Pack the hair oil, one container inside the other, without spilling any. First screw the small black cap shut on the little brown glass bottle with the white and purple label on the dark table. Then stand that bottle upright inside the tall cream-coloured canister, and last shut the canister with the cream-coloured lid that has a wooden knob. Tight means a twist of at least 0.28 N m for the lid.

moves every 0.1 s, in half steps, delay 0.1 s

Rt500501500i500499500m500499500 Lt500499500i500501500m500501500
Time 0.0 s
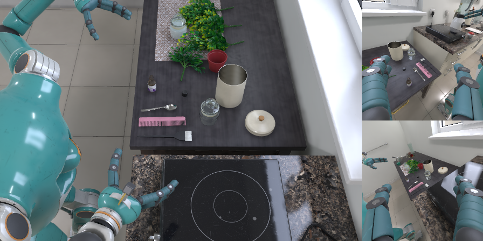C555 R477686346540531586585524452126t500425646i512574647m488574647e435719245 L441700489572536441438496422126t500575645i512426647m488426647e344722497

R496504502506496502500t500509500i500491500m500491500 L512510502492500506500t500491500i500509500m500509500
R490510505515492507500t500512500i500488500m500488500 L533526504480500514500t500488500i500512500m500512500
R485520511522486514500t500511499i500489499m500489499 L557542507467498527500t500489500i500511500m500511500
R480526517531482519500t500508499i500490499m500490499 L574558508456498536500t500492500i500511500m500511500
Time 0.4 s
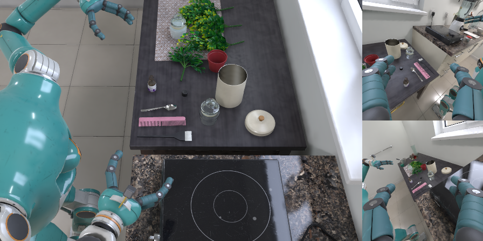C555 R476687347535526590586530458111t500435646i512563647m488563647e434724246 L446704489570535437439483423112t500565646i512436647m488436647e346721499

R475528523537480521500t500506500i500489500m500489500 L584566509451496545500t500493500i500511500m500511500
R472530526537480521500t500506500i500488500m500488500 L587566508450496550500t500494500i500511500m500511500e571462547
R472532534539480522500t500506500i500488500m500488500 L589562507452494554500t500494500i500511500m500511500
R469534542540480524500t500507500i500488500m500488500 L587562506454494558500t500494500i500511500m500511500
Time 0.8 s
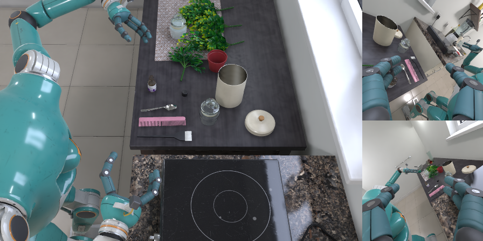C555 R469694353517502599583554485086t500445646i512548647m488548647e428749257 L466719491558531425457433439088t500556646i512451647m488451647e364713510

R468536554539484525500t500508500i500488500m500488500 L585558501457492560500t500493500i500511500m500511500
R466538568538486527500t500509500i500488500m500488500 L581554500460490563500t500492500i500511500m500511500
R466538581532490524500t500509500i500490500m500490500e459576583 L575548498464488564500t500491500i500512500m500512500
R471538590523494519500t500509500i500495500m500495500e464570595 L572542495469486568500t500491500i500505500m500505500
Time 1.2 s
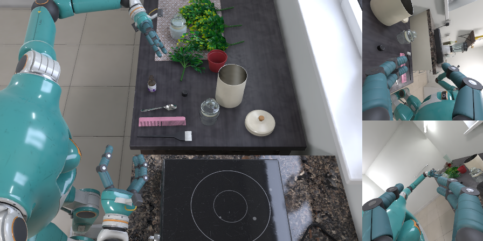C555 R463701365509479597573568508066t500453646i512536647m488536647e421763268 L481730491549530418492408461069t500548646i512462647m488462647e380708515

R476536593514500512500t500509500i500497500m500497500e469562605 L568538494473484569500t500491500i500505500m500505500
R482534592505504507500t500507500i500499500m500499500e478546591 L560532494477480567500t500490500i500504500m500504500
R485536589497506503500t500510498i500490498m500490498e490528570 L551528493483476564500t500500499i500502499m500502499
R491536584493506499500t500505500i500499500m500499500e499516560 L542522494487476562500t500491498i500509498m500509498
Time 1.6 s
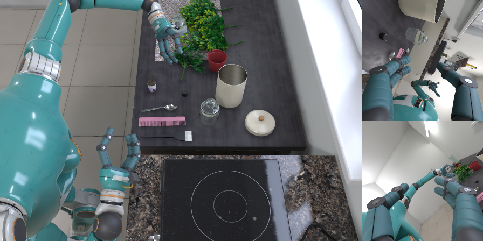C555 R458710388512472595567573513048t500465645i512530646m488530646e414778293 L496738489542538417548414485051t500537646i512469647m488469647e404693516

R495536583488508495500t500506499i500496499m500496499e502514562 L538518493488472561500t500495500i500501500m500501500
R499540588484508491500t500501501i500503501m500503501e503510568 L535516493490468562500t500495500
R499544591481510489500e503508571 L529518491491464563500t500498501
R501546592478510486500i500503501m500503501 L526512488494460563500t500499500
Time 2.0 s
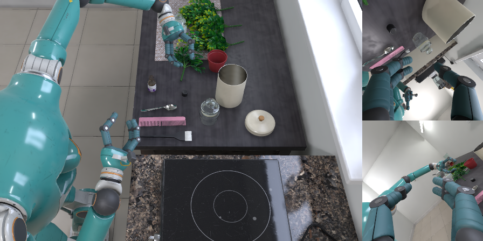C555 R458717404515479597571571504043t500469645i512529646m488529646e414780303 L503742487539548421579439502044t500532645i512471647m488471647e412688514

R503552589476510482500 L522512487496456560500
R506554586474508478500i500501500m500501500 L516508487498454558500
R506556586473508477500 L512508489499452557500
R507558585474508475500 L509506489500450552500
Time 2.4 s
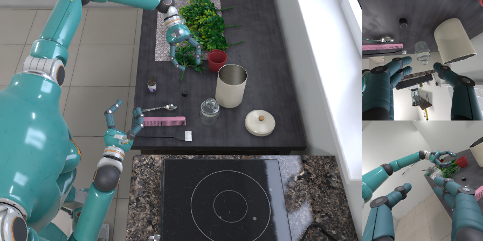C555 R459729424520494598579559487045t500468646i512531647m488531647e415780317 L507745484537563432593479531044t500531645i512470647m488470647e415685513

R507562582472506474500 L508508488503448549500
R509564579471504473500 L505508488502446547500
R509566579472504471500 L503506490502444547500
R509570576473502470500e522486539 L499508492504442545500
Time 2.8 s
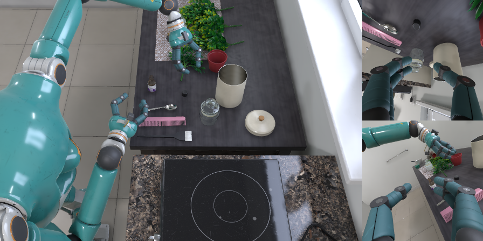C555 R461742441524510597588539474045t500468646i512531647m488531647e418779328 L509747482534578447576510564044t500531645i512470647m488470647e416682512

R509570573473502470500e525484539 L498510490506440542500
R510572572472500468500 L496510489507440538500
R510570566473500470500 L494512492509440536500
R507556551481500476500 L494514495509438536500
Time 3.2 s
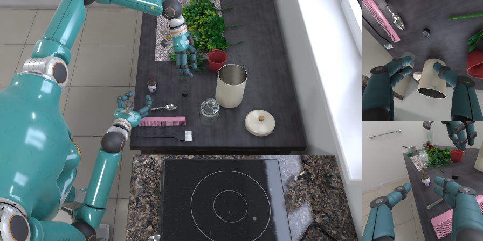C555 R463758457528523593594512468045t500468646i512531647m488531647e422775337 L508749480527590465538523590044t500531645i512470647m488470647e418685512

R504536532487500484500 L494514495510436535500
R503516515 L492514494513438532500
R500504503 L491518495517438530500
L490520497518438528500e544526488
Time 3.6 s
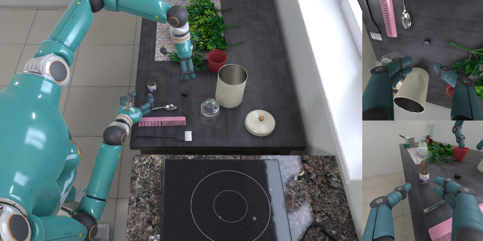C555 R464765463531527591595500468045t500468646i512531647m488531647e423773343 L506753480513598487483516597044t500531645i512470647m488470647e427693511

L490518497515440526500
L491514498513454519500
L494510500510470513500
L497506500505486507500
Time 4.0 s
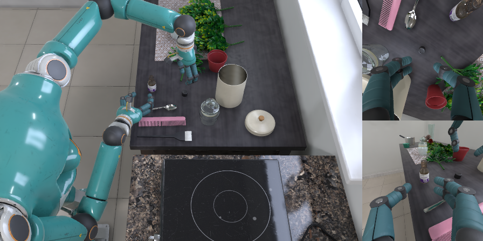C555 R464765463531527591595500468045t500468646i512531647m488531647e423773343 L504756480501600499450501587044t500531645i512470647m488470647e434697509

L500502500
hold
L498502499500500500500
hold
L500500500
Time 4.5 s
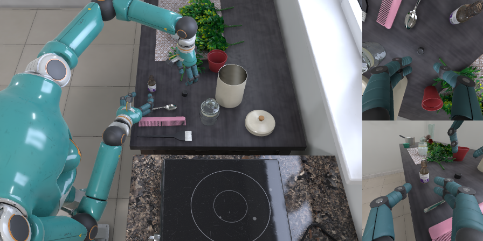C555 R464765463531527591595500468045t500468646i512531647m488531647e423773343 L504756479500600500449500586044t500531645i512470647m488470647e434697508

L500506500
L497524495
L493548489
L495572488
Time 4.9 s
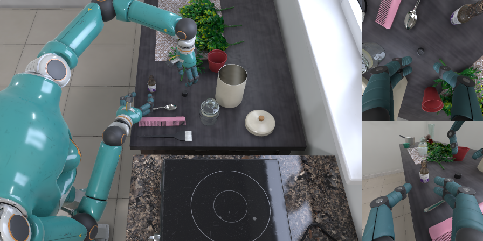C555 R464765463531527591595500468045t500468646i512531647m488531647e423773343 L503760479500600500449500586044t500531645i512470647m488470647e434699508

L495582490
L497570495
L498548499
L500528500
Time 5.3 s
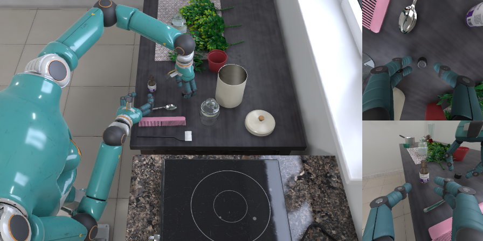C555 R464765463531528591595500468045t500468646i512531647m488531647e423773343 L502774477500600500448500586044t500531645i512470647m488470647e435704508

L500514500
L500508503
hold
hold
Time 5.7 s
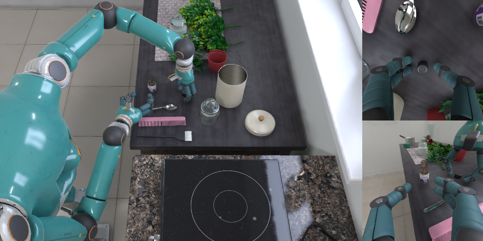C555 R464765463531527591595500468045t500468646i512531647m488531647e423773343 L502777477500600499449501586043t500531645i512471646m488471646e435706508

L500502503t500495500i500504500m500505500
R502500501 L500498503
Lt500495500
L499498502t500495500i500504500m500505500
Lt500495500i500504500m500505500
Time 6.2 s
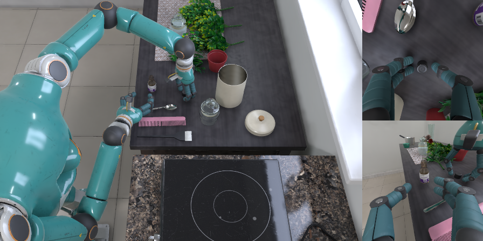C555 R464765463531528591595500468045t500468646i512531647m488531647e423773343 L502777477500600500449500586035t500526645i512474646m488475646e435706508

L500498500t500495500i500504500
Lt500495500i500504500m500505500
Lt500495500i500504500m500505500
Lt500495500i500504500
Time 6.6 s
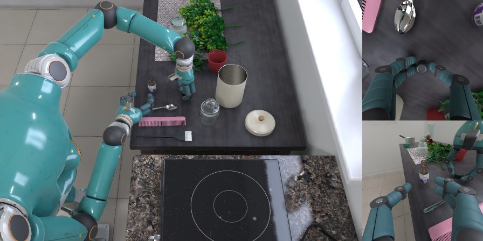C555 R464765463531528591595500468045t500468646i512531647m488531647e423773343 L502777477500600500448500586024t500521645i512479646m488480646e435706508

Lt500495500i500504500m500505500
Lt500501500i500504500m500499500
Li500504501
Li500504500m500500499
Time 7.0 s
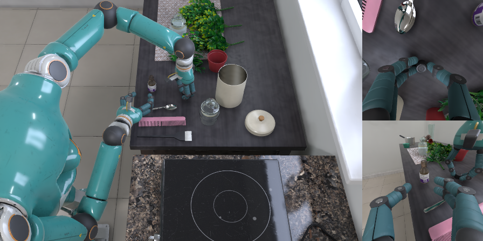C555 R464765463531527591595500468045t500468646i512531647m488531647e423773343 L502776477500600500448500586018t500517646i512483646m488482647e435706508

Li500505500
Re510494495 Li500505500
Re533488486 Li500505500
R500502500e554482480 Lt500499499i500501499
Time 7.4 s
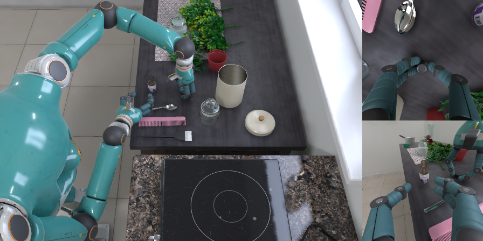C555 R464765463531527591595500468045t500468646i512531647m488531647e424773342 L502776477500600500448500586018t500519646i512488647m488482646e435706508

R500504500e562480479 Lt500489496i500507497m500507498
R498502499499498502500e562476482 Lt500483493i500511495m500512496
R498502499e561472484
Re560466485 Lt500483493i500513494m500513495
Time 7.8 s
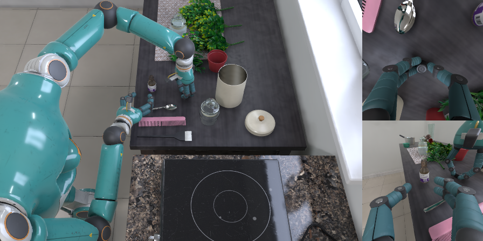C555 R464765463531528591595500468045t500468646i512531647m488531647e439767338 L502777477500600500448500586013t500516644i512490646m488483646e435706508

R503506505e548468496 L500490500t500479490i500517492m500517493
R513518522e524478515 L500470500
R520528541e504484535 L500444500m500518493
R526530559e497480553 L498418499
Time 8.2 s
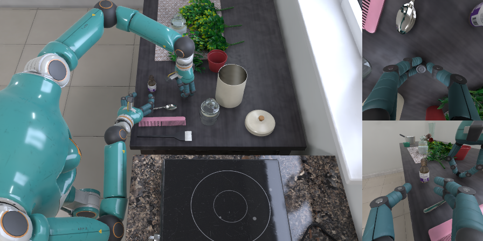C555 R466767466531528591595500468045t500468646i512531647m488531647e445762340 L502772477500600500448500586011t500515644i512491646m488483646e434703508

R527528565e501470561 L492410501500500497500
R523520559 L475420505500500494500
R517510548 L454444511499500489500
R511506536 L436474514501500483500
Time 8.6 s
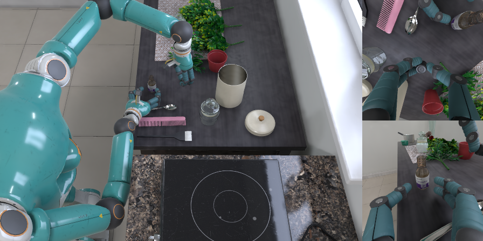C555 R471772479530528591595501468045t500468646i512531647m488531647e445756353 L499755478504600500449502586011t500515644i512491646m488483646e426691511

R507502522 L428494517501500480500
L426502516501500480500
R502500501 L426502516501500480500t500477489i500518491m500521491
L425502518500502479500t500474487i500520490m500523490
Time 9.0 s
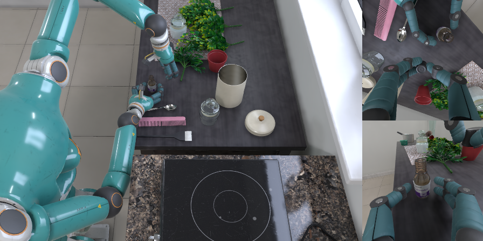C555 R472773483530528591595501468045t500468646i512531647m488531647e444754356 L486754481516599501449507586011t500515644i512491646m488483646e411670509

L432500518498500480500t500478490i500517492m500520492
L449498514499500486500t500481491i500515493m500519492
L468500507499500492500
L486502504t500480491
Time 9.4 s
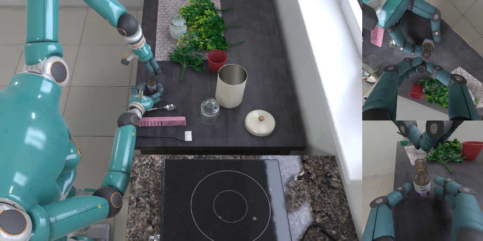C555 R472773483530528591595501468045t500468646i512531647m488531647e444754356 L471754484530595501451515586011t500515644i512491646m488483646e397649497

hold
L500500500
hold
L497502497
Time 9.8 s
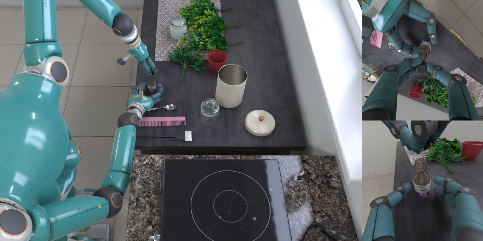C555 R472773483530528591595501468045t500468646i512531647m488531647e444754356 L470754485531595501451515586011t500515644i512491646m488484646e396649497

R500496503 L490508494
R500494503 L485512493
R500496503 L490512497
L497510497
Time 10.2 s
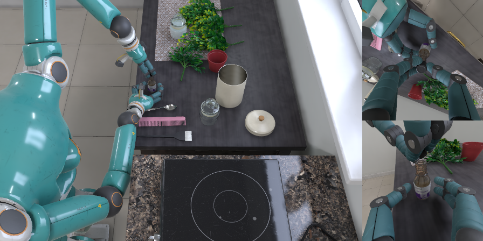C555 R472772484530528591595501468045t500468646i512531647m488531647e444754356 L468756484531595501451515586011t500515644i512491646m488484646e396648496

L500508500
L503506500
L504504501
L506502500
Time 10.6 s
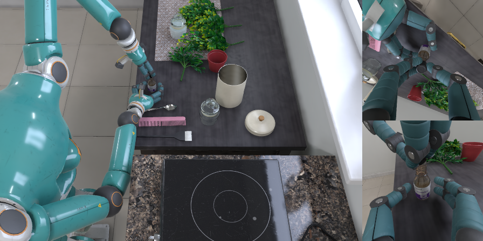C555 R472772484530528591595501468045t500468646i512531647m488531647e444754356 L468757484531595501451515586011t500515644i512491646m488484646e398649497

L506500500500500503500
L507502501500500506500
L506504502501500511500
L504506501500500518500
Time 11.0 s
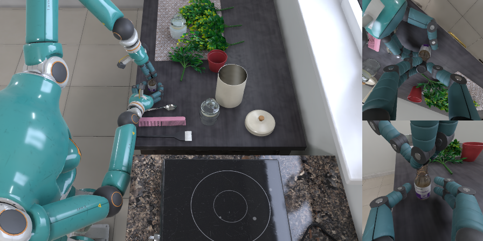C555 R472772484530528591595501468045t500468646i512531647m488531647e444754356 L469758484528596501450513586011t500515644i512491646m488484646e399650498

L506506500498500527500
L506506500498500530500
L506508500498500530500
L504508498499500526500
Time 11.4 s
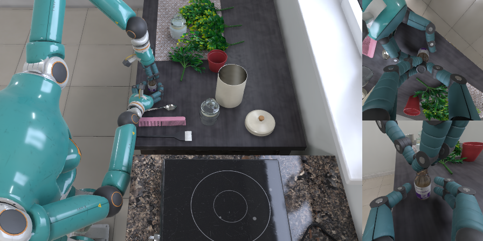C555 R472772484530528591595501468045t500468646i512531647m488531647e444754356 L470759484506600500449503586011t500515644i512491646m488484646e406660504

L501506498
L500504500
hold
hold
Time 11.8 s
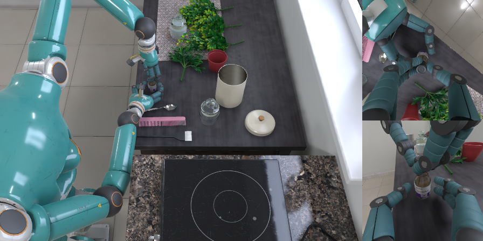C555 R472772484530528591595501468045t500468646i512531647m488531647e444754356 L470760484500600500449500586011t500516644i512491646m488484646e408663506

R500500503t500503500i500497500m500497500 Lt500477489i500517492m500522490
Rt500505500i500495500m500495500 Lt500474487i500519491m500524489
R500500503t500505500i500495500m500495500 Lt500472484i500521489m500526487
Rt500505500i500495500m500495500
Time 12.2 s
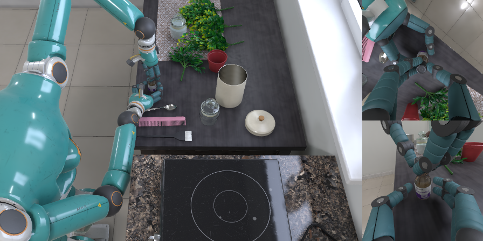C555 R472772484530528591595501468037t500472646i512527647m488527647e444754357 L470760484500600500449500586010t500515644i512492645m488484646e408663506

Rt500505500i500495500m500495500
Rt500505500i500495500m500495500 L500502500500504500500
Rt500505500i500495500m500495500 L500502500500524500500
Rt500501500i500498500m500499500 L500502503502550501500
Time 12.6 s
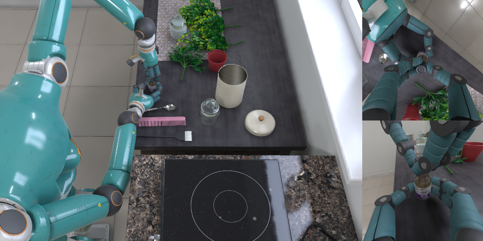C555 R472772484530528591595501468029t500477646i512523647m488523647e444754357 L470760484501600500455500589010t500515644i512492645m488484645e408663506

Rt500512496i500491497m500490497 L502502504500578503500
Rt500525489i500481493m500481493 L503502503500598503500
Rt500533482i500474489m500474489 L503502503502606501500e499514507
L503504503502608501500
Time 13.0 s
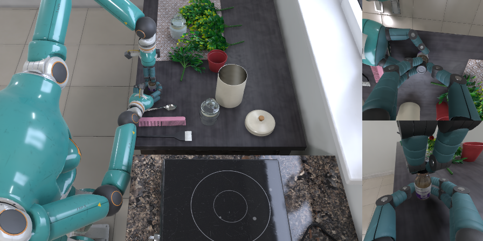C555 R472772484530528591595501468025t500480645i512521646m488522646e444754357 L470760484500600500518500598010t500515644i512492645m488484645e408665507

Ri500473489m500473489 L503504503502610501500
Rt500531484 L502504501502610501500
L503504500500610500500
L504504498500610500500
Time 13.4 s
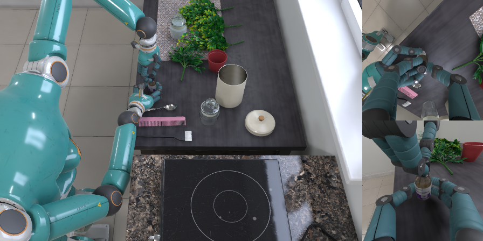C555 R472772484531528591595501468024t500480645i512521646m488522646e444754357 L471760484500600500577500563010t500515644i512492645m488484645e408666508

L504504498502610501500
L504504498502610501500
L503504497500610500500
L503504497500610500500
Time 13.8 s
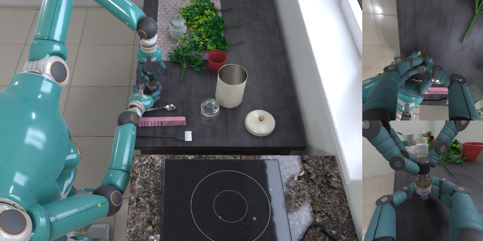C555 R472772484531528591595500468024t500480645i512521646m488522646e444754357 L471760484500600500599500488010t500515644i512492645m488484645e409667508

L501504496502610501500
R500500500500500500500 L501504496502610501500
L500504494500610500500
L498504496499610502500
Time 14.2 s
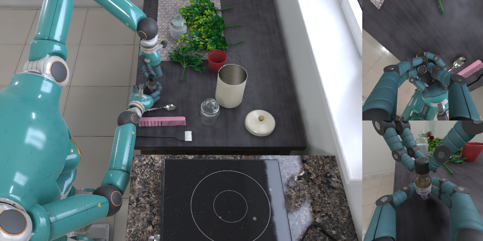C555 R472772484531528591595500468024t500480645i512521646m488522646e443754357 L472760484500600500553500415010t500515644i512492645m488484645e409668508

R500500500500500500500 L498504496500610503500
L497504495502610501500
L495504496500610500500
L495504496499606502500
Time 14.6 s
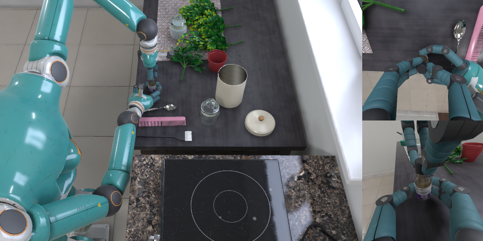C555 R472772484531528591595500468024t500480645i512521646m488522646e443754357 L471760483500600501485501401010t500515644i512492645m488484645e409668508

L496504499500592503500
R502498501 L496504499500576503500e497506503
L496502499499564502500
L496502499499556502500
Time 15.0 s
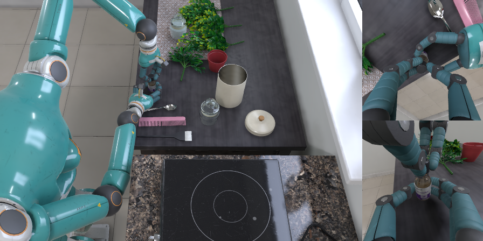C555 R472772484531528591595500468024t500480645i512521646m488521646e443754357 L471761483500600500426500433010t500515644i512492645m488484645e409668509

L496502499500534500500
hold
Ri500475490m500476491
hold
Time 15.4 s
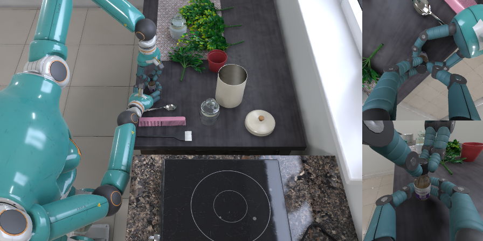C555 R472772484531528591595500467024t500479645i512520646m488520645e443754357 L471761483501600500417501444010t500515644i512492645m488484645e408668508

L500502500
hold
hold
hold
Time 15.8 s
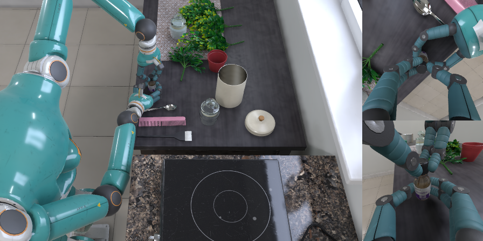C555 R472772484531528591594500467024t500479645i512520646m488520646e443754357 L471761483501600500417501444010t500515644i512492645m488484645e408668508

Lt500473486i500520490m500527487
hold
hold
L498504499500530503500
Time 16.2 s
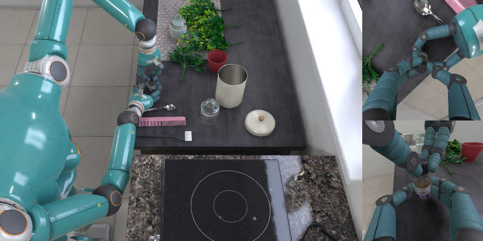C555 R472772484531528591594500467024t500479645i512520646m488520646e443754357 L471761483501600500417501444010t500515644i512492645m488484645e408668508

L497504500500552503500
L497502500500540500500
hold
R500498500 Lt500472485i500517491m500527486
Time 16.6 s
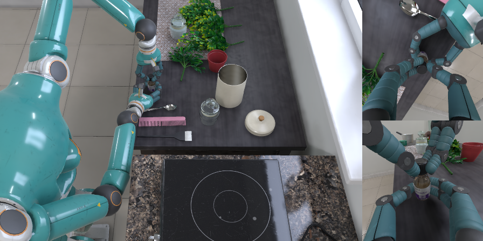C555 R472772484532528591594500467024t500478646i512520646m488520645e443754357 L470761483500600500406501466008t500515644i512496644m488484645e408667508

Rt500533482i500476490 Li500514493
L500502500499504502500
L500502500499516502500
L500502500500526500500
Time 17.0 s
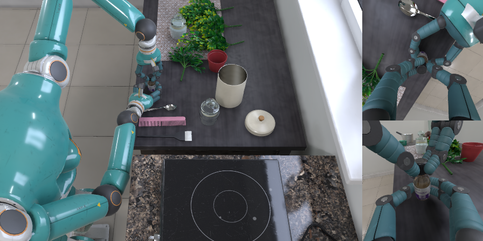C555 R472772484532528591594500467024t500478646i512519646m488520645e443754357 L470761483500600500405500467008t500515644i512496644m488484645e408668508

L499502502500522500500
hold
hold
Rm500478493 L500502500500516500500
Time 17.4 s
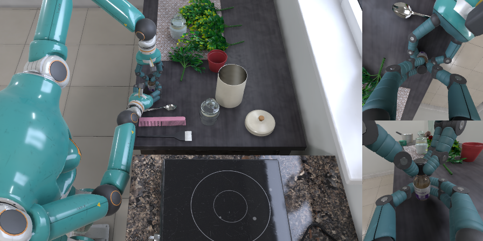C555 R472772485532528591594500467024t500478646i512519646m488519645e443754357 L470761483500600500402500478008t500515644i512496644m488484645e408668508

L500502500500528500500i500512494
R498498499 L499502502500524500500
hold
hold
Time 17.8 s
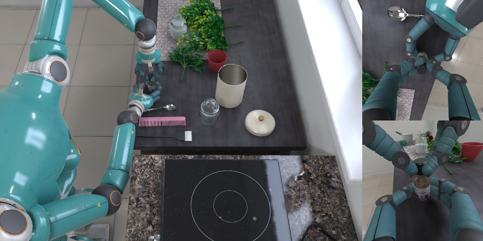C555 R472772484532528591594500467024t500478646i512519645m488519645e443754357 L470761483500600500400500491008t500515644i512496644m488484645e408667508

Rt500526488i500482494m500483495 Lt500479490i500509496m500522490
Rt500509497i500494499m500494499 Lt500493497i500503498m500508497
Rt500499500i500501500m500501500 Lt500501500i500499500m500499500
Rt500498500i500502500m500502500 Lt500502500i500498500m500498500
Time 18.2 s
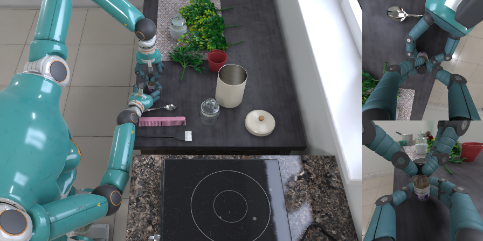C555 R472772485532528591594500467026t500476646i512519646m488520645e443754357 L470761483500600500400500491010t500516644i512495644m488483645e408667508

Rt500498499i500504500m500503500 Lt500503500i500497500m500498500
Rt500497499i500504500m500504500 Lt500504500i500496500m500497500
Rt500493499i500508500m500508500 Lt500511500i500480501m500490500
Rt500494500m500506501 Lt500508501i500476502m500488501
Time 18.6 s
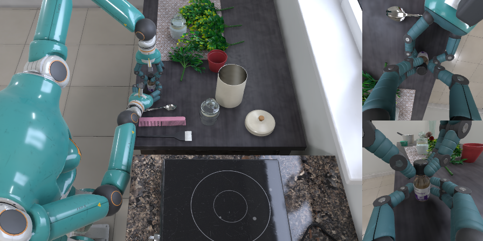C555 R472772485531527591595500468033t500473645i512523646m488524645e443754357 L470761483500600500400500492017t500520644i512492644m488479646e408667508

Rt500497500m500505501 Li500483502m500493501
Li500494501m500500501
Lm500503500
Li500501500m500503500
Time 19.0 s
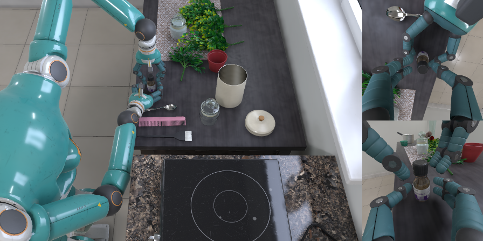C555 R472772484531528591595500468043t500469645i512529646m488529646e444754357 L470761483500600500400500492038t500527645i512473646m488472647e408667508

hold
L500490500
R498500499 L501478498
R496498492500502500500 L498466496500496500500
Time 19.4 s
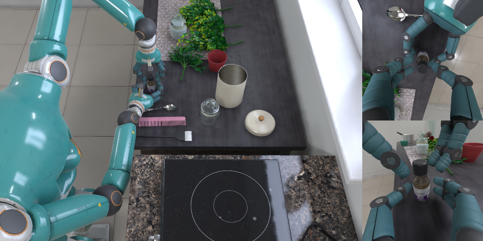C555 R472772484531528591595500468043t500469645i512529646m488530646e444754357 L470759483500600500400500492036t500527645i512474646m488474647e408667508

R493498481500506500500 L495462493500490500500
R488494471500508500500e488526474 L489472485499468502500
R484492463500510500500e483530470 L484484476496444502500
R481490458501512498500e473538467 L484492473496434502500
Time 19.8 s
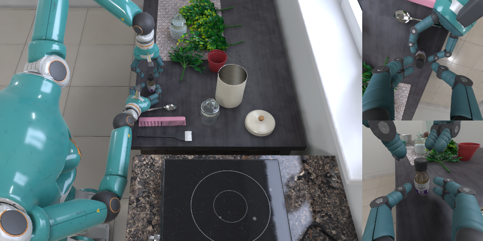C555 R470771478536528589593500463043t500469645i512529646m488530646e441759352 L468753480499600499405499469036t500527645i512474646m488474647e405663506

R476486454503514500500e462544465 L481494470497432503500e493496499
R473484448504516498500e456544465 L479494469497430503500
R473482448504516498500e455540467 L482494472497434503500
R478486458504512498500e461532475 L484496479497446503500
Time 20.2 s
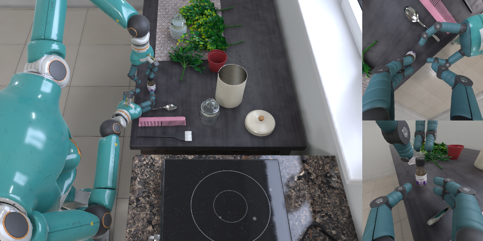C555 R466768469545526586589500454043t500469645i512529646m488530646e435766346 L464751474498600497427497431036t500527645i512474646m488474647e404662506

R486490473503508500500e473520485 L489496485497462503500
R492494488e487508494 L495498493499480502500
R497498497500502500500e496502499 L500500497
hold
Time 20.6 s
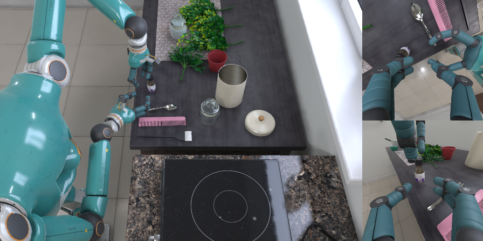C555 R463766464549525584586500449043t500469645i512529646m488530646e429771342 L462751472497600496446495416036t500527645i512474646m488474647e403661505

L500500500
R500500500
hold
hold
R501502498
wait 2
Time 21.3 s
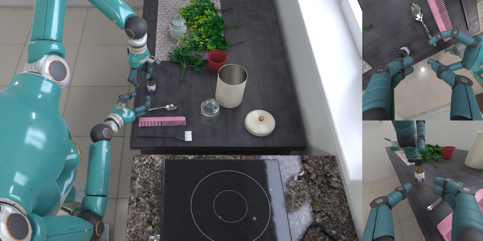C555 R463767463549525584586500449043t500469645i512529646m488530646e429771342 L462751472497600496445495416036t500527645i512474646m488474647e403661505

hold
Lt500497501i500501501m500501501
Lt500481502i500507503m500505503
Lt500460499i500511508m500511507
Lt500445488i500513507m500513507
Lt500450481i500511504m500512505
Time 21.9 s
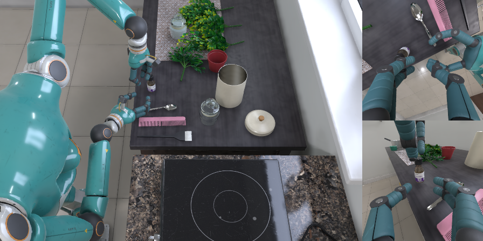C555 R463767463549525583586500449043t500469645i512529646m488530646e429771342 L462751472497600496445495416015t500509648i512477651m488477651e403661505

Lt500470485i500510501m500510502
Li500511500
Li500515498m500512499
Lt500485489i500512499m500511499
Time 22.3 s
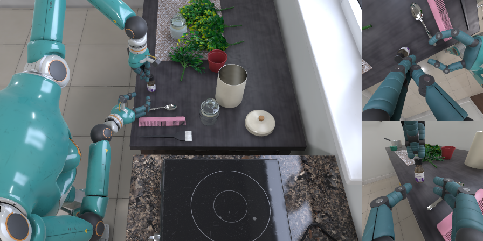C555 R463767463549525583586500449043t500469645i512529646m488530646e429771342 L462751472497600496445495416000t500478643i512477657m488477658e403661505

Lt500485490i500490499m500490499
Lm500490500
Li500489499m500489500
Li500483499m500489499
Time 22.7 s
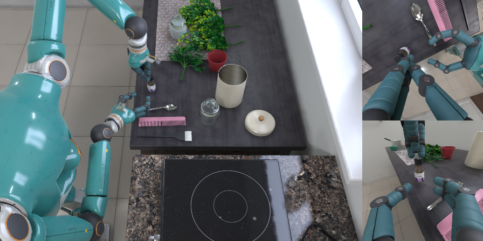C555 R463767463549525583586500449043t500469645i512529646m488530646e429771342 L462751472497600496445495416000t500475642i512471657m488469658e403661505

Li500481498m500490499
Li500482497m500490499
Li500483496m500489499
Li500482495m500490498
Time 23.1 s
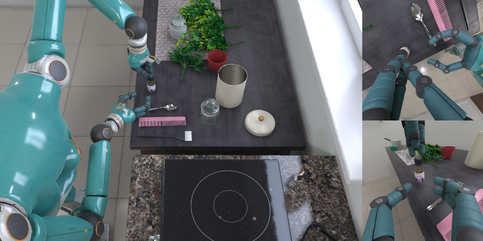C555 R463767463549525583586500449043t500469645i512529646m488530646e429771342 L462751472497600496445495416000t500469638i512451655m488460657e403661505

Li500482494m500490498
Li500482493m500490498
Li500482492m500490498
Lm500490497
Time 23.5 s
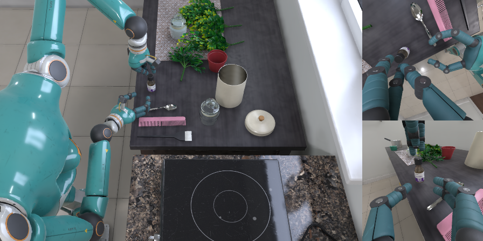C555 R463767463549525583586500449043t500469645i512529646m488530646e429771342 L462751472497600496445495416008t500466635i512430649m488451656e403661505

Lm500490497
Lm500490497
Lm500490497
Lm500490497
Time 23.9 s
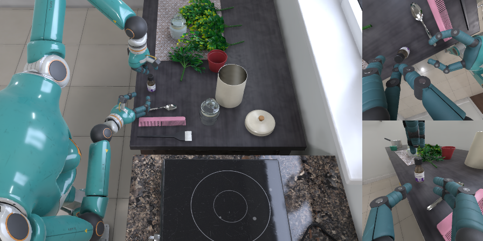C555 R463767463549525583586500449043t500469645i512529646m488530646e429771342 L462751472497600496445495416017t500464633i512418643m488441654e403661505

Lm500490496
Lm500490496
Lm500490496
Lm500490496
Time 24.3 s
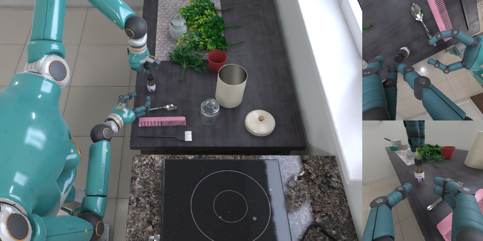C555 R463767463549525583586500449043t500469645i512529646m488530646e429771342 L462751472497600496445495416021t500464633i512418643m488434652e403661505

Lm500490496
Lm500491495
Lm500491495
L500502500m500491495
L498510499m500491495
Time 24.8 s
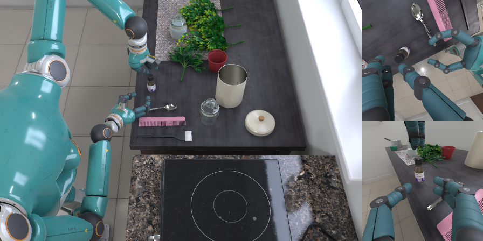C555 R463767463549525583586500449043t500469645i512529646m488530646e429771342 L462751472497600496445495416026t500464633i512418643m488423647e403661505

L497520497m500491495
L497526497m500491494
L497530497m500492495
L498528499
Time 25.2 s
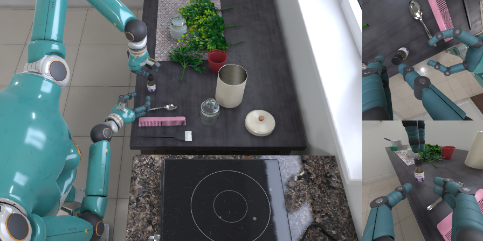C555 R463767463549525583586500449043t500469645i512529646m488530646e429771342 L462755471497600496445495416030t500464633i512418643m488415643e405663506

L498526499m500494496
L500524500m500497498
L500522500m500498498
L500516500
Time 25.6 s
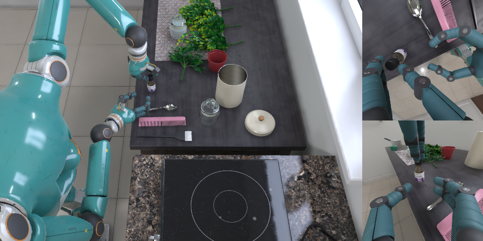C555 R463767463549525583586500449043t500469645i512529646m488530646e429771342 L462760471497600495445495416031t500463633i512418643m488412641e407665507

L502510501m500497498
L505506507m500491494
L505504510
hold
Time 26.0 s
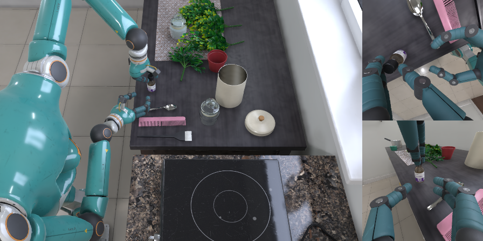C555 R463767463549525584586500449043t500469645i512529646m488530646e429771342 L462763472497600496446495416033t500463633i512418643m488409639e408666508

L502500501
hold
hold
hold
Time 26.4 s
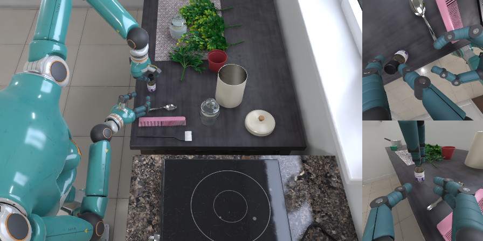C555 R463767463549525584586500449043t500469645i512529646m488530646e429771342 L462763472497600495446495416035t500463633i512418643m488406636e408666508

Li500509503m500499499
Li500508502m500509506
Li500508502m500504503
Li500508501
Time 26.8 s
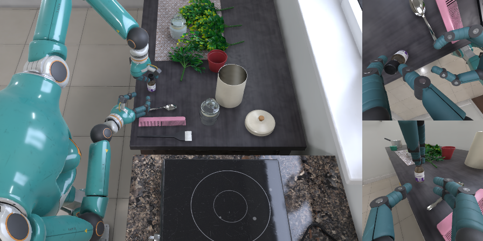C555 R463767463549525583586500449043t500469645i512529646m488530646e429771342 L463763472497600495446495416028t500464633i512425645m488411640e408666508

Li500509502m500498498
Li500510502
Li500512502m500503501
Li500512502m500508503
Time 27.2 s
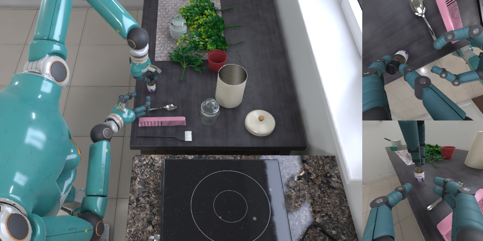C555 R463767463549525583586500449043t500469645i512529646m488530646e429771342 L463763472497600495446495416026t500465634i512431646m488412640e408666508

Li500513502m500509504
Li500513502m500510504
Lm500510503
hold
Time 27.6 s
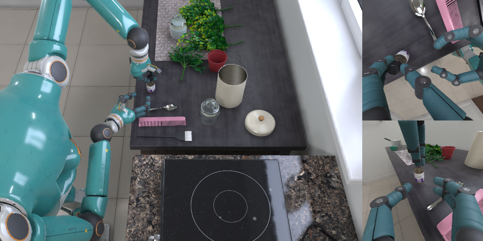C555 R463767463549525583586500449043t500469645i512529646m488530646e429771342 L463763472497600495446495416021t500466635i512435646m488421644e408666508

Li500498500m500506502
Li500497501m500507501
Li500496501
Li500500501m500507500
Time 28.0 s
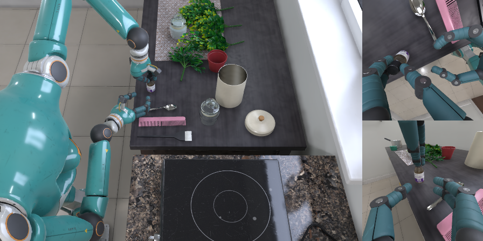C555 R463767463549525583586500449043t500469645i512529646m488530646e429771342 L462763472497600495446495416018t500466635i512432646m488430646e408666508

Li500503501m500508500
Li500507501m500510501
Li500507500m500512502
hold
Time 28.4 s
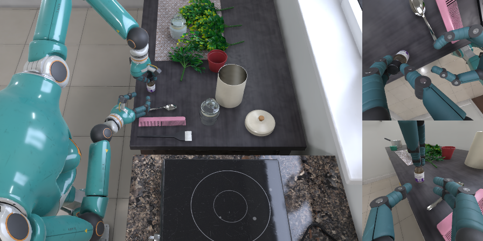C555 R463767463549525583586500449043t500469645i512529646m488530646e429771342 L463763472497600495446495416016t500466635i512433647m488433645e408666508

hold
Li500499500m500499502
hold
Li500499501m500501503
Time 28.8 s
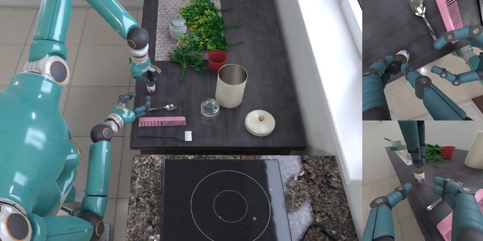C555 R463767463549525583586500449043t500469645i512529646m488530646e429771342 L463763472497600495446495416016t500467636i512434646m488434646e408666508

Li500502502
L500496500i500504502m500507502
L500482500i500506502m500508501
L503464500
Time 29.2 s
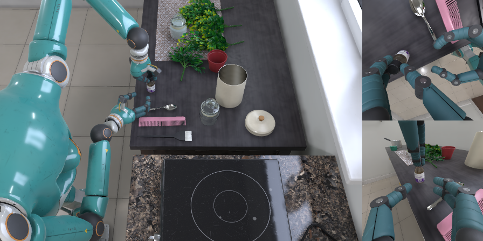C555 R463767463549525583586500449043t500469645i512529646m488530646e429771342 L462762472497600495446495416017t500467635i512433647m488433648e407665507

L511444499500498500500
L525430498498494499500
L547426498497484497500
L566428496497476497500
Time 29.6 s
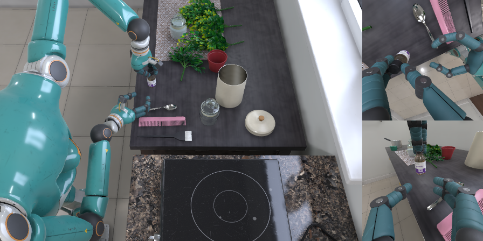C555 R463767463549525584586500449043t500469645i512529646m488530646e429771342 L465752472498600495447495415016t500467636i512434648m488434647e405663506

L576432494496474499500
L580436492496474499500
L582438493495472496500
L583440495495472496500e581576503
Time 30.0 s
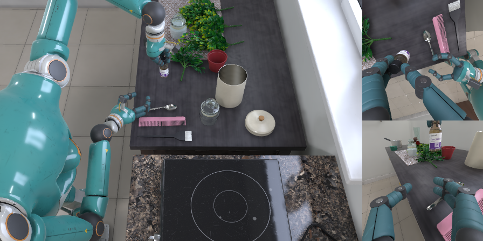C555 R463767463549525583586500449043t500469645i512529646m488530646e429771342 L481737471500600492463493407016t500467636i512434648m488434647e414673510

L586446494496472499500
L590454493496472499500
L595470494495470496500
L599478495497468495500
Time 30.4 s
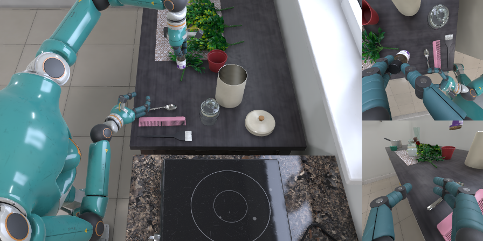C555 R463767463549525583586500449043t500469645i512529646m488530646e429771342 L500725469503599489484489402016t500467636i512434648m488434647e433688508

L600490493498468496500e577510455
R500500500 L603498493498470496500e570496452
L603502496497470495500
L603502496495468493500
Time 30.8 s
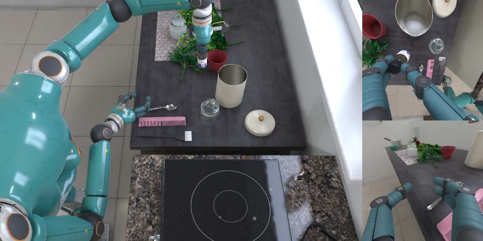C555 R463767463549525583586500449043t500469645i512529646m488530646e429771342 L524722467509599488509487401016t500467636i512434648m488434647e454691495

L603506496495468496500
L600502496495470496500
L582502496497476495500
L557502498498484496500
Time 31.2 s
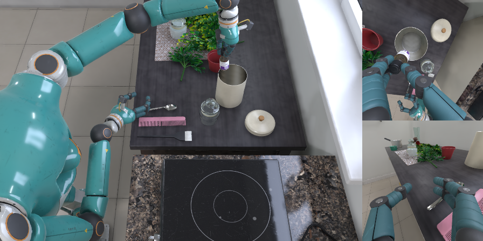C555 R463767463549525583586500449043t500469645i512529646m488530646e429771342 L545722465513598486530482406016t500467636i512434648m488434647e468690479

L529502503500492497500
hold
L502500501
hold
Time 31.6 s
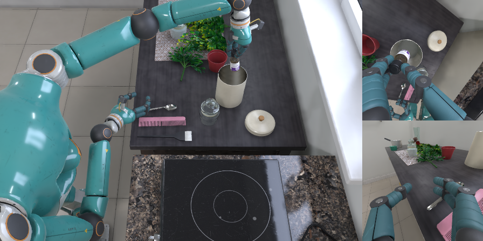C555 R463767463549525583586500449043t500469645i512529646m488530646e429771342 L551723465515598486535481408016t500467636i512434648m488434647e471689475

L500504500
L498524496
L496546492
L498570496499500504500
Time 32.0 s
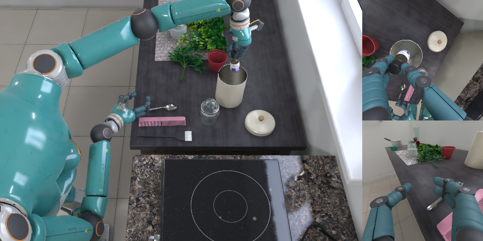C555 R463767463549525584586500449043t500469645i512529646m488530646e429771342 L551726465515598486535482408016t500467636i512434648m488434647e470692478

L501584498498500509500
L503592500498500509500
L502590501499500504500
L500580500
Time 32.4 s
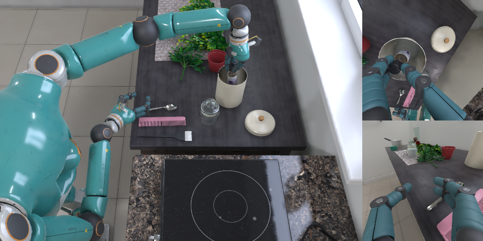C555 R463767463549525583586500449043t500469645i512529646m488530646e429771342 L551744464510598485536482408016t500467636i512434648m488434647e470700477

L500566500
L500546500
L500530500
L500518500
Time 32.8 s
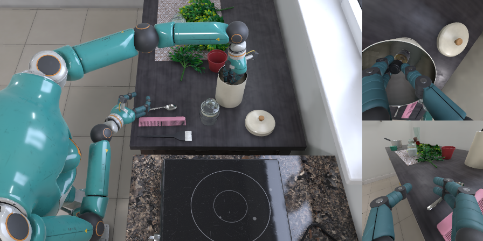C555 R463767463549525583586500449043t500469645i512529646m488530646e429771342 L550756464510598485536482408016t500467636i512434648m488434647e470705477

L500514500
hold
hold
hold
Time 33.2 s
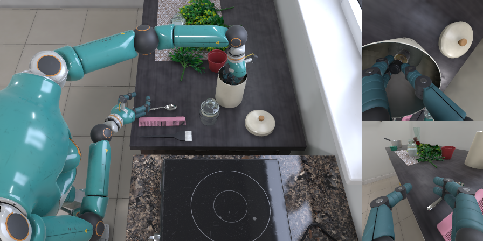C555 R463767464549525584586500449043t500469645i512529646m488530646e429771342 L550760464510598485536482409016t500467636i512434648m488434647e469706477

hold
Lt500500501i500496500m500496501
Li500499502m500499502
Li500502503m500501502
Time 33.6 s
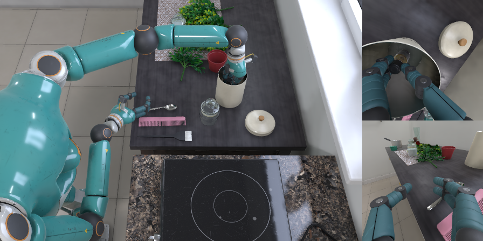C555 R463767463549525583586500449043t500469645i512529646m488530646e429771342 L550759464510598485536482409019t500468636i512432648m488431648e469706477

Li500499501m500500501
Li500494499m500496500
Li500488496m500493498
Li500488494m500491496
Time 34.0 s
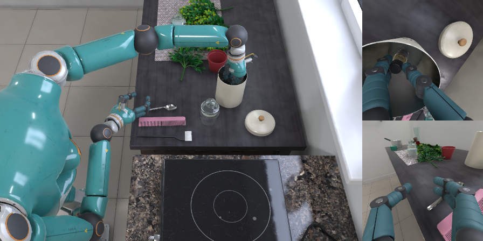C555 R463767463549525584586500449043t500469645i512529646m488530646e429771342 L550759464510598485536482408023t500469637i512429649m488429648e469706477

Li500498498m500494497
Lt500499499i500493496m500500499
Li500490494m500503501
Li500489493m500504501
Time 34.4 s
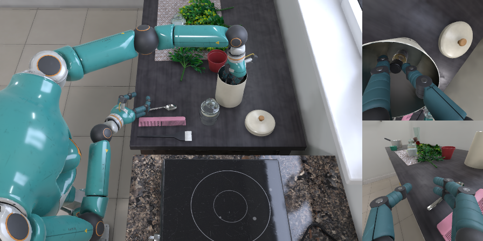C555 R463767463549525583586500449043t500469645i512529646m488530646e429771342 L550759464510598485536482408029t500468636i512420646m488423646e470706477

Li500492495m500502501
Li500494496
hold
L500494500i500495497
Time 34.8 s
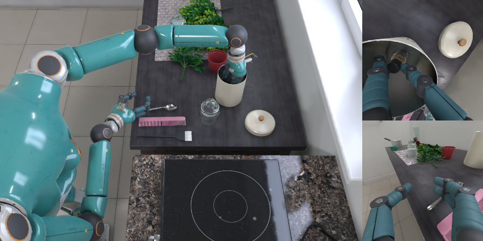C555 R463767464549525583586500449043t500469645i512529646m488530646e429771342 L550759464510598484536482409028t500467635i512417644m488426647e469706477

L501486498
L503476497
L501466496t500501501
L498440499501500498500i500496497
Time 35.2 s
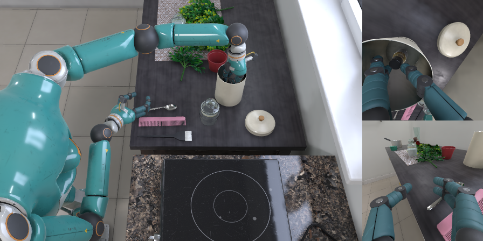C555 R463767463549525583586500449043t500469645i512529646m488530646e429771342 L551756464510598484536482409030t500467636i512413642m488426647e470704477

L498416499501500496500
L497420500501500496500t500499500
L498444499i500495496
L500472500m500499500
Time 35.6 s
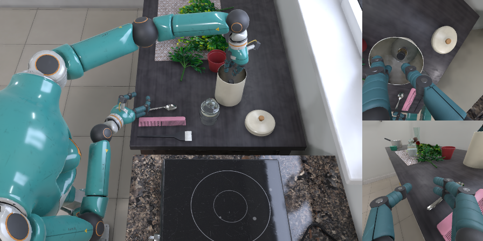C555 R463767463549525584586500449043t500469645i512529646m488530646e429771342 L550740464513598485536482408030t500467636i512414642m488426647e470697478

L500492500500500500500m500499499
L500500500
hold
Lt500501501
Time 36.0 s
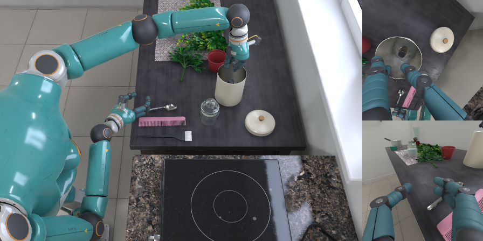C555 R463767463549525583586500449043t500469645i512529646m488530646e429771342 L550738464513598485536482408030t500467636i512414642m488426646e470696478

Lt500515509i500497498
Lt500545519i500503501
Lt500575517i500508504m500501501
Lt500587502i500507503
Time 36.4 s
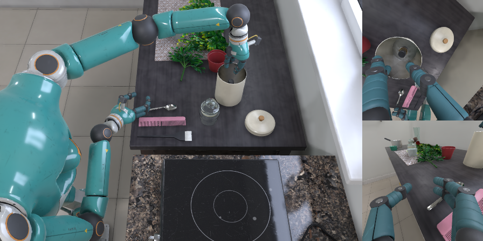C555 R463767463549525583586500449043t500469645i512529646m488530646e429771342 L550738464513598485536482408056t500494650i512417644m488425646e470696478

Li500502500
Lt500536490i500498498
Lt500516494i500496497
hold
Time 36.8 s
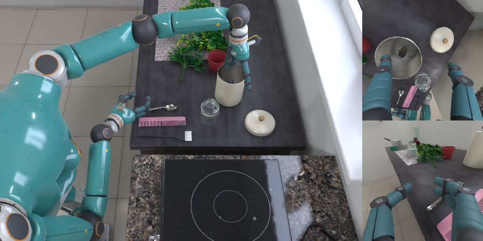C555 R463767463549525583586500449043t500469645i512529646m488530646e429771342 L550738464513598485536482408126t500569648i512427649m488426647e470696478

L501500498501502498500t500499499i500503498m500504500
L514492486507506495500t500490499i500511498m500512500
L527484471512512492500t500490499
L544488451516518487500t500491499m500510499
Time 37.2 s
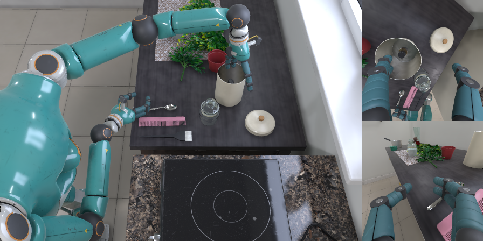C555 R463767464549525583586500449043t500469645i512529646m488530646e429771342 L552738463514598487533483407120t500569646i512433649m488432647e470696477

L555500439519522484500t500493499i500508498m500510499
L556520434517522480500t500494500i500510500m500511500
L550540438514520478500t500494500i500511500m500512500
L541560448514518478500t500493500i500512500m500512500
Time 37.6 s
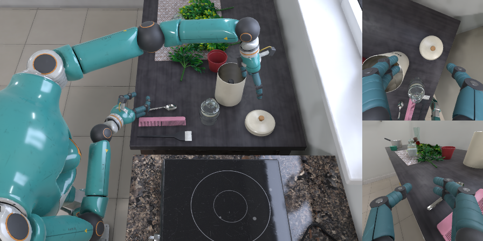C555 R463767463549525584586500449043t500469645i512529646m488530646e429771342 L562738451524597496518491402096t500558645i512444647m488446647e476695467

L533570455514518478500t500493500i500511500m500512500
L520560467511514481500t500492500i500511500m500512500
L510544479506510487500t500492500i500512500m500512500
L505522491504506493500t500491500i500512500m500512500
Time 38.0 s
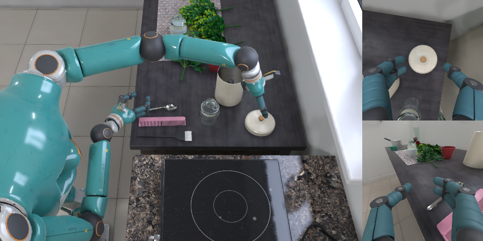C555 R463767463549525583586500449043t500469645i512529646m488530646e429771342 L570752440540592501504499400072t500549646i512459647m488462647e476704466

Lt500491500i500511500m500505500
Lt500491500i500505500m500505500
Lt500488500i500504500
Lt500497499i500503499m500503499
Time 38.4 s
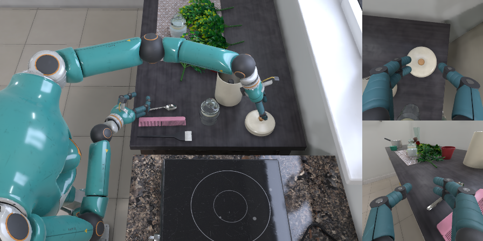C555 R463767463549525583586500449043t500469645i512529646m488530646e429771342 L570753440542591501502500400053t500540646i512470647m488469647e476705466

Lt500487497i500512497m500512497
Lt500497500i500501500m500501500
L502510501t500489498i500507499m500507499
L507530501t500500501i500497501m500497501
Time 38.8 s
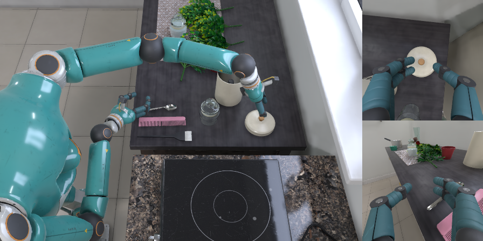C555 R463767463549525583586500449043t500469645i512529646m488530646e429771342 L570753440542591501502500400036t500529644i512476646m488476646e476705466

L511550499t500501501i500496501m500496501
L514564499
L510560501
L504542501
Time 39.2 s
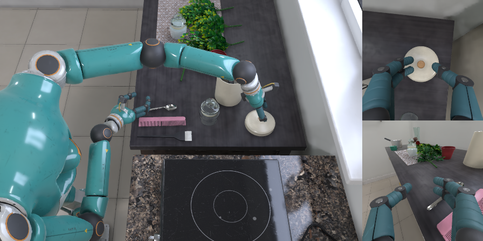C555 R463767463549525583586500449043t500469645i512529646m488530646e429771342 L572765440541591501502500400038t500528645i512473647m488473647e477711462

L502522501m500499500
L500514500
L500508500
L500504500
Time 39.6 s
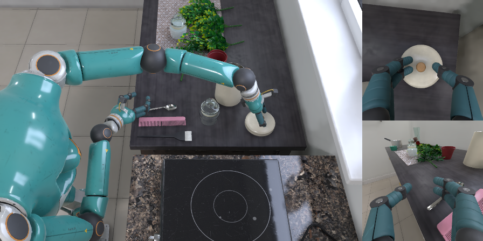C555 R463767463549525583586500449043t500469645i512529646m488530646e429771342 L573769440541591501502500400039t500528645i512472647m488472647e477712461

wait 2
Lt500495500i500505500m500504500
hold
Lt500495500i500505500m500504500
Lt500495500i500505500m500505500
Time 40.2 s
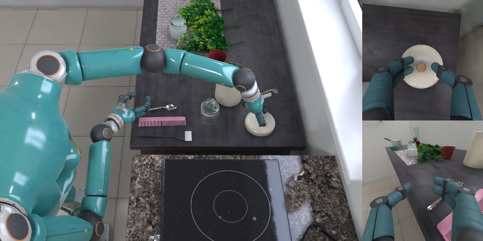C555 R463767463549525584586500449043t500469645i512529646m488530646e429771342 L573769440542591501502501400034t500525645i512475647m488473646e477712461

Lt500495500i500505500
Lt500495500i500505500m500500501
Lt500495500i500505500m500499500
Lt500496500i500505500m500499500
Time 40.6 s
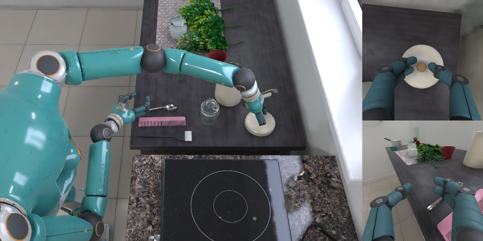C555 R463767463549525583586500449043t500469645i512529646m488530646e429771342 L573769440542591502502501400024t500519645i512482647m488474647e477712461

Lt500496500i500505500m500500499
Lt500496500i500505500m500501500
Lt500496500i500505500m500500501
Lt500501500i500506500m500499500
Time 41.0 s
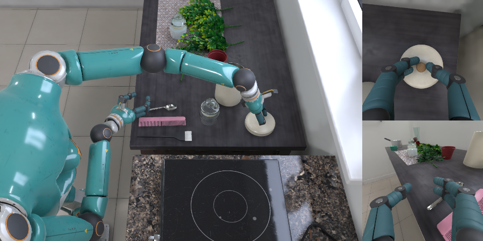C555 R463767463549525583586500449043t500469645i512529646m488530646e429771342 L573769440542591501502501400018t500515645i512487647m488473646e477712461

Lt500501500i500506500
Li500506500
Lt500495498i500503498m500503499
Lt500487494i500508495m500510498
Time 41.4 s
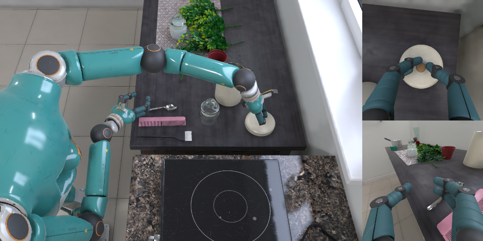C555 R463767463549525583586500449043t500469645i512529646m488530646e429771342 L573770440542591501502500400015t500515646i512493647m488473646e477712461

Lt500480490i500513492m500515496
Lt500481490i500513493m500515496
Lt500485493i500509496
Lm500514497
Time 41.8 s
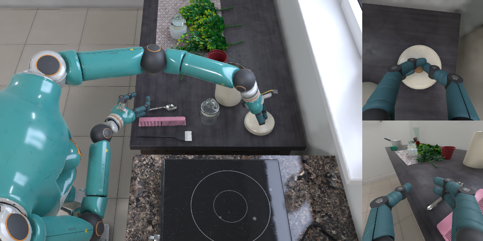C555 R463767463549525584586500449043t500469645i512529646m488530646e429771342 L573770439541591501502500400002t500507642i512500642m488477645e477712461

hold
Lm500515496
Lt500485493
hold
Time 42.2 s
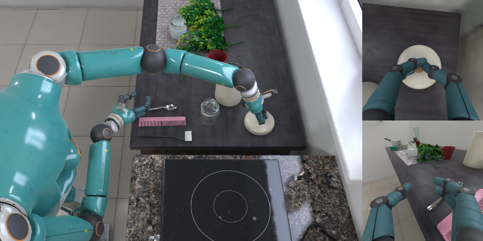C555 R463767463549525584586500449043t500469645i512529646m488530646e429771342 L573770440541591501502500400001t500507643i512500643m488477645e477712461

hold
Lt500485492i500509496m500516495
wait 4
L500498500
L500488500
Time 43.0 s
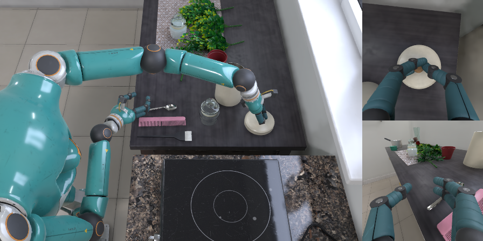C555 R463767463549525584586500449043t500469645i512529646m488530646e429771342 L573770440541591501502500400001t500507643i512501643m488477645e477712461

L497462500t500487494i500507497m500515496
L493432499t500493497i500502499m500510498
L488408498t500496498i500501500m500508498
L486396498t500494497
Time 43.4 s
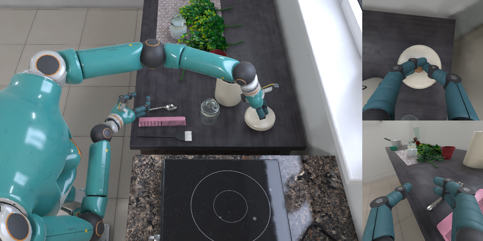C555 R463767464549525584586500449043t500469645i512529646m488530646e429771342 L571757440542591501502500400002t500508644i512500644m488477646e476706465

L483392499t500491496i500504498m500510497
L481396504499498502500t500489495i500506497m500512497
L474410525499492502500t500487494i500507496m500513496
L463430550499486502500t500486493i500508496m500515496e475476545
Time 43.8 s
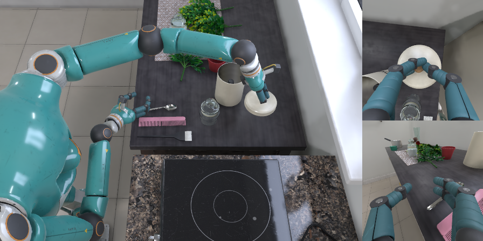C555 R463767463549525584586500449043t500469645i512529646m488530646e429771342 L568737440542591501503500400002t500507644i512500644m488477646e475698468

L455460575500478500500t500484492i500509495m500517495
L453490586500474500500m500517494
L462502573500478500500i500510495m500518494
L474502552500486500500
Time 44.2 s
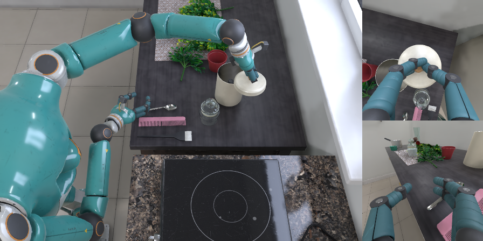C555 R463767464549525583586500449043t500469645i512529646m488530646e429771342 L558730458541591509521500402000t500506644i512501644m488477646e467695482

L486502525t500487493i500508496m500516495
L496502507499498502500t500492497i500503499m500512497
Lt500495498i500501500m500509498
hold
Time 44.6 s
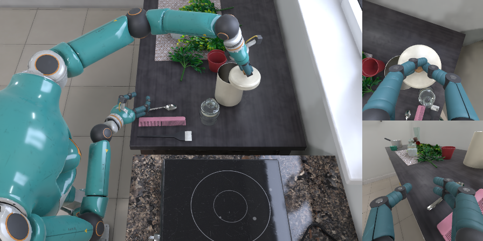C555 R463767464549525584586500449043t500469645i512529646m488530646e429771342 L556731462540591509524499403002t500507645i512501644m488477646e465695484

L497498503t500493497i500502499
L486500517i500503499m500510497
L472502536
L459506552
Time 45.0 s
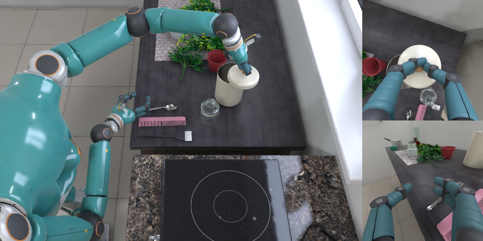C555 R463767463549525584586500449043t500469645i512529646m488530646e429771342 L553731465540591510524500403002t500508645i512500645m488477646e462695488

L456510555
L472520536
L488528514
L500528500
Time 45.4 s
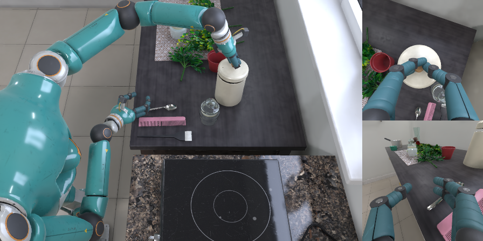C555 R463767463549525583586500449043t500469645i512529646m488530646e429771342 L547734473540591509524499403002t500508645i512500645m488477646e455695494

L501522498
L500518500
L500518500
L500514500
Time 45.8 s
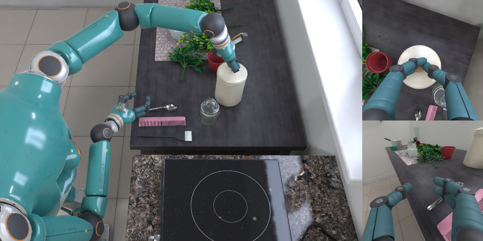C555 R463767464549525584586500449043t500469645i512529646m488530646e429771342 L547739473540591509523499403002t500508645i512500645m488477646e455697495

L500512500t500492496i500504498m500510497
L502512501t500490495i500505497m500512496
L502512501502500501500t500488494i500507496m500514496
Lt500486493i500508496m500515496
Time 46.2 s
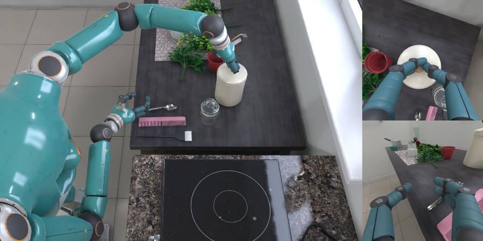C555 R463767463549525584586500449043t500469645i512529646m488530646e429771342 L547739473541591509524500403001t500507644i512501644m488477646e455698495

L502510501t500484492i500509495m500517495
Lt500487494i500507496m500513496
L502506501t500496498i500502499m500505499
L502500501t500501500i500499500m500499500
Lt500503500i500497500m500498500
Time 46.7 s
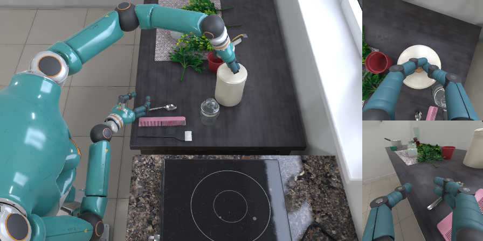C555 R463767463549525583586500449043t500469645i512529646m488530646e429771342 L547739473540591510523500403002t500508644i512501644m488477646e455698495

L502498501t500503500i500496500m500497500
Lt500504500i500495500m500496500
L500496500t500515501i500481502m500488501
L500494500t500522501i500471502m500481501
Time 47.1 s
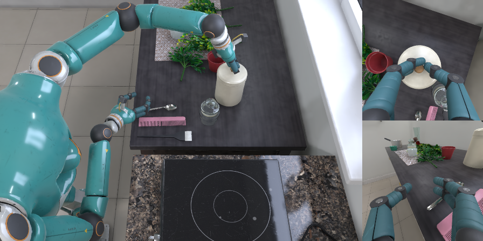C555 R463767463549525583586500449043t500469645i512529646m488530646e429771342 L547739473540591510524500403011t500512645i512496644m488473646e455697495

L500488500t500519501i500474502m500486501
L496476499m500494500
L490462497m500502499
L483442496t500502500i500497500m500505500
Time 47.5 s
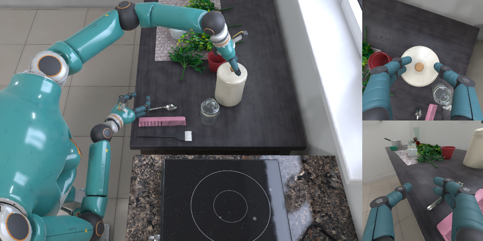C555 R463767464549525584586500449043t500469645i512529646m488530646e429771342 L547735473540591510523500403052t500533646i512469647m488458647e455696495

L478428495m500506500
L477422493m500506500
L478426495m500505500
L483440496
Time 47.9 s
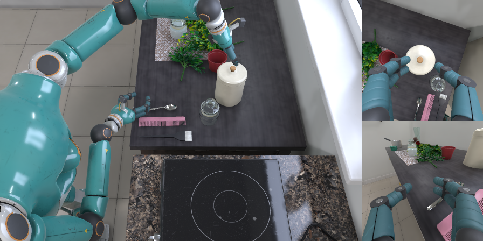C555 R463767463549525584586500449043t500469645i512529646m488530646e429771342 L542718472540591510523500403050t500534646i512467647m488465647e454689496

L488458498
L494478498
hold
L501500498498500499500
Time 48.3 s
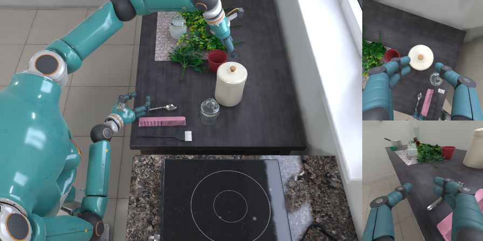C555 R463767463549525583586500449043t500469645i512529646m488530646e429771342 L540712471540591510523501403050t500534646i512467647m488467647e453687495

hold
hold
hold
hold
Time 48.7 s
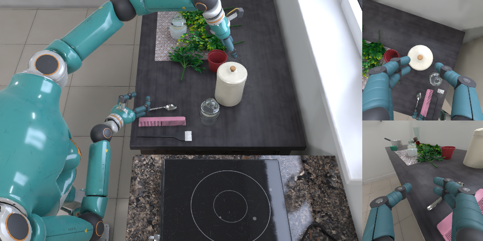C555 R463767463549525583586500449043t500469645i512529646m488530646e429771342 L540712471541591510523500403050t500534646i512467647m488467647e453687495

hold
hold
hold
hold
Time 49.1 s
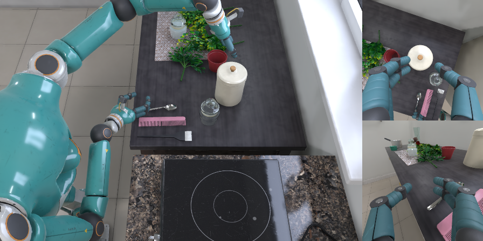C555 R463767463549525584586500449043t500469645i512529646m488530646e429771342 L540712471541591510523500403050t500534646i512467647m488467647e453687495

hold
hold
hold
hold
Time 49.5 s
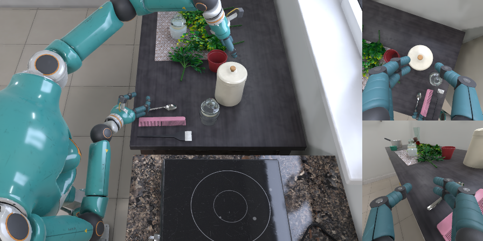C555 R463767463549525583586500449043t500469645i512529646m488530646e429771342 L540712471541591510523500403050t500534646i512467647m488467647e453687495

done
